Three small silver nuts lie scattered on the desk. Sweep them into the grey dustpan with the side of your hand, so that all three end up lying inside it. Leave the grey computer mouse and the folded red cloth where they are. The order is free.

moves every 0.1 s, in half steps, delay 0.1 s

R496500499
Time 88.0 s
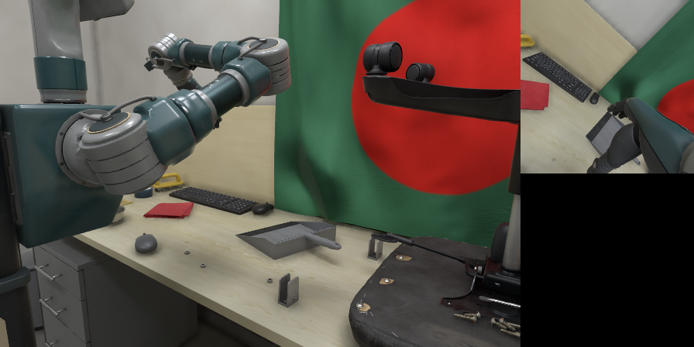C511 R454513496501600500561500579096t515488623i521606624m504606625r487607622l472604602e504479426

R490500498498510502500e487486501
R482502496495528505500e467460501
R472508496492550511500e448458514
R466516495489570514500
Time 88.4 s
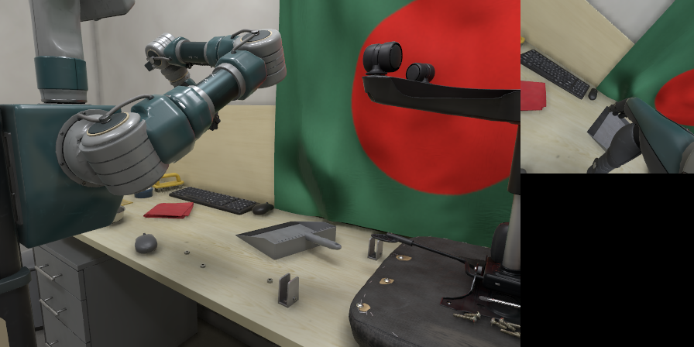C511 R451514495496600497575505565096t515488623i521606624m504606625r487607622l472604602e498473427

R468530495489580516500
R474538497490582518500
R483546494494582521500
R489550492497584522500
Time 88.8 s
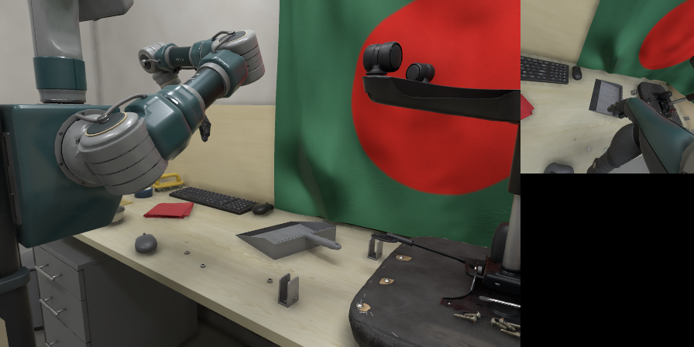C511 R445522495480598498597520511096t515488623i521606624m504606625r487607622l472604602e489476436

R495558487502584521500
R499562484504584519500
R504566478508582520500e540534494
R509570475510582519500e550534484
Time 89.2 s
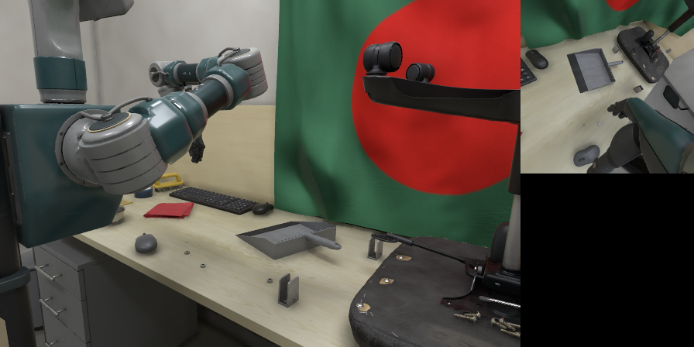C511 R444535493469594518582535454096t515488623i521606624m504606625r487607622l472604602e494483437

R511576468513584517500e556536477
R512580462515584515500e557536471
R512584453518584512500
R511588449519584508500
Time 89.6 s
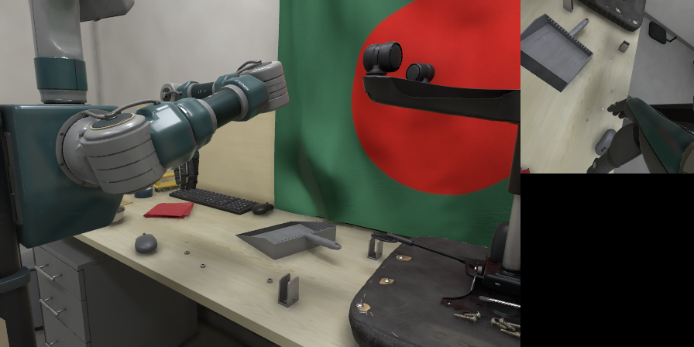C511 R448552486479586546537550422096t515488623i521606624m504606625r487607622l472604602e506491431

R505592444519584506500
R502596439520582502500
R500586443516572501500
R497566454512556500500
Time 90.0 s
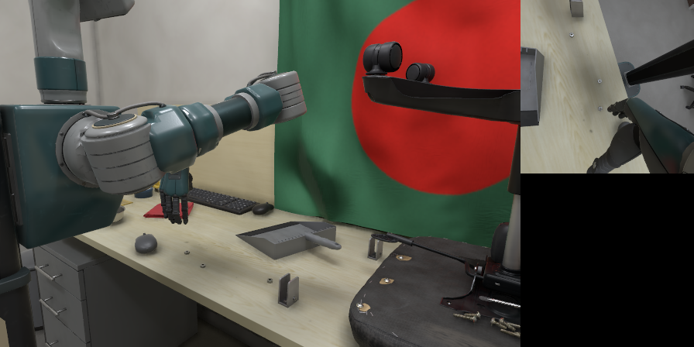C511 R450572474509578562488563423096t515488623i521606624m504606625r487607622l472604602e512496427

R497540473506536499500
R496516489
hold
hold
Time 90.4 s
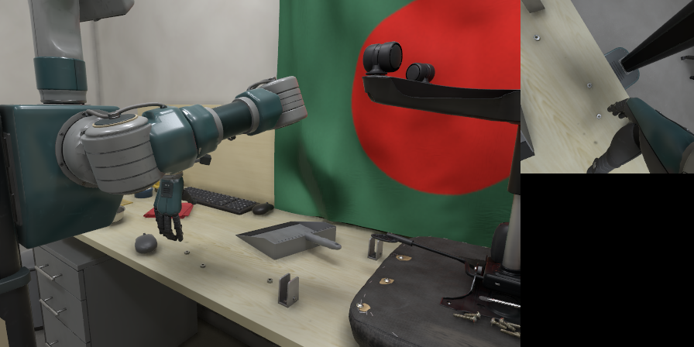C511 R451577471519576562477565428096t515488623i521606624m504606625r487607622l472604602e512498428

hold
R498500500
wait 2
R498502502
R501522504500498498500
R505544507500496498500
R508554510500496500500e500530508
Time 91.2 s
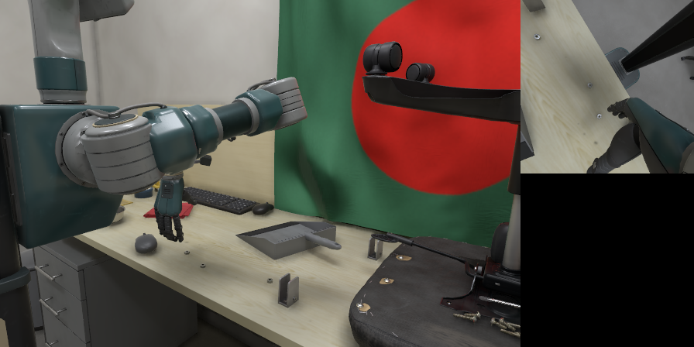C511 R451580472519576562478565428096t515488623i521606624m504606625r487607622l472604602e512501429

R509552508502496500500e503526505
R503538505
R498524500500498500500
R498514500
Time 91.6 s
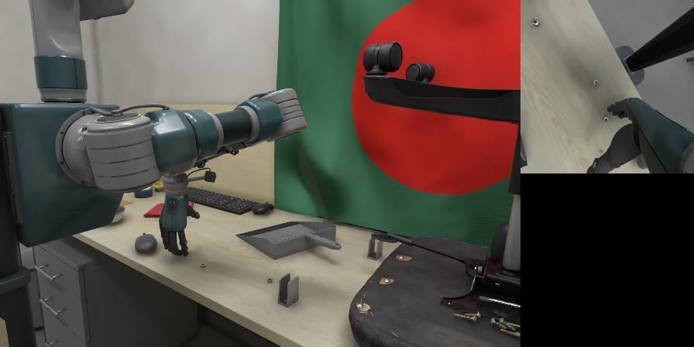C511 R453590473518575563479566428096t515488623i521606624m504606625r487607622l472604602e512505430

R498510500
hold
R500508502m500503500
Ri500502499m500504500
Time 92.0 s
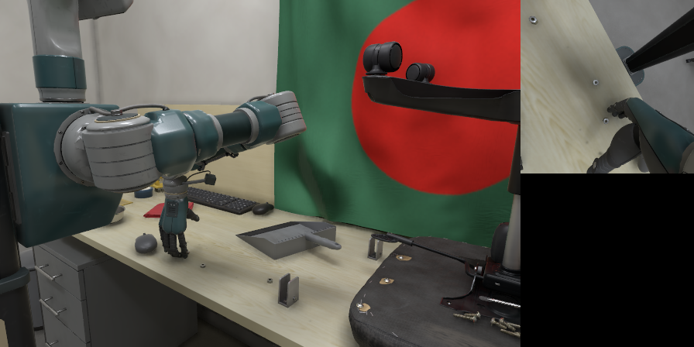C511 R452591473517576562479565427096t515488623i521604625m504604625r487607622l472604602e512506430

R500508502i500503499
R501506506m500505499
R504502521i500503499m500506499
R510496541504502499500i500503499
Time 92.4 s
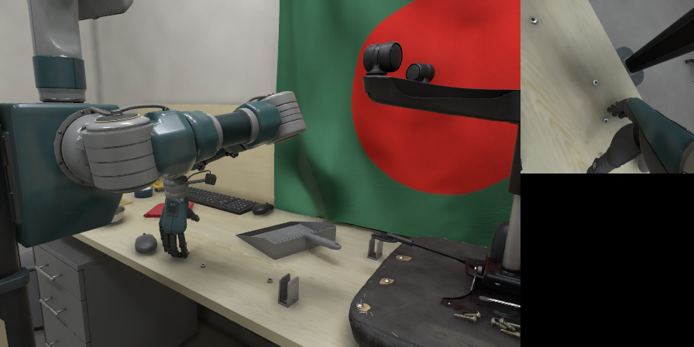C511 R452591473517577562479564426096t515488623i521605624m504604625r487607622l472604602e512506430

R515496564
R521500578i500499500
R523500586
R526502591
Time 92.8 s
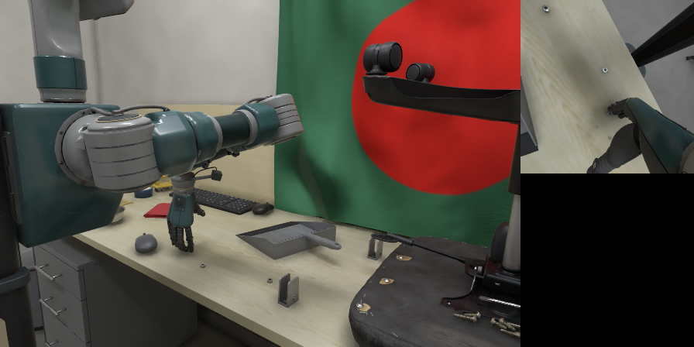C511 R456590485517576562479565427096t515488623i521607624m504608625r487607622l472604602e510507432

R526502593
R528502594m500501501
R527502595m500500501
R526502591503504496500
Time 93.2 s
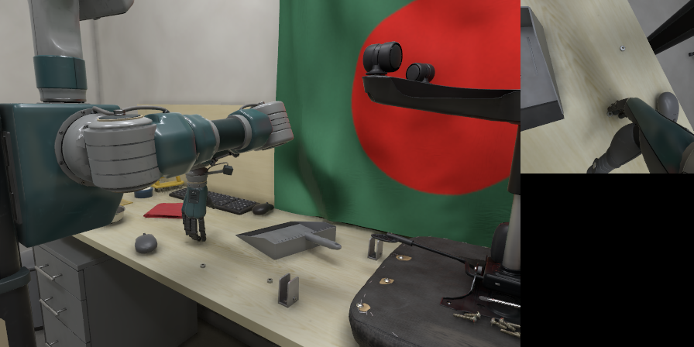C511 R462590507517576562478565427096t515488623i521606624m504607625r487607622l472604602e503512439

R524502572503522496500
R522502550502542498500e468532524
R522502531502558498500m499501500
R523504519500566498500
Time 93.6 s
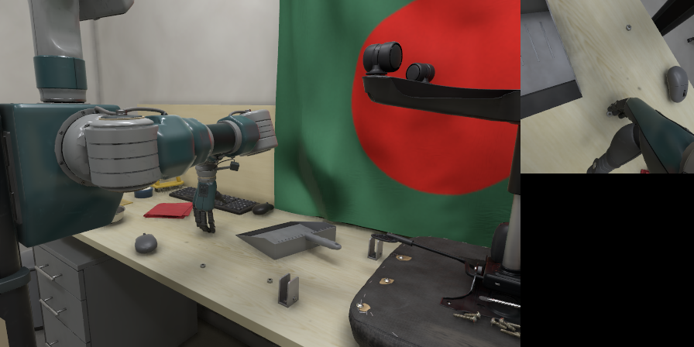C511 R468590521530576557464565433096t515488623i521606624m504606626r487607622l472604602e496517444

R526502514502570498500
R527502508502570498500
R528504502500570498500m500502500
R527504499500570498500
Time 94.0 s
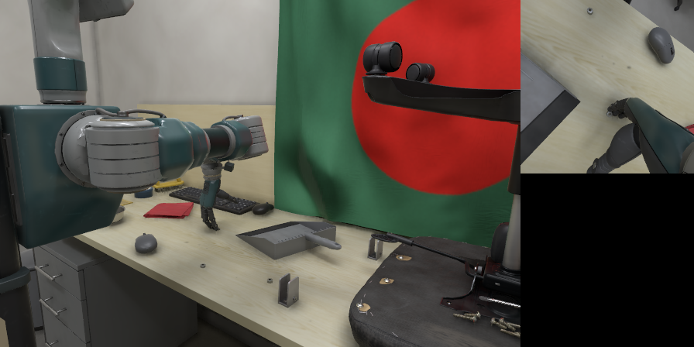C511 R474590522554576536436565458096t515488623i521606624m503606626r487607622l472604602e492518446

R527502495501572496500
R530502494501570494500m500503499e495564497
R541502490501558496500
R554504487500552498500
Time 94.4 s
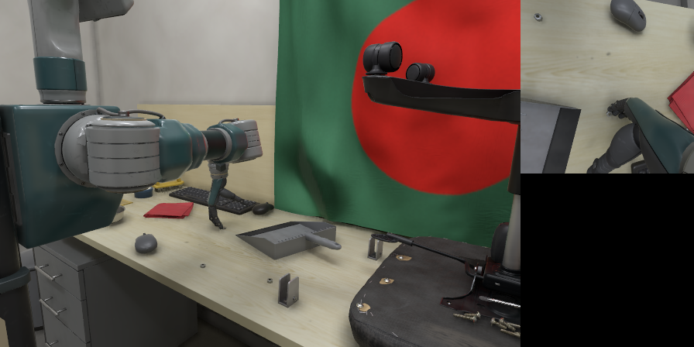C511 R480590521565576505424565494096t515488623i521606624m504605625r487607622l472604602e491527446

R548504485500556500500m500503500
R533504480502564502500
R525504477502568502500
R522506472502570502500
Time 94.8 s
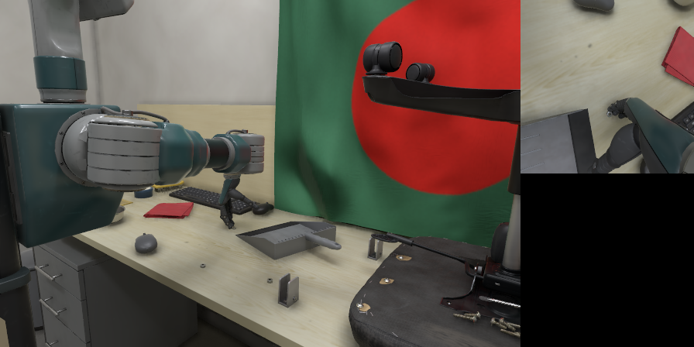C511 R488590517560577479427563526096t515488623i521606624m504607625r487607622l472604602e494527444

R518506471502572502500m500502501
R514504470498568500500
R512504470495554495500
R510502471493536493500
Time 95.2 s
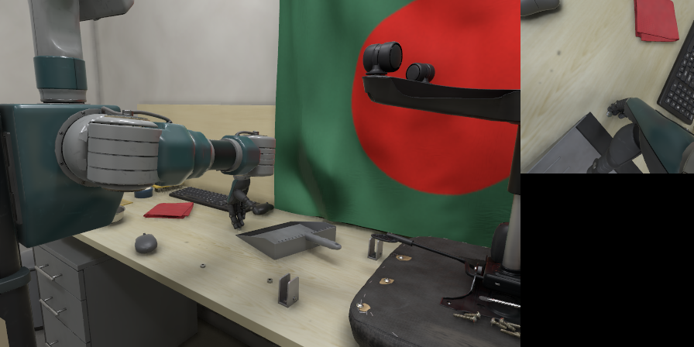C511 R491590511541579454447562558096t515488623i521606624m504607625r487607622l472604602e500527440

R508504481493520494500m499502500
R502504490
hold
hold
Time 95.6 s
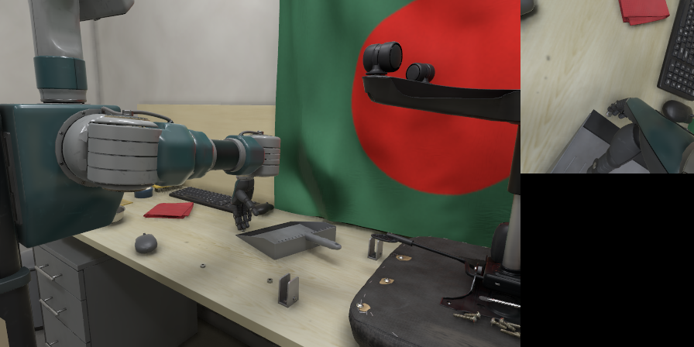C511 R492589508537577448456564563096t515488623i521606624m504606625r487607622l472604602e501527439

R505506487496502497500
R508506481496504497500
R508506483496504499500
Rm500503500
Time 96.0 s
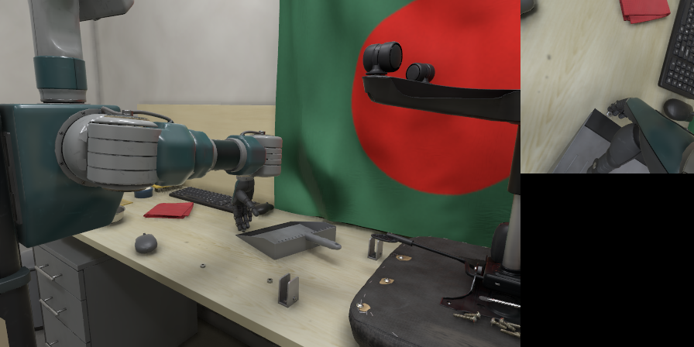C511 R493590506537577447457564564096t515488623i521606624m504606625r487607622l472604602e503527438

R504502491
R507498485i500499501
R510496480
R511494476
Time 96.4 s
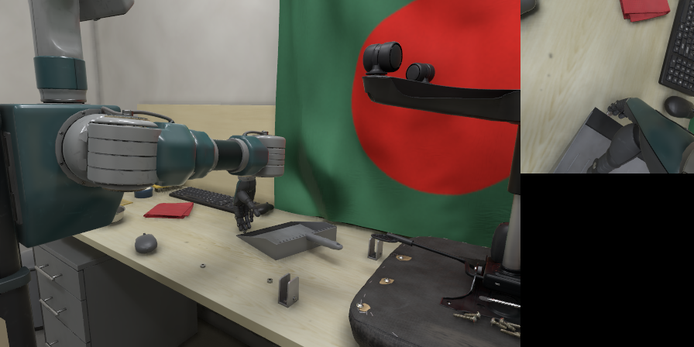C511 R494589505536577447457564563096t515488623i521607624m504608625r487607622l472604602e506527436

R514492472
R515490475m500499500
R504488491i500499500m500498500
R489486512
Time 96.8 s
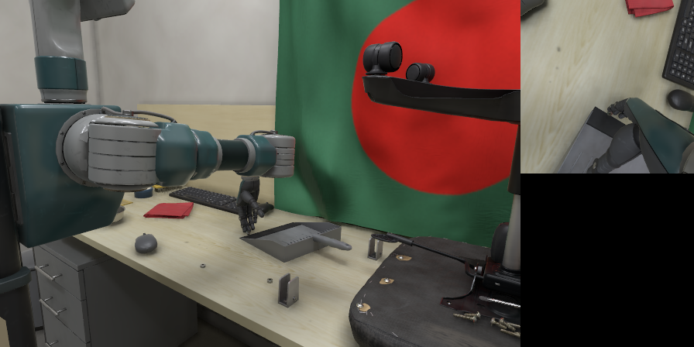C511 R497588500536576446458565563096t515488623i521606624m504609625r487607622l472604602e510526433

R472494535
R464504546502500500500i500501500
R473516533
R489522512
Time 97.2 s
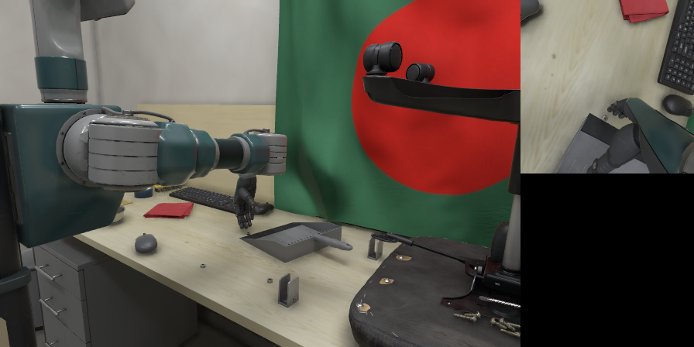C511 R492587507536576446457565563096t515488623i521606624m504607625r487607622l472604602e502526439

R498520500
R498514498
R501514496
hold
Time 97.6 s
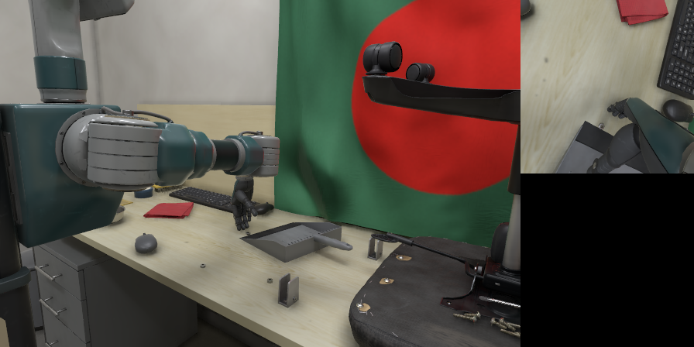C511 R491590508536577448457563564096t515488623i521605625m504604625r487607622l472604602e501527440

Rm500504500
Ri499502499m500505500
R499510494496498497500i499503499
R495504493495490497500m500507500
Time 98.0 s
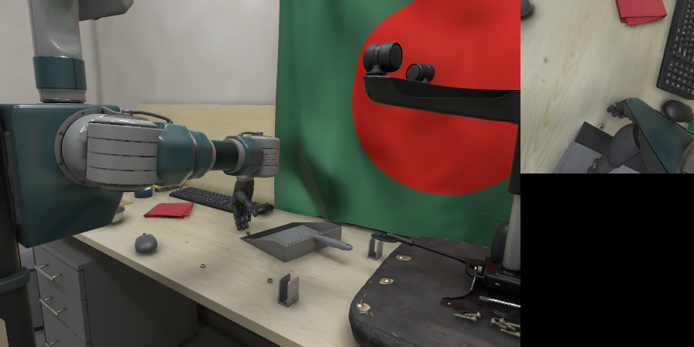C511 R491590508535578448456563565096t515488623i521603625m504603626r487607622l472604602e501528440

R494498489493482496500i499504498m500508499
R510498469495486497500i500503499
R528500453496494497500i501501500m501507499
R527502461i501501500
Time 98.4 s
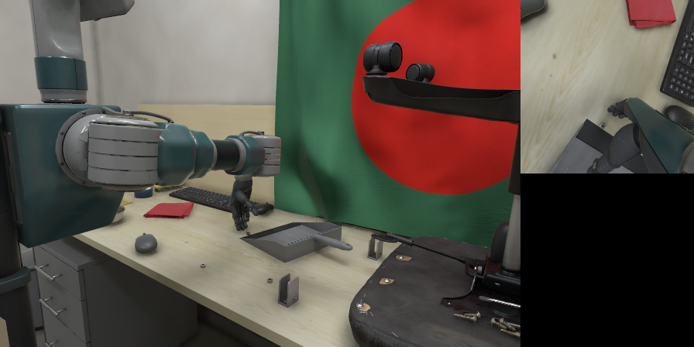C511 R493589505541576450452564559096t515488623i520606624m504608625r487607622l472604602e506527436

Rm501503500
hold
Rm500501500
Ri500502499m500497500
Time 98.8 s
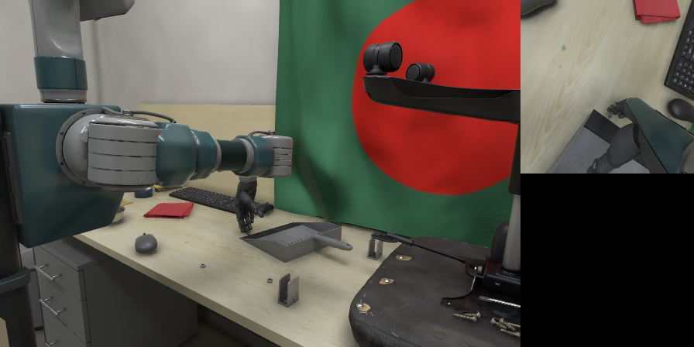C511 R496589502541576450452565559096t515488623i521605624m504608625r487607622l472604602e508527434

R499504494m499495500
Rm499494501
Rm499497501
Rm500501501
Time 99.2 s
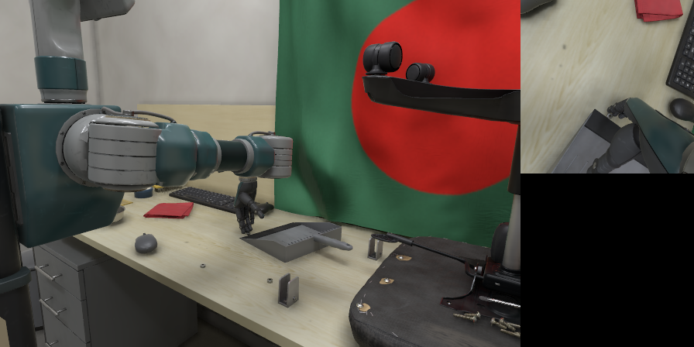C511 R496590501541576450452565559096t515488623i521604625m503603625r487607622l472604602e508527434

Rm501505500
Rm502508499
Rm502510498
Rm502511497
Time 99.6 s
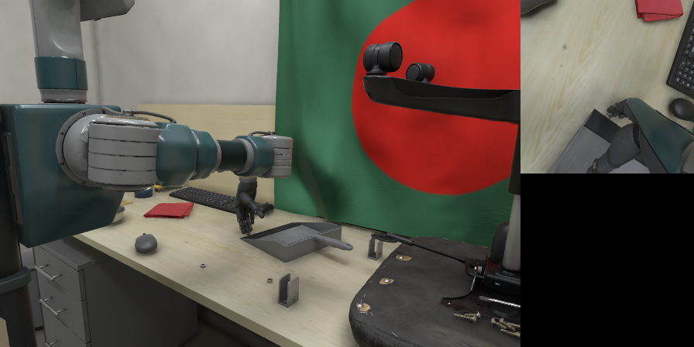C511 R496589501542576449452565559096t515488623i521604625m504605626r487607622l472604602e508527434

Rm502512497
Rm500511497
Rm499510497
Rm497509498
Rm496507499
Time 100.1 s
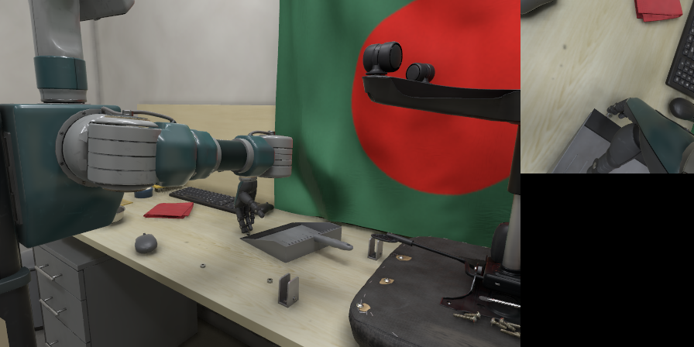C511 R496589501541576450452565559096t515488623i521604625m504608624r487607622l472604602e508527434

R501504494m496505500
R506504491m496504501
R506504491m498502501
R506504493m499499501
R508502491498500498500m501497501
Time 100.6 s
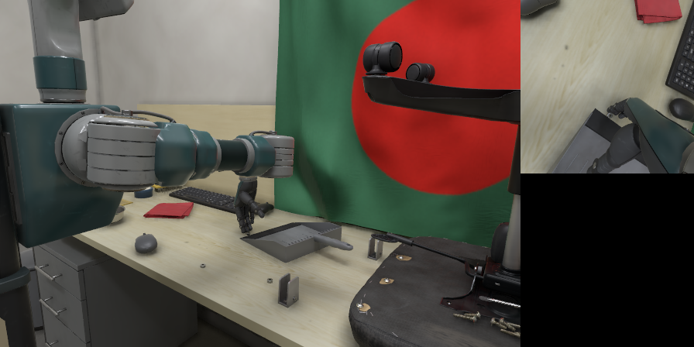C511 R496589501541576450451564559096t515488623i521604625m502609626r487607622l472604602e509527433

R509498488m503495500
R511494484m504495499
R512490480i500507498m504496499
R515490477i500507497m503499498
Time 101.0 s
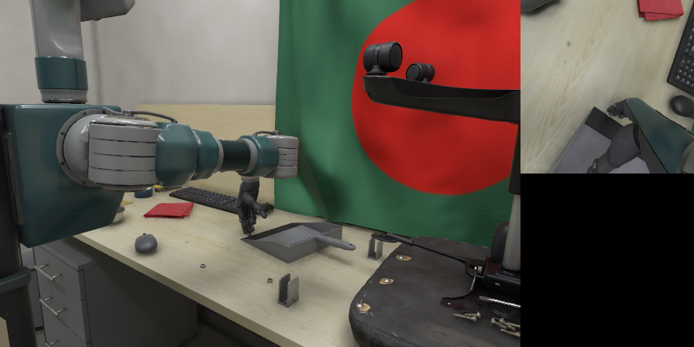C511 R498589499542576450452565559096t515488623i521604625m504604625r487607622l472604602e511526431

R517490477i500504499m499503500
R506488493i500499501
R487486512m497503501
R469494532
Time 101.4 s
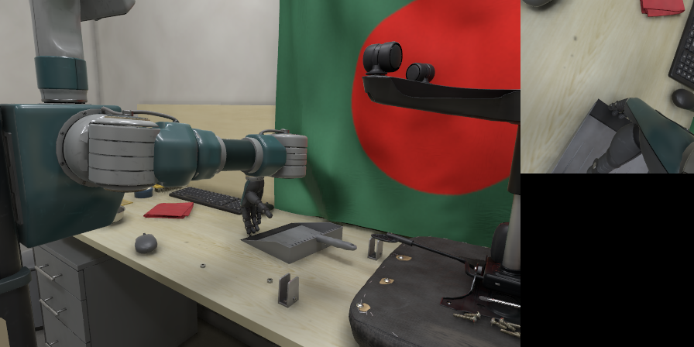C511 R501586495542576450452565559096t515488623i521609623m505606625r487607622l472604602e514525429

R461506541
R471518531
R487524512
R498516500
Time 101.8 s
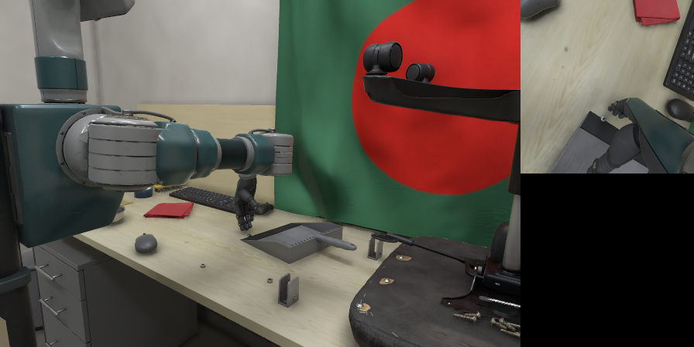C511 R495588502542575450452566558096t515488623i521608623m504607625r487607622l472604602e507526435

R498506498
hold
Ri500499500m500501500
Ri500497501m501502500
R493502494498496500500i500493503m501503500
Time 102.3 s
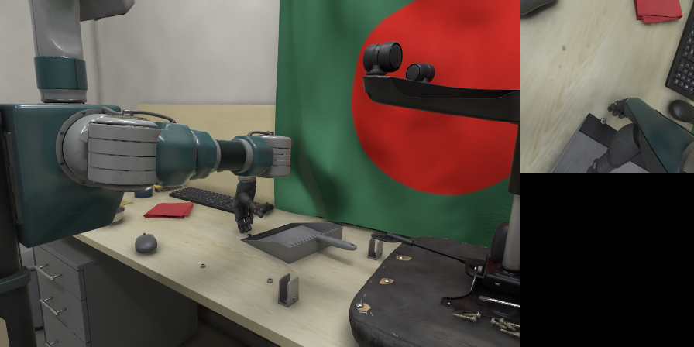C511 R495589502542576450452565559096t515488623i521607624m504606625r487607622l472604602e507527435

R490502488498492500500i500497501
R511502468i500502499m500505499
R540500445i500506498m500506499
R562494427m500506499
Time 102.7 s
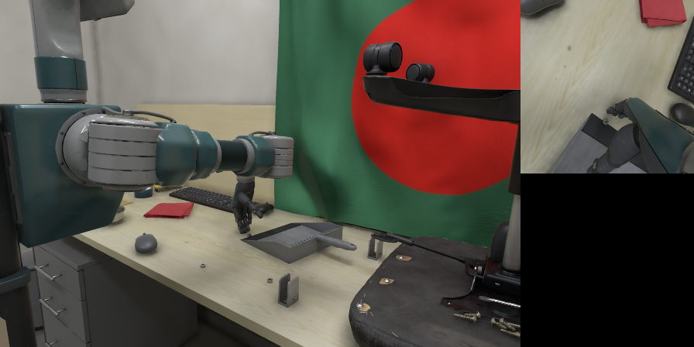C511 R496589498544576452450565557096t515488623i521601626m504607625r487607622l472604602e513526430

R567490422498500500500m500503500
R562490427m499497501
R551490439m499491502
R530482461m499486502
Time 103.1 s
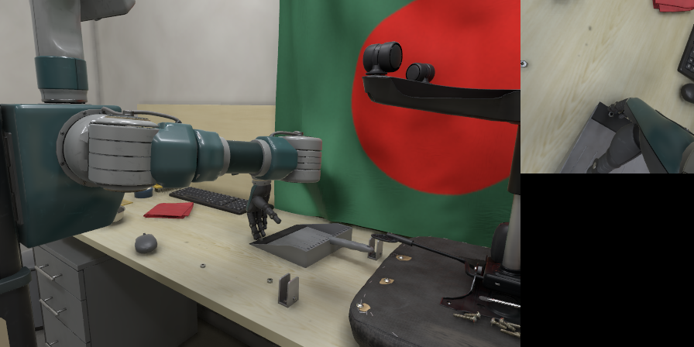C511 R509588485543576452449565557096t515488623i521607624m504612624r487607622l472604602e522525418

R512470482500498500500m499485502
R495458487500484500500m500489500
R484450480500468500500m501498499
R475446472500452500500m501506498
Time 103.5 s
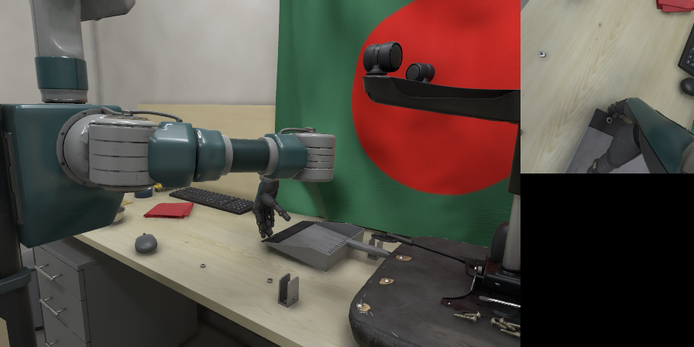C511 R513581478547576455445565552096t515488623i521607624m503597626r487607622l472604602e527521410

R470450467500442500500m501514498e513468478
R464468466498434500500m500509499
R458486465498428500500m500503500
R452498464500422500500m500499501
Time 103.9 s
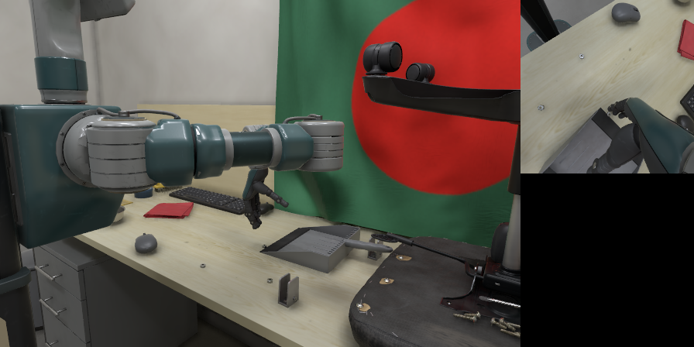C511 R507573472562576480428565523096t515488623i521607624m504608624r487607622l472604602e530516405

R448498463500418500500
R443498462500414500500
R438498463500414500500m500499500
R434500462500414500500
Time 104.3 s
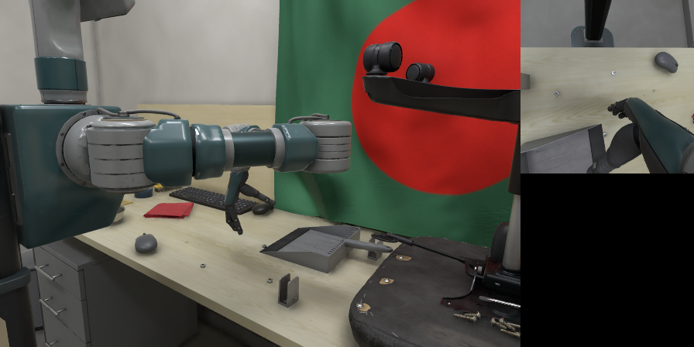C511 R496572466562575521428566476096t515488623i521607624m504607625r487607622l472604602e531517400

R432500463500416500500
R432502465500420502500e503498495
R434508466498424502500e500498498
R437526467498430500500
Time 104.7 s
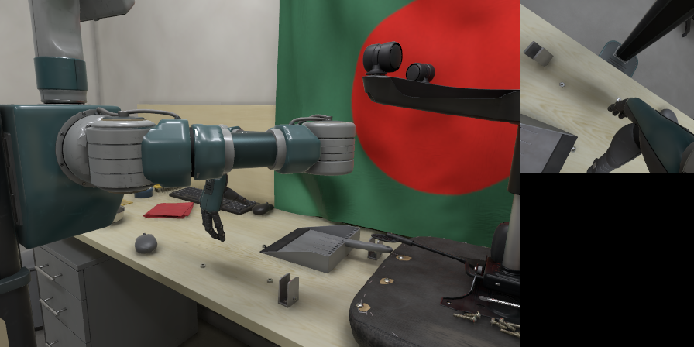C511 R481573459538575553455566439096t515488623i521607624m504606625r487607622l472604602e532516399

R441548467500438500500
R449560471500448500500
R458562477500460500500
R476550495500478500500
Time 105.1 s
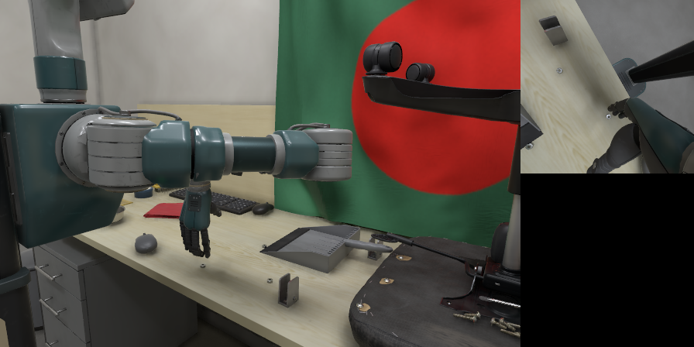C511 R470582453515576564483566426096t515488623i521607624m504606625r487607622l472604602e531522401

R492532509500492500500
R498518510
R499508504
hold
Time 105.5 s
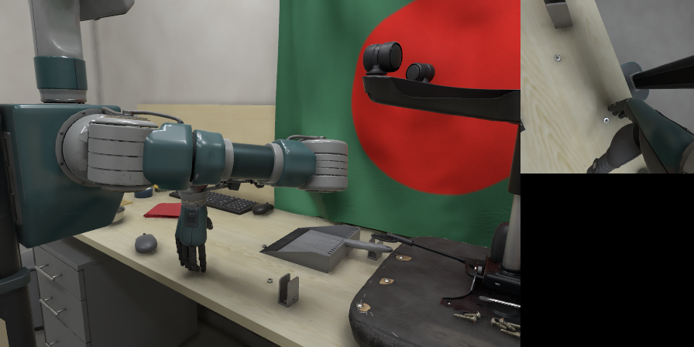C511 R467590454508575565491566425096t515488623i521607624m504606625r487607622l472604602e530527402

R498502500
Rm499502500
hold
R498500500500506500500i500501500m499504500
R498498502500538500500m499505500e496504511
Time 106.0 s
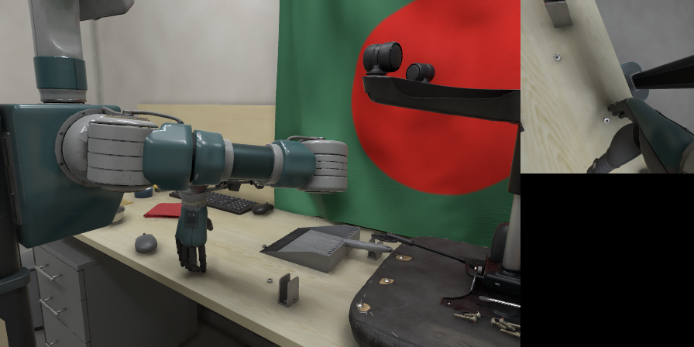C511 R467590454509576565489565425096t515488623i521607624m504605625r487607622l472604602e530527402

R499496506500566500500
R506498520500550500500m499505499
R515500534500520500500m499503499
R526500552m499500499
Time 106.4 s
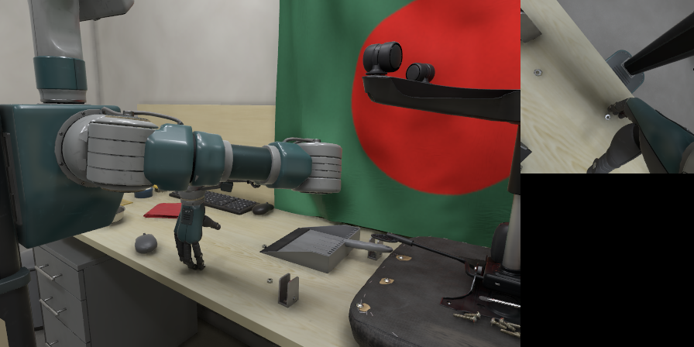C511 R469590457529576558466565432096t515488623i521606624m503610625r487607622l472604602e528528406

R535500568502502498500m500497499
R540500582m501494500e492488519
R542498584m501496501
R542498584m501499501
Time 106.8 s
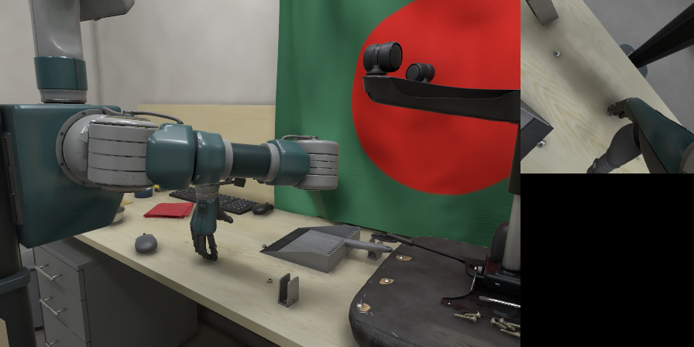C511 R478590474529576558465565432096t515488623i521606624m504605625r487607622l472604602e527526410

R540498584m500501501
R541498580500506498500
R538498571500516498500m500501500
R534498552502538500500
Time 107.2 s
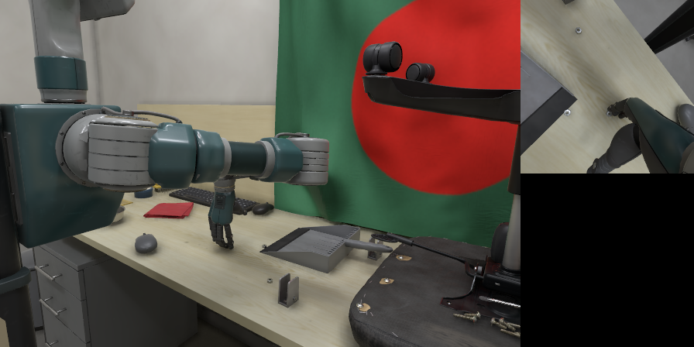C511 R486589489531576557464565433096t515488623i521606624m504606626r487607622l472604602e524526415

R532498531502558500500
R533498517500568498500
R534500513500568498500
R537500510500568498500
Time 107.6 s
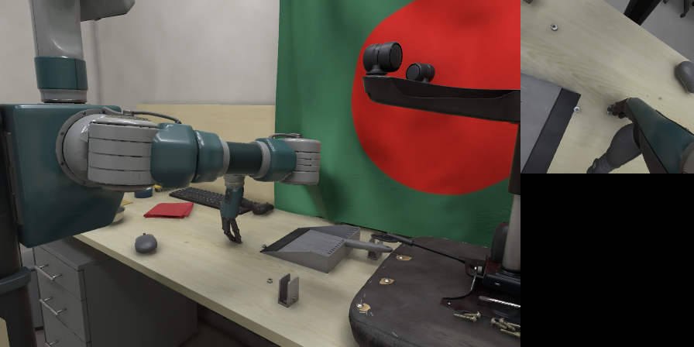C511 R496589496555576536437565459096t515488623i521606624m504606625r487607622l472604602e520527421

R538500504500568500500
R537498498500570500500e497496505
R536498493500570498500
R535498489500568498500
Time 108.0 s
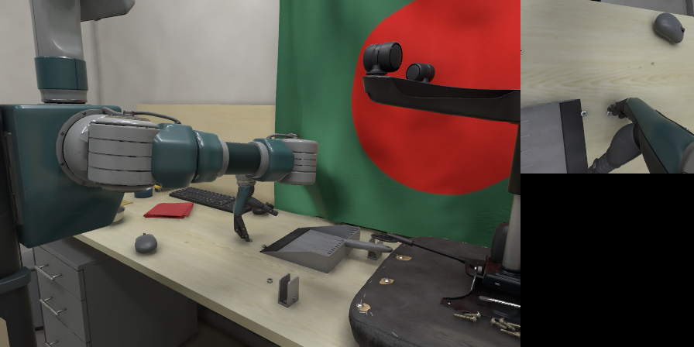C511 R505589494565576504424565495096t515488623i521606624m504606625r487607622l472604602e519527422

R534500483500568500500
R533500478500568500500
R530500475500566498500
R526500475500552498500
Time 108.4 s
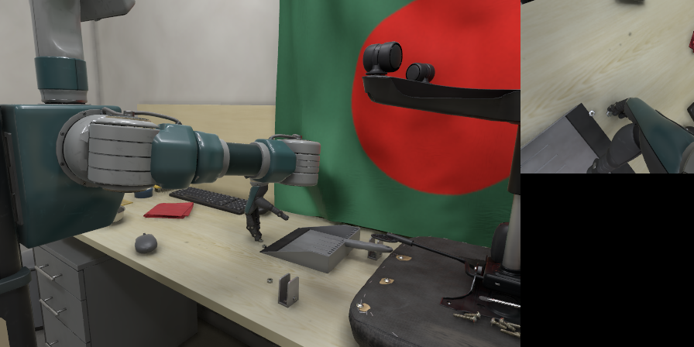C511 R512589489559576472432565533096t515488623i521606624m504606625r487607622l472604602e521528419

R523500478500534500500
R513502486500516500500
R503504495
hold
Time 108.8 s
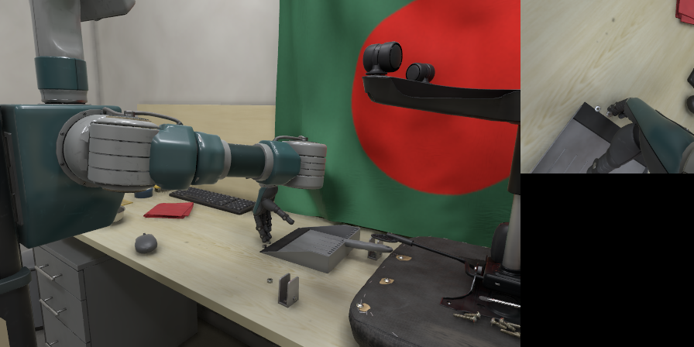C511 R515590486554576463438565543096t515488623i521606624m504605625r487607622l472604602e523528416

Rm500502500
Rm500503500
Rm500504500
Rm500506500
R503498496m500507499
R505496495m500508499
R503498495
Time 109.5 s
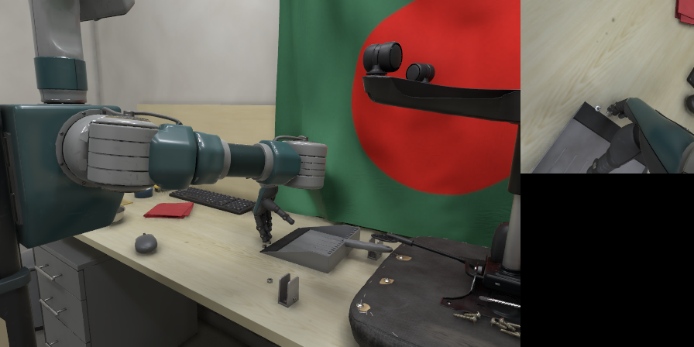C511 R516589485553576463438565543096t515488623i521606624m504609625r487607622l472604602e523528416

R501498496m500503499
R503496496m500499499
R507494493m500495499
R513490488m500494500
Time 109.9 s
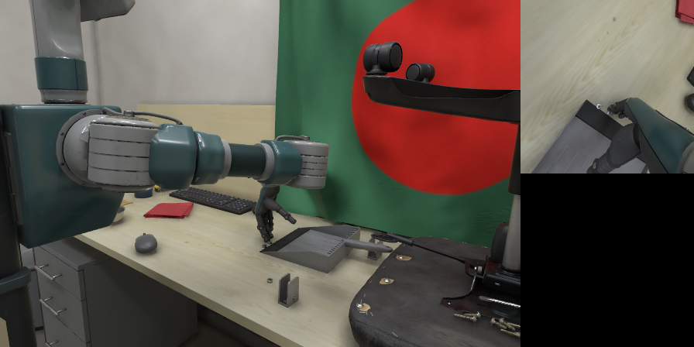C511 R517588484554576463438565543096t515488623i521606624m504609624r487607622l472604602e524527415

R515490485m500495501
R520492484i500502499m500496503
R522492484i500503499m500498503
R507488493i500504498m500501502
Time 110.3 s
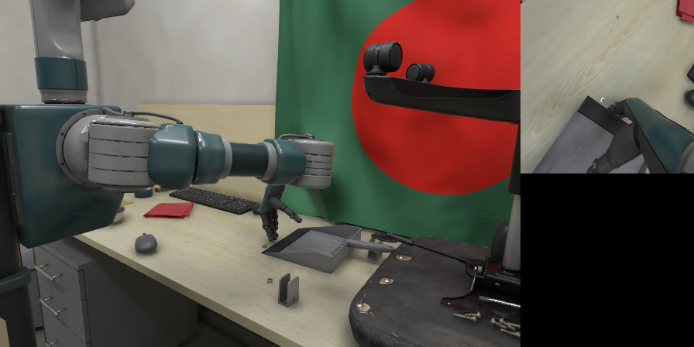C511 R521587482554576463438565543096t515488623i521606624m504604626r487607622l472604602e525526412

R484486507i500506497m500502499
R462494525i500502499m500502498
R453506531i500501500
R467518522
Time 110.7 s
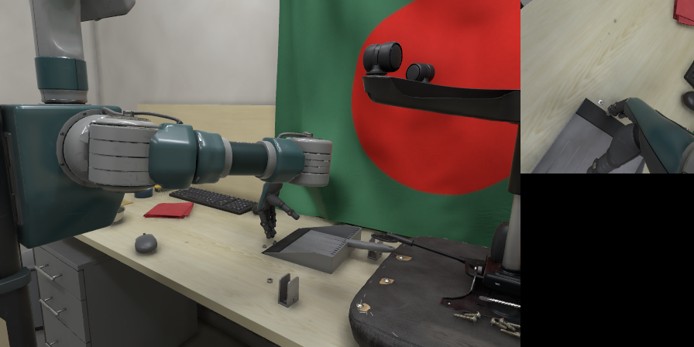C511 R516586485554576463438565543096t515488623i521607624m504606625r487607622l472604602e523526416

R486524507i500501500
R496516499
hold
hold
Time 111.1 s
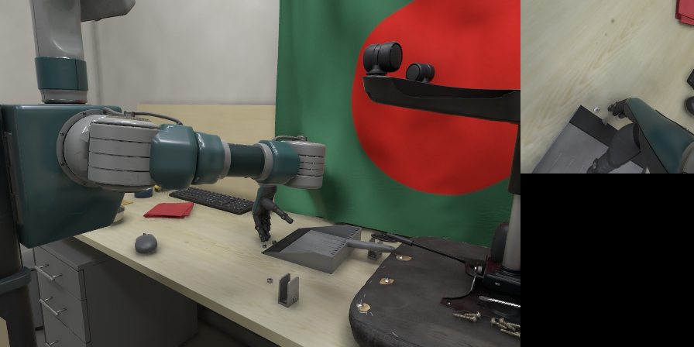C511 R514589486554576463438565543096t515488623i521606624m504606625r487607622l472604602e522528417

hold
R498500500
R510500492
R530498475500496500500
R541496468
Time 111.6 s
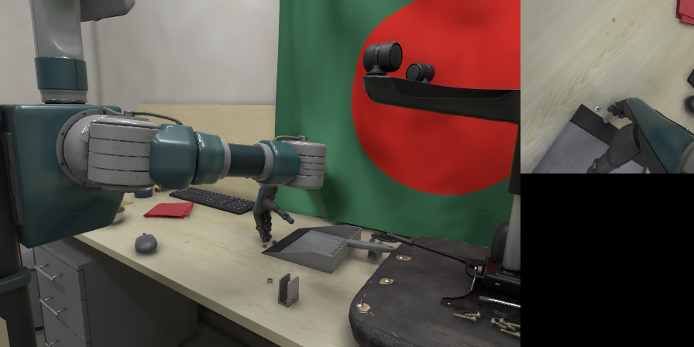C511 R517589484554576463437565542096t515488623i521606624m504606625r487607622l472604602e524528415

R539494471
R524496481
R510498492
R500498498
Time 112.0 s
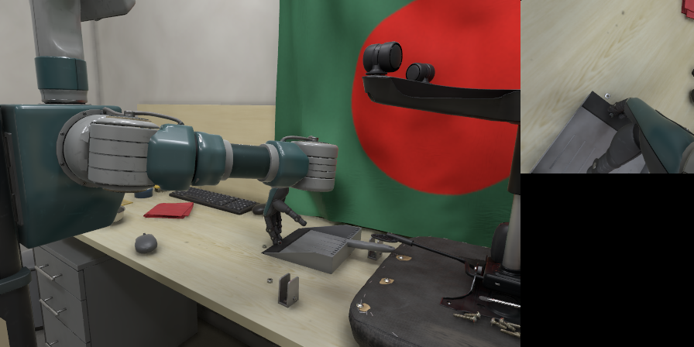C511 R524588480554576464437565542096t515488623i521606624m504606625r487607622l472604602e527527410

hold
hold
hold
R522494482
R548490467
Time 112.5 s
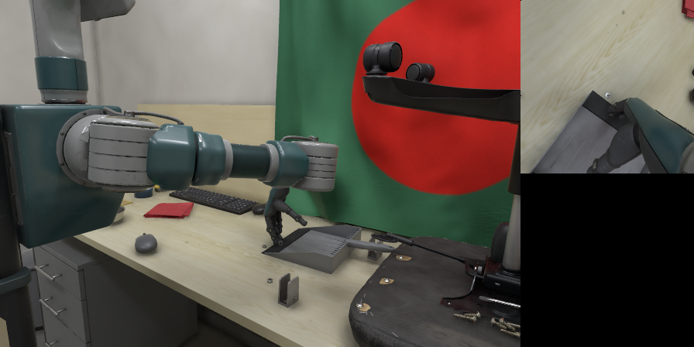C511 R525588479555576464437565542096t515488623i521606624m504606625r487607622l472604602e527527408

R562492458
R558494459
R538484473
R510474490
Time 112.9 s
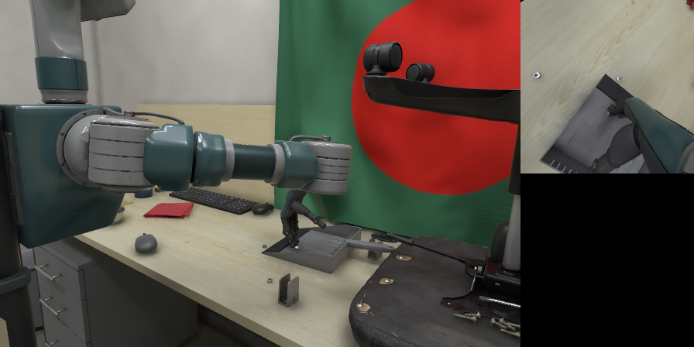C511 R537586471554576464437565542096t515488623i521606624m504606625r487607622l472604602e531526400

R463472509
R424478523e490488531
R397486534
R388496536
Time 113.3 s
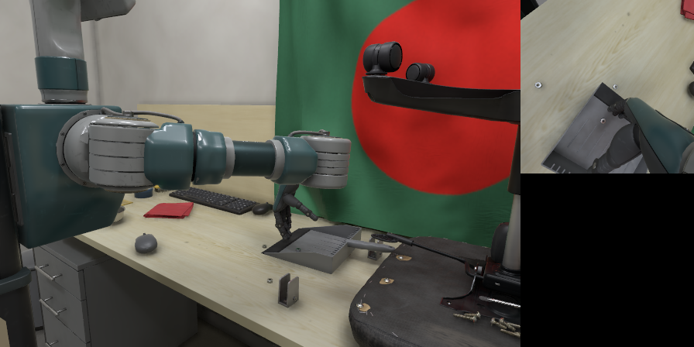C511 R524581475555576464437565542096t515488623i521606624m504606625r487607622l472604602e529523405

R393516533
R408532528
R450536512
R490530498
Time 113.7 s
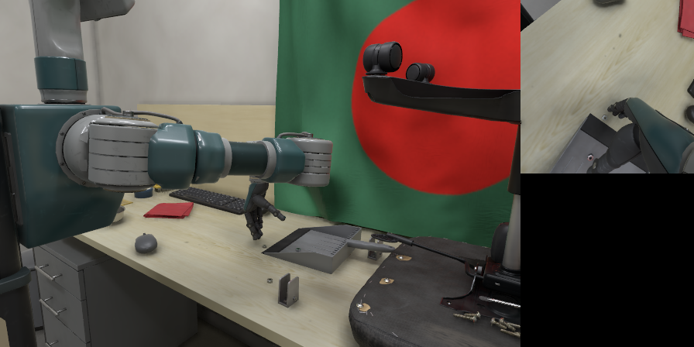C511 R506587481555575464437566541096t515488623i521606624m504606625r487607622l472604602e524527414

R507518493
hold
R498498500
hold
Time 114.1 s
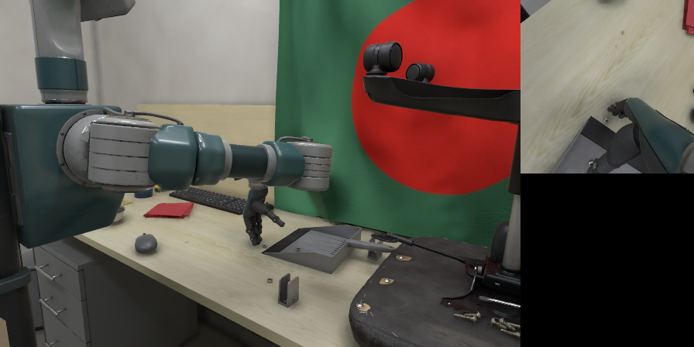C511 R508589480554576464437565542096t515488623i521606624m504606625r487607622l472604602e525528413

hold
hold
R507498493
R517500487
R520500484
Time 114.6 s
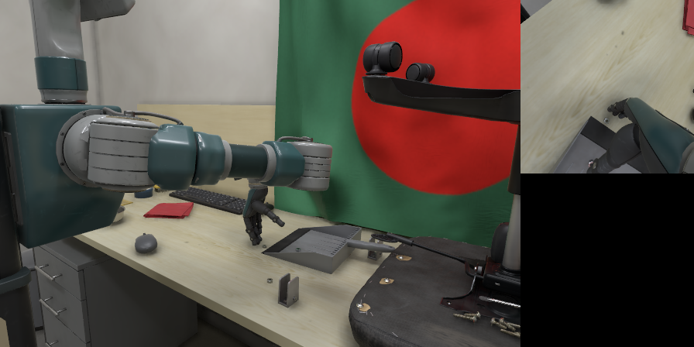C511 R509589479555576464437565542096t515488623i521606624m504606625r487607622l472604602e526528411

R517500485
R510498492
R503498496
R503494496
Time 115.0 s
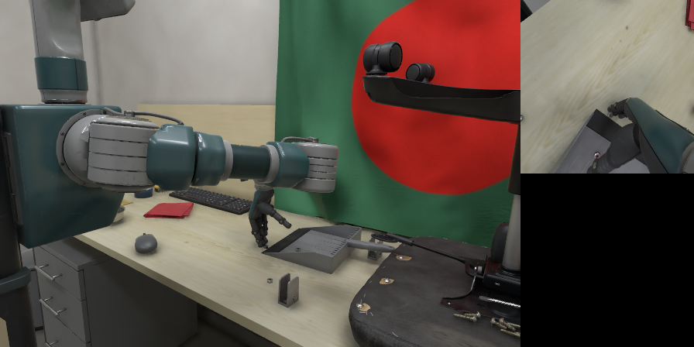C511 R512589476554576464437565542096t515488623i521606624m504606625r487607622l472604602e527528409

R507492493
R512490490
R517492487
R522492482m501500501
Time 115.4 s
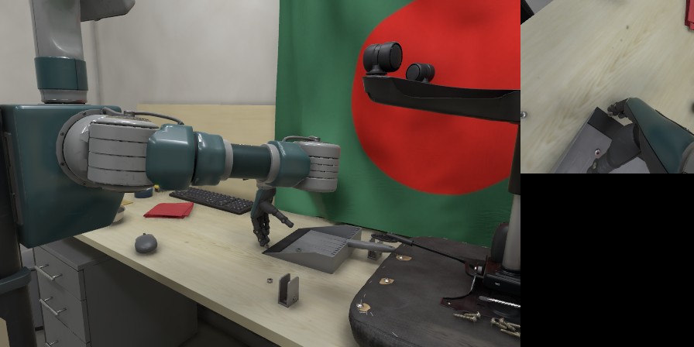C511 R515588475554576464437565542096t515488623i521606624m504606625r487607622l472604602e528527407

R522492482
R505488495i500503499
R484486509i500504498
R463494523i500503499
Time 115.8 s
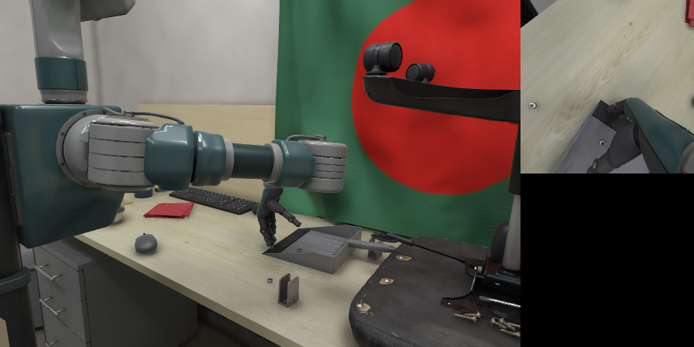C511 R518586473554576464437565542096t515488623i521607624m505606626r487607622l472604602e529526405

R455506530i500501500m499500499
R467518520i500501500
R484524507i500499500
R496516499
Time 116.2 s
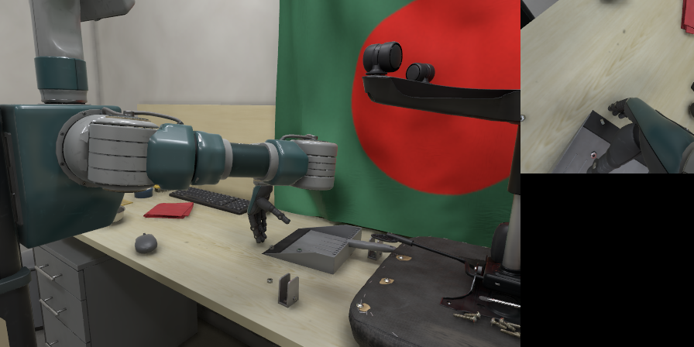C511 R511588478555575464437566542096t515488623i521608623m504606625r487607622l472604602e526528411

hold
hold
hold
R506500489500498500500
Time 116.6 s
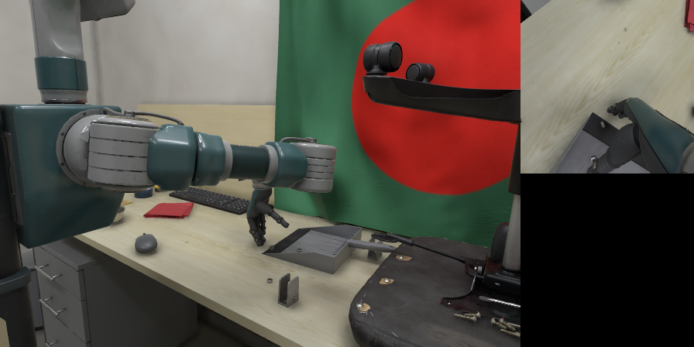C511 R511589478554576464437565542096t515488623i521603625m504606625r487607622l472604602e526528411

R515500477500496500500
R524500472
R530498474
R552490466
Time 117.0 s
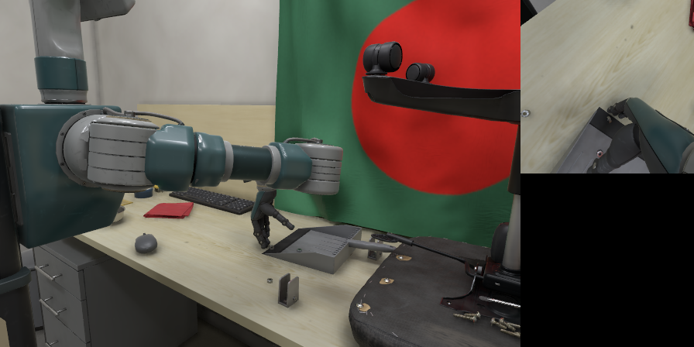C511 R516589473555576465436565541096t515488623i521603625m504606625r487607622l472604602e529528405

R571484453e524482444
R574488450
R562492458
R540486474
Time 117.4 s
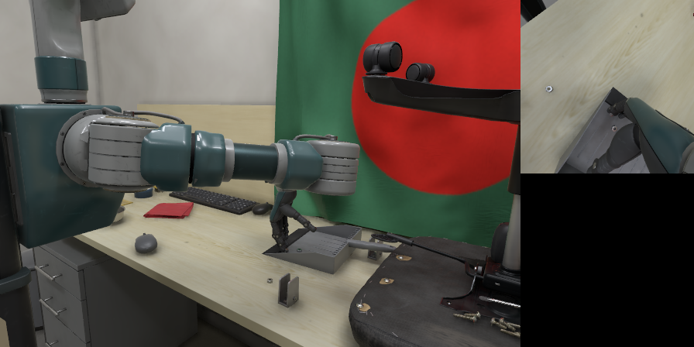C511 R529587464555576465436565541096t515488623i521603625m504606625r487607622l472604602e533525395

R517472487500498498500
R500454488500484498500
R492444480500466500500
R488444471500452500500
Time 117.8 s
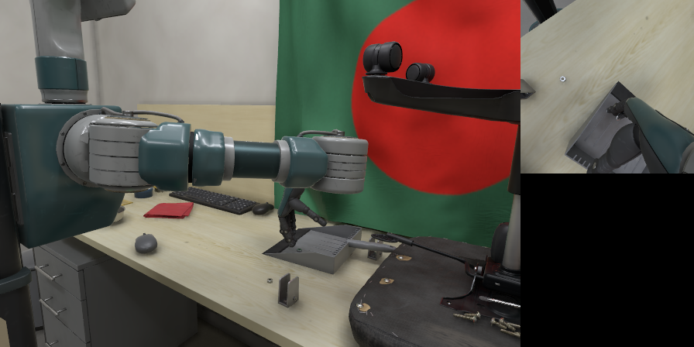C511 R533580460558576470433565536096t515488623i521603625m504606625r487607622l472604602e534523390

R484452468500442500500
R481472465498432500500
R477490463498426500500
R472498459500422500500
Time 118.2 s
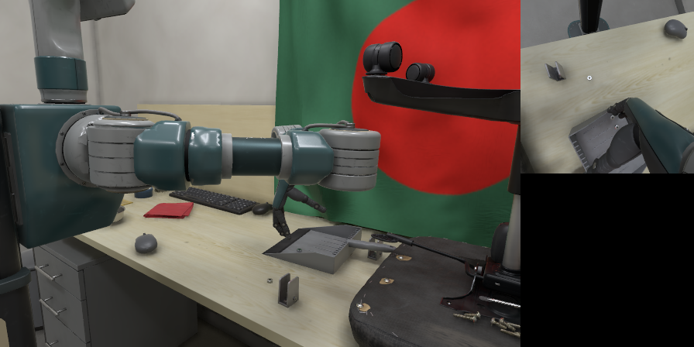C511 R530572453566575503425566496096t515488623i521603625m504606625r487607622l472604602e536519378

R468498459500418500500
R464498458500416500500e500492439
R461498459500416500500
R459498459500418500500
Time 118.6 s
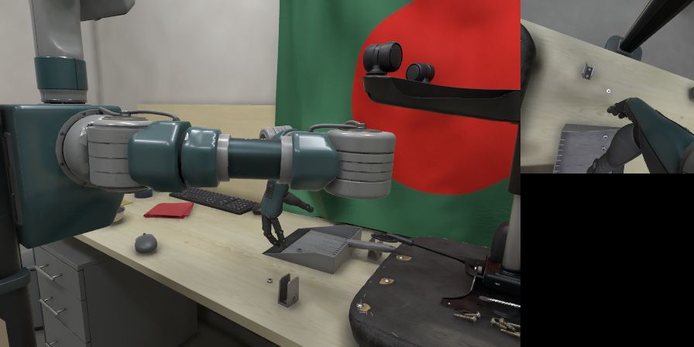C511 R522572446551575541441566454096t515488623i521603625m504606625r487607622l472604602e536518365

R458504459498422500500
R459522461498430500500
R460544465498436500500
R465562470500446502500
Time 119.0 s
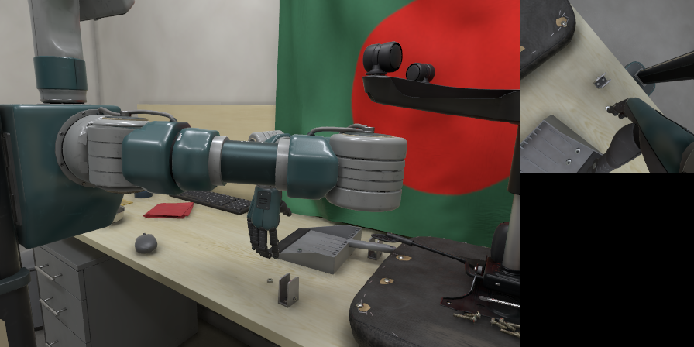C511 R513577438524575561473566429096t515488623i521603625m504606625r487607622l472604602e535520354

R472568476500458502500
R483554492500476500500
R494534507
R500520510
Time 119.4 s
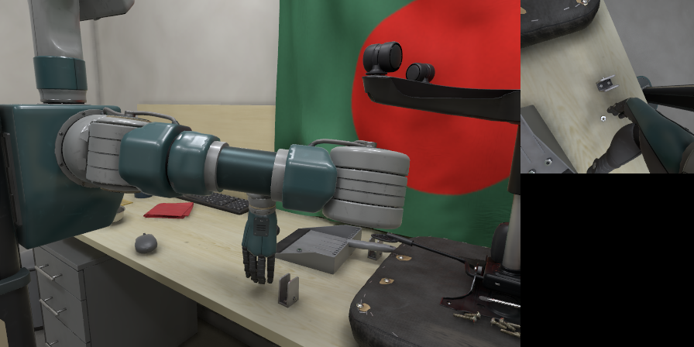C511 R509588436510575565488566426096t515488623i521603625m504606625r487607622l472604602e534524352

R499514504
R498508500
hold
Rm500503501
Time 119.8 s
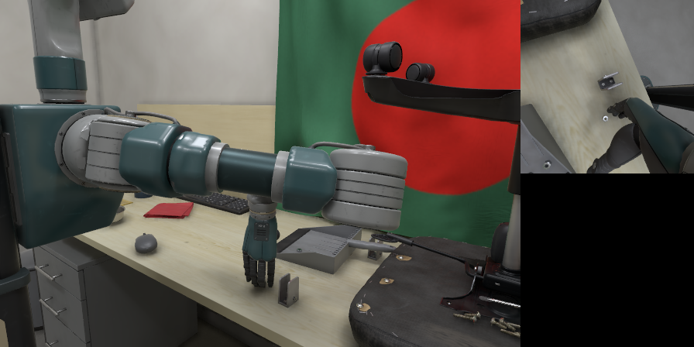C511 R509590437510576564487565425096t515488623i521603625m504604625r487607622l472604602e534524352

Rm501505501
R499500504m501506500
R507498518m501509499
R512498531500498498500m500510498e505496524
R511500545502486498500m500509498e505496534
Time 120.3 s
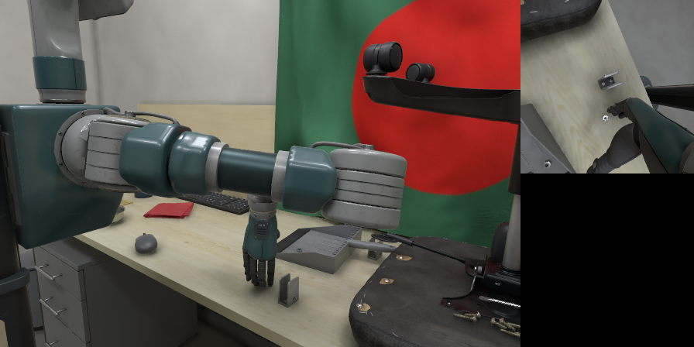C511 R510590439510576564487565425096t515488623i521603625m504608625r487607622l472604602e535524356

R504502552502472498500m500504499e507496534
R496504548502454498500m500498501
R488504540504438499500m500492502
R481502535504432501500i500505498m500488503
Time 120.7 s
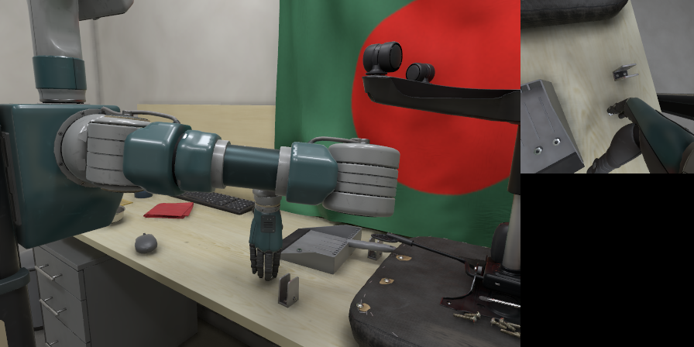C511 R509590448493577564507564424096t515488623i521603625m504610624r487607622l472604602e536524363

R475500530504430501500i501507497m500488502
R472498525502430498500
R466498524502434498500i500507497m500501500
R456498536502452500500i500504499m500507499
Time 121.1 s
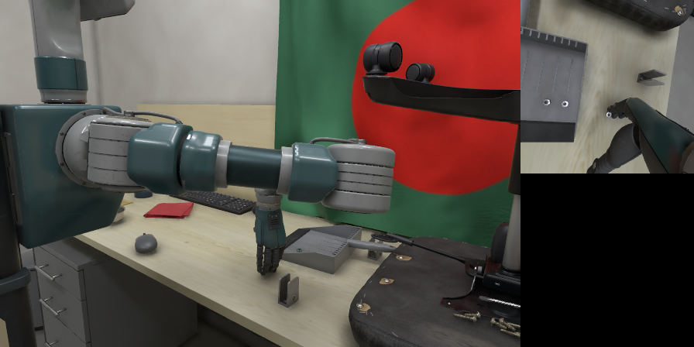C511 R503590454462576553544565438096t515488623i521605624m504597627r487607622l472604602e536524369

R443498549500472500500i500502499m500508499
R433498560500488500500m501511497e492504586
R432498563500500500500m501512496e488502589
R444498556500518500500i499497501m501508497
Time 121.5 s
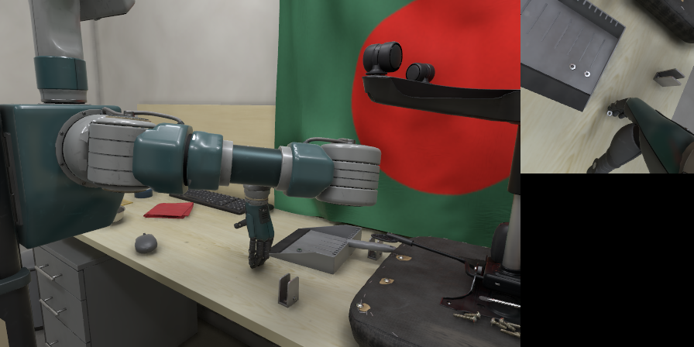C511 R493590463453576545554565447096t515488623i522608623m504606625r487607622l472604602e536525381

R460500547502536500500i499498501m500502500
R476500538502552500500i500499501m500494503
R489502534502564500500i500501500m499490504
R497500532500570500500
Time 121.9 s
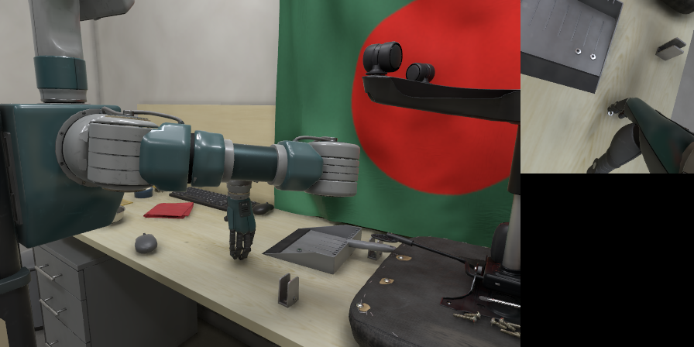C511 R484589473465576555541565436096t515488623i521606624m505611624r487607622l472604602e533526395

R502498531500570500500
R504498529500570500500e487502534
R508500530500570500500
R515500528500570500500
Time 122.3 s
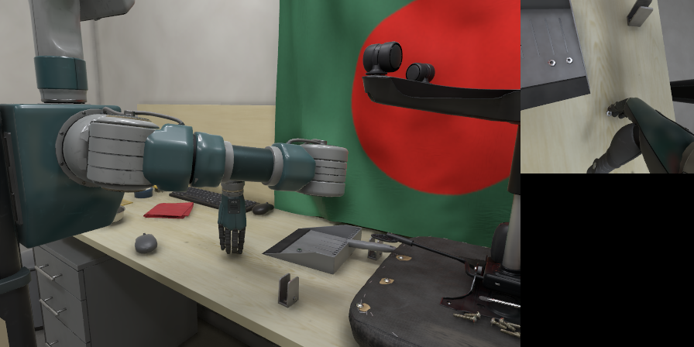C511 R487589482501576565499565424096t515488623i521607624m504603627r487607622l472604602e529528406

R517498526500568500500
R524498532500560498500
R529500537500552498500
R531500537500550500500
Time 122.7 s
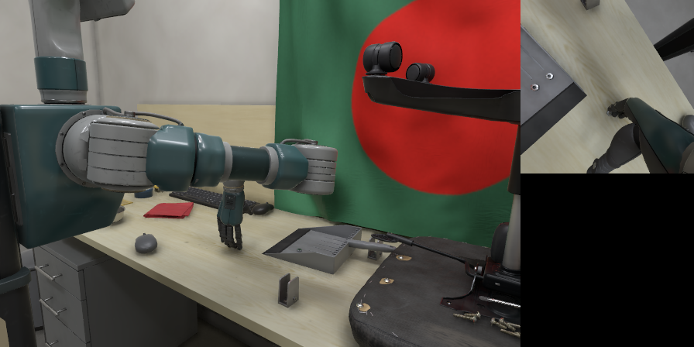C511 R493589488530576558465565433096t515488623i521607624m504603627r487607622l472604602e525529412

R532498533502550500500i500501500
R532498525502556498500
R530500514500564498500
R529500506500568500500
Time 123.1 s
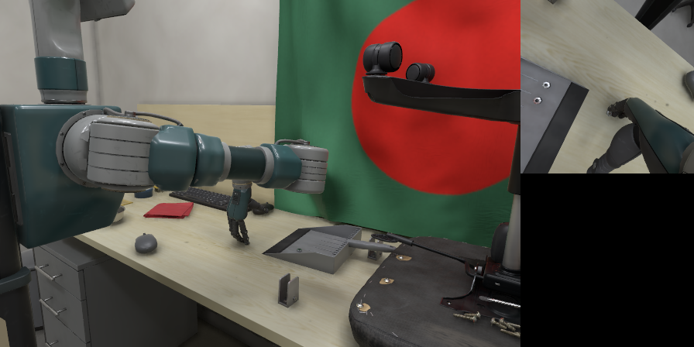C511 R501589494551576541441565453096t515488623i521606624m504603627r487607622l472604602e522530417

R531498500500568500500
R531498496500568498500i501503499
R530500494500568498500
R527500489500568498500i500501499
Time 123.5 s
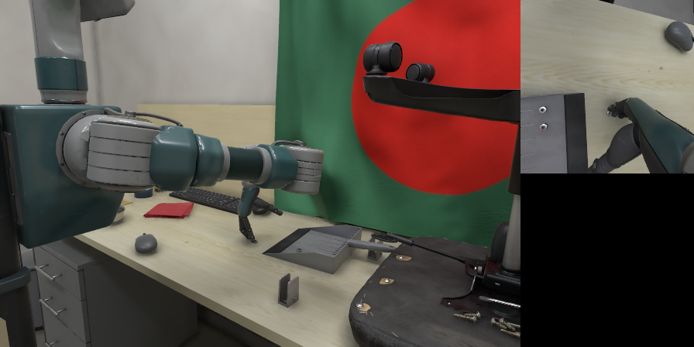C511 R508589493564576511425565488096t515488623i521607624m504603627r487607622l472604602e521531418

R526498485500568500500i500499500e500498502
R524498483500568500500e503496496
R524498481500566498500i500499501
R523500478500552498500i500498501
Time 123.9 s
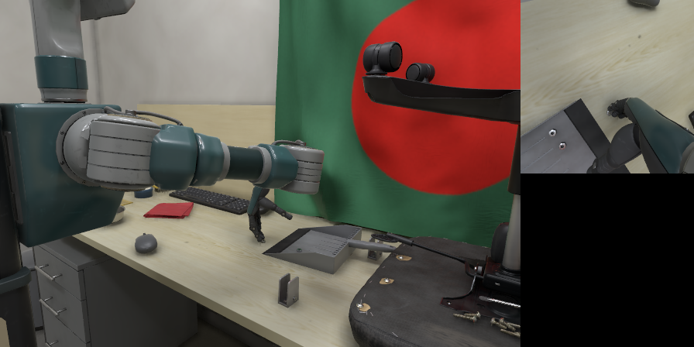C511 R514589489561576478429565526096t515488623i522607623m504603627r487607622l472604602e522531417

R521500480500534500500i499495502
R511500486500518500500i499500500
Ri499502499
Ri500503499
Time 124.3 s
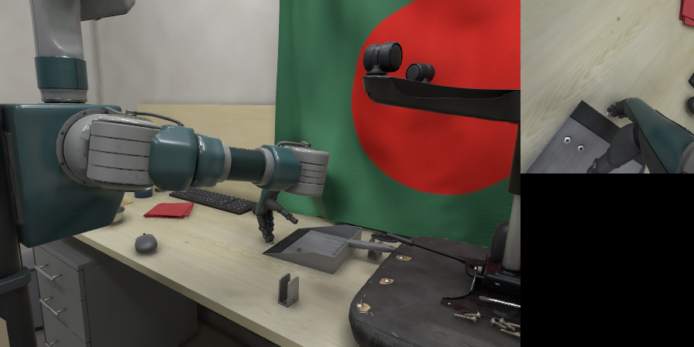C511 R518589485555576465436565541096t515488623i521605624m504603627r487607622l472604602e523531415

hold
hold
R503498496
R505500495
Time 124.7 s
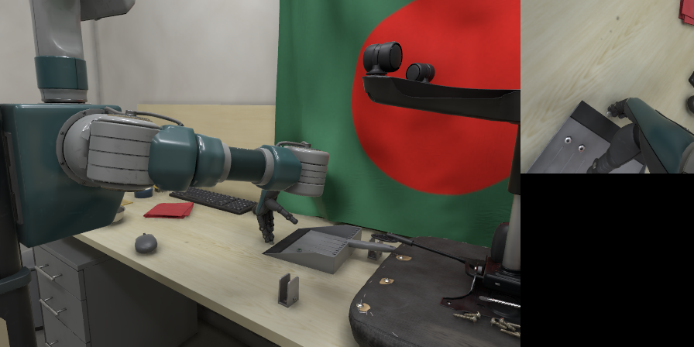C511 R518589485555576465436565541096t515488623i521607624m504603627r487607622l472604602e523531415

R505500495
hold
R503494496
R507490493
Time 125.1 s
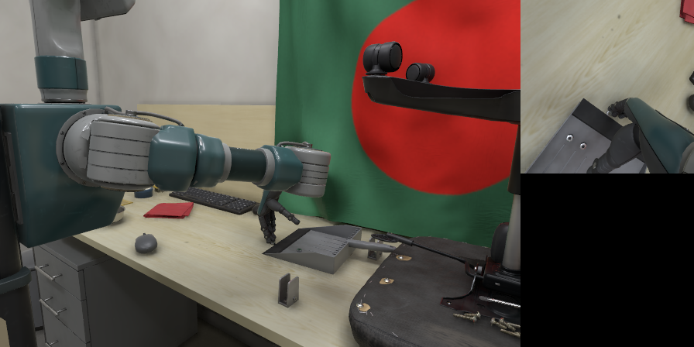C511 R519589484555576465436565541096t515488623i521608624m504603627r487607622l472604602e524531414

R512490490
R517492487i500498500
R524492484i500498501
R522492484
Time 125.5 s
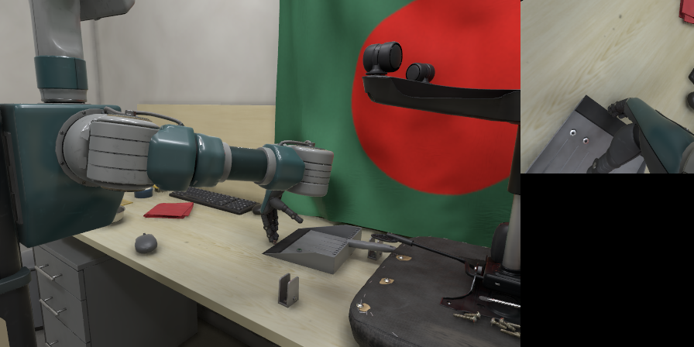C511 R522587482555576465436565541096t515488623i522606624m503603627r487607622l472604602e526530411

R505488495i499496501
R484484509i499497501
R463492523i500501499
R451506529i500503499
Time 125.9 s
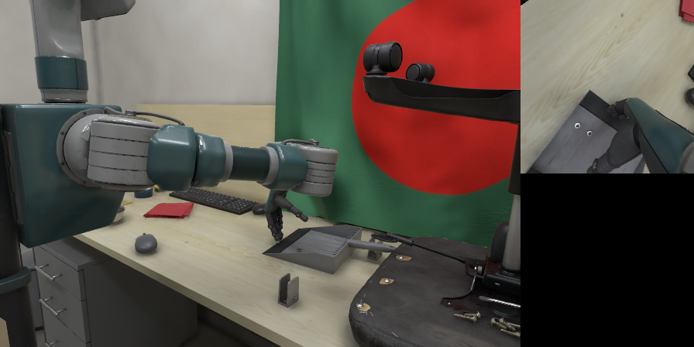C511 R522585482555576465436565541096t515488623i521604625m504603627r487607622l472604602e525529412

R463518519i500503499
R484524507i500500501
R498516500i500501500
R498506500500498500500
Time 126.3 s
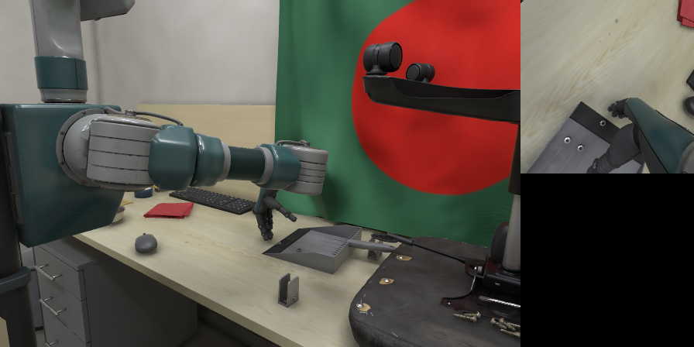C511 R517589485555576465436565541096t515488623i521607624m504603627r487607622l472604602e523531415

hold
hold
hold
hold
R508498489
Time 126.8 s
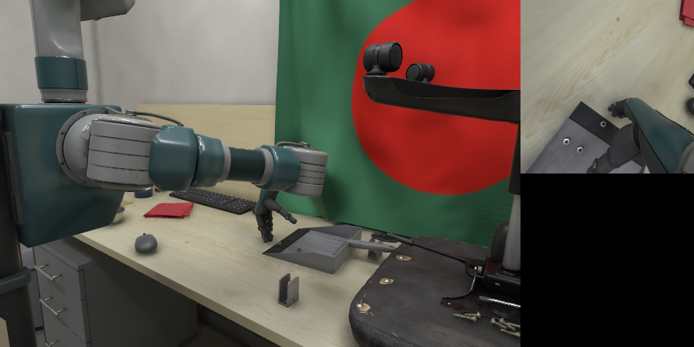C511 R517589486555576465436565540096t515488623i521607624m504603627r487607622l472604602e523531415

R517498479
R521498478
R524498481
R547492469
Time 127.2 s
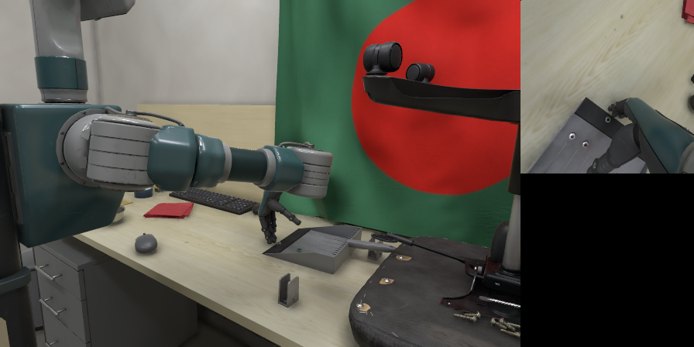C511 R521589482555576465436565540096t515488623i521607624m504603627r487607622l472604602e525531411

R569486455
R576486450
R564492458
R538484473
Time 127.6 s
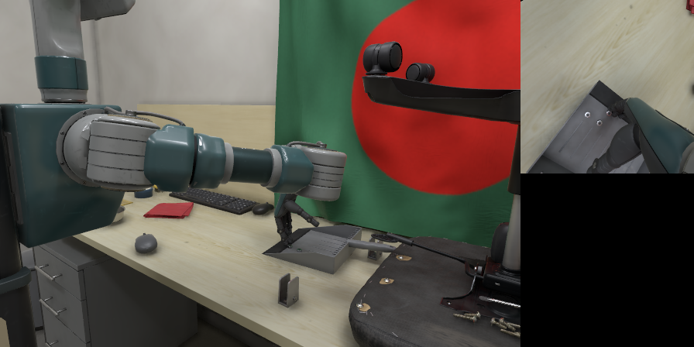C511 R535587473555576465436565540096t515488623i521607624m504603627r487607622l472604602e530529401

R518474491500500500500
R509472516503500505500
R509478535508500512500
R507492544511500517500
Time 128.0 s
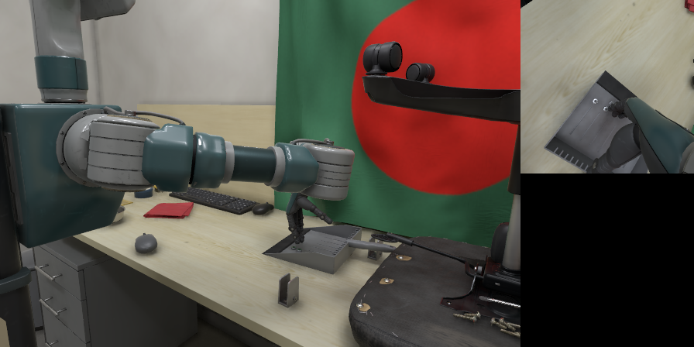C511 R540582473553578467434563541096t515488623i521607624m504603627r487607622l472604602e530527402

R504506542511500517500
R499508526508500512500
hold
hold
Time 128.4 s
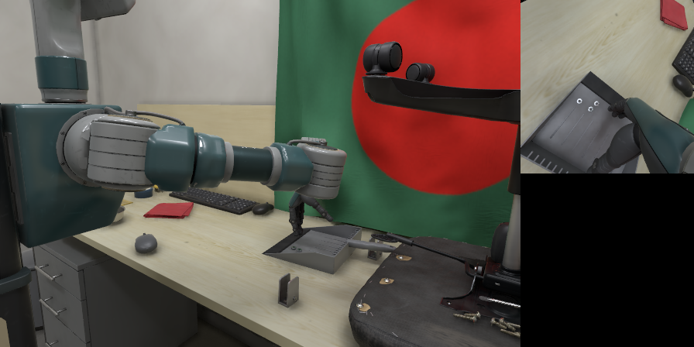C511 R540583481544585472428552545096t515488623i521607624m504603627r487607622l472604602e529529405

hold
R498498500
hold
R495508495
R489526485
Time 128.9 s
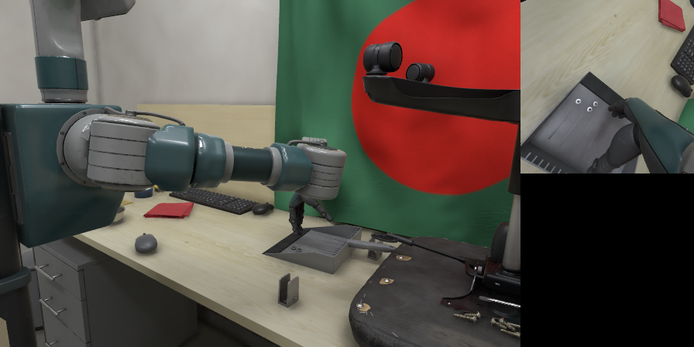C511 R540583481544585472428552545096t515488623i521607624m504603627r487607622l472604602e529529405

R487534483
R491528492
R494518501
R489510504
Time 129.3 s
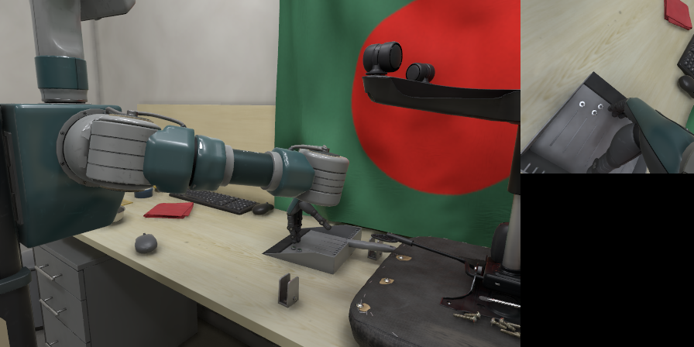C511 R539589478544585472428552545096t515488623i521607624m504603627r487607622l472604602e529531403

R484502509500504498500
R478500518500508498500
R470500528500512500500
R462500535500516500500
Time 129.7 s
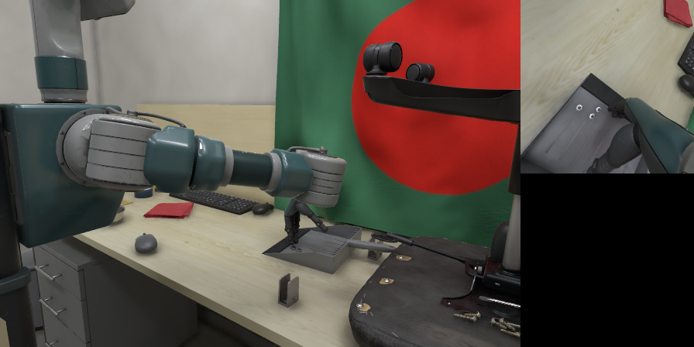C511 R536590481544585471430553548096t515488623i521606624m504601627r487607622l472604602e527532406

R455498540500520500500i501503499
R452498543500522500500
R452498545500522500500i501504498
R454498544500520500500i500504498
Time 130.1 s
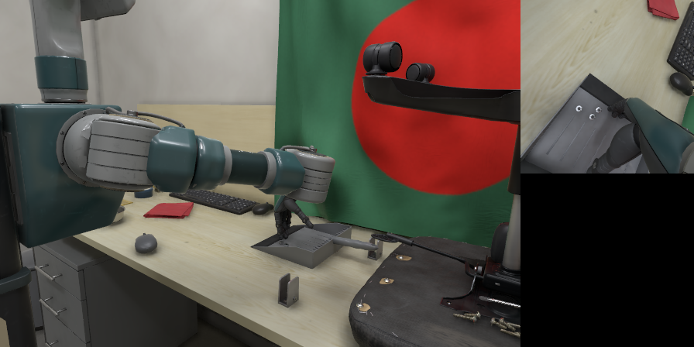C511 R526590490538585464438552558096t515488623i522607624m504602627r487607622l472604602e523533415

R459500539500518498500i499504498
R465500532500516498500
R473500523500512500500i499507497
R481500514500508500500i499507497
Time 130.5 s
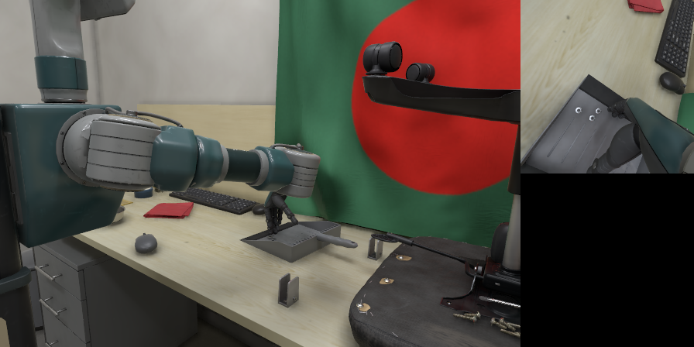C511 R518590498534585460446553565096t515488623i521606624m504602627r487607622l472604602e518533422

R488500508
R493500503i501507497
Ri502506497
Ri503505498
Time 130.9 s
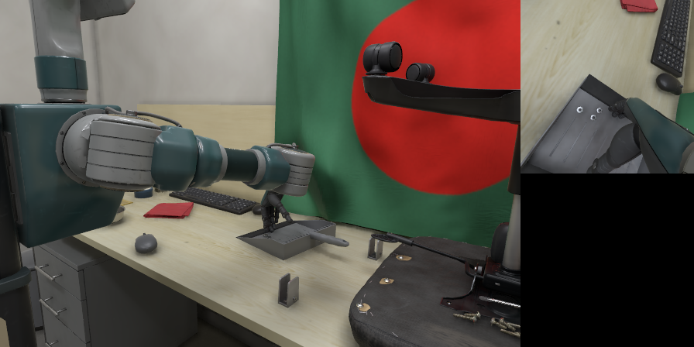C511 R516590499532585459447552567096t515488623i520610623m504603627r487607622l472604602e517533423

Ri503502499
Ri502500500
R498492498i501500500
R501480494i498500500
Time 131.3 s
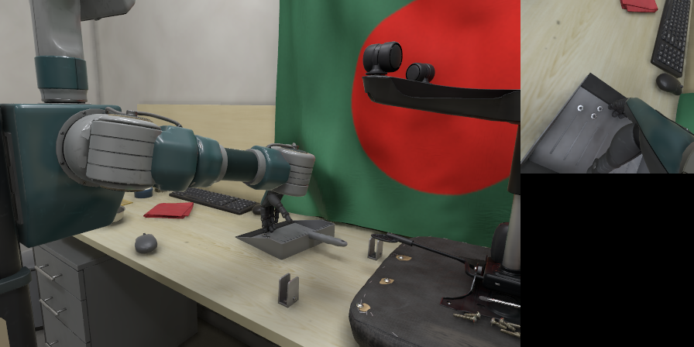C511 R516590499533585459447552567096t515488623i523611622m504603627r487607622l472604602e517532423

R501454494500502500500i498498501m500501500
R495426497i498497501m500502499
R484404499i499496502m500503499
R471396500
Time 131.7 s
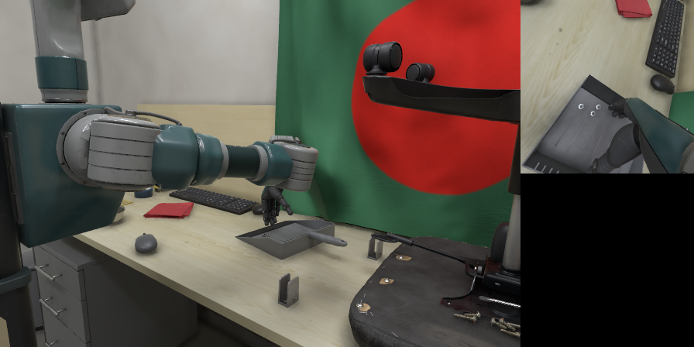C511 R516578498532585459448552567096t515488623i521608623m504604626r487607622l472604602e519526422

R462404498i500498501
R457418493
R467444491
R483476494
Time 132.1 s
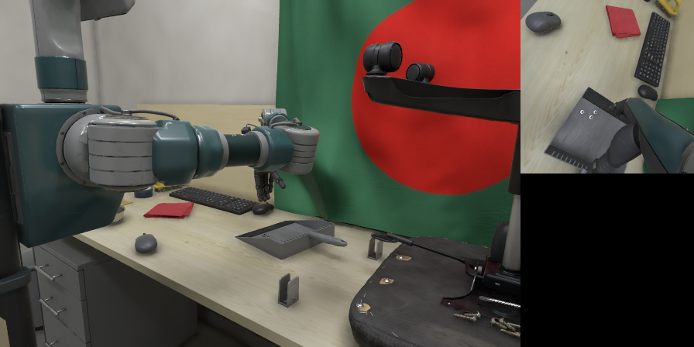C511 R509559497533585459448553567096t515488623i521606624m504606626r487607622l472604602e519518423

R495496497
hold
R498500500
hold
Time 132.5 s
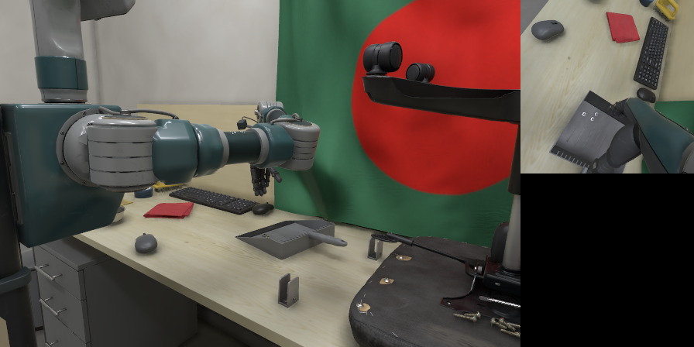C511 R508558497532585458448553567096t515488623i521606624m504606626r487607622l472604602e519518423

hold
hold
hold
hold
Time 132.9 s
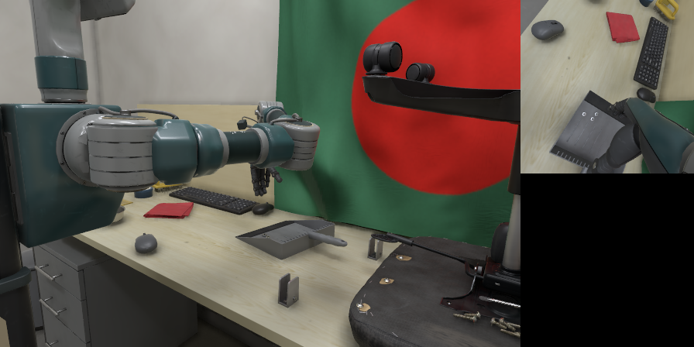C511 R508558497532585458448553567096t515488623i521606624m504606626r487607622l472604602e519518423

hold
hold
hold
hold
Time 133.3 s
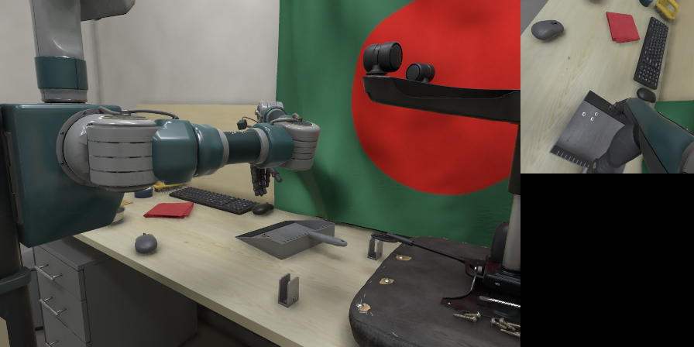C511 R508558497532585458448553567096t515488623i521606624m504606626r487607622l472604602e519518423

done
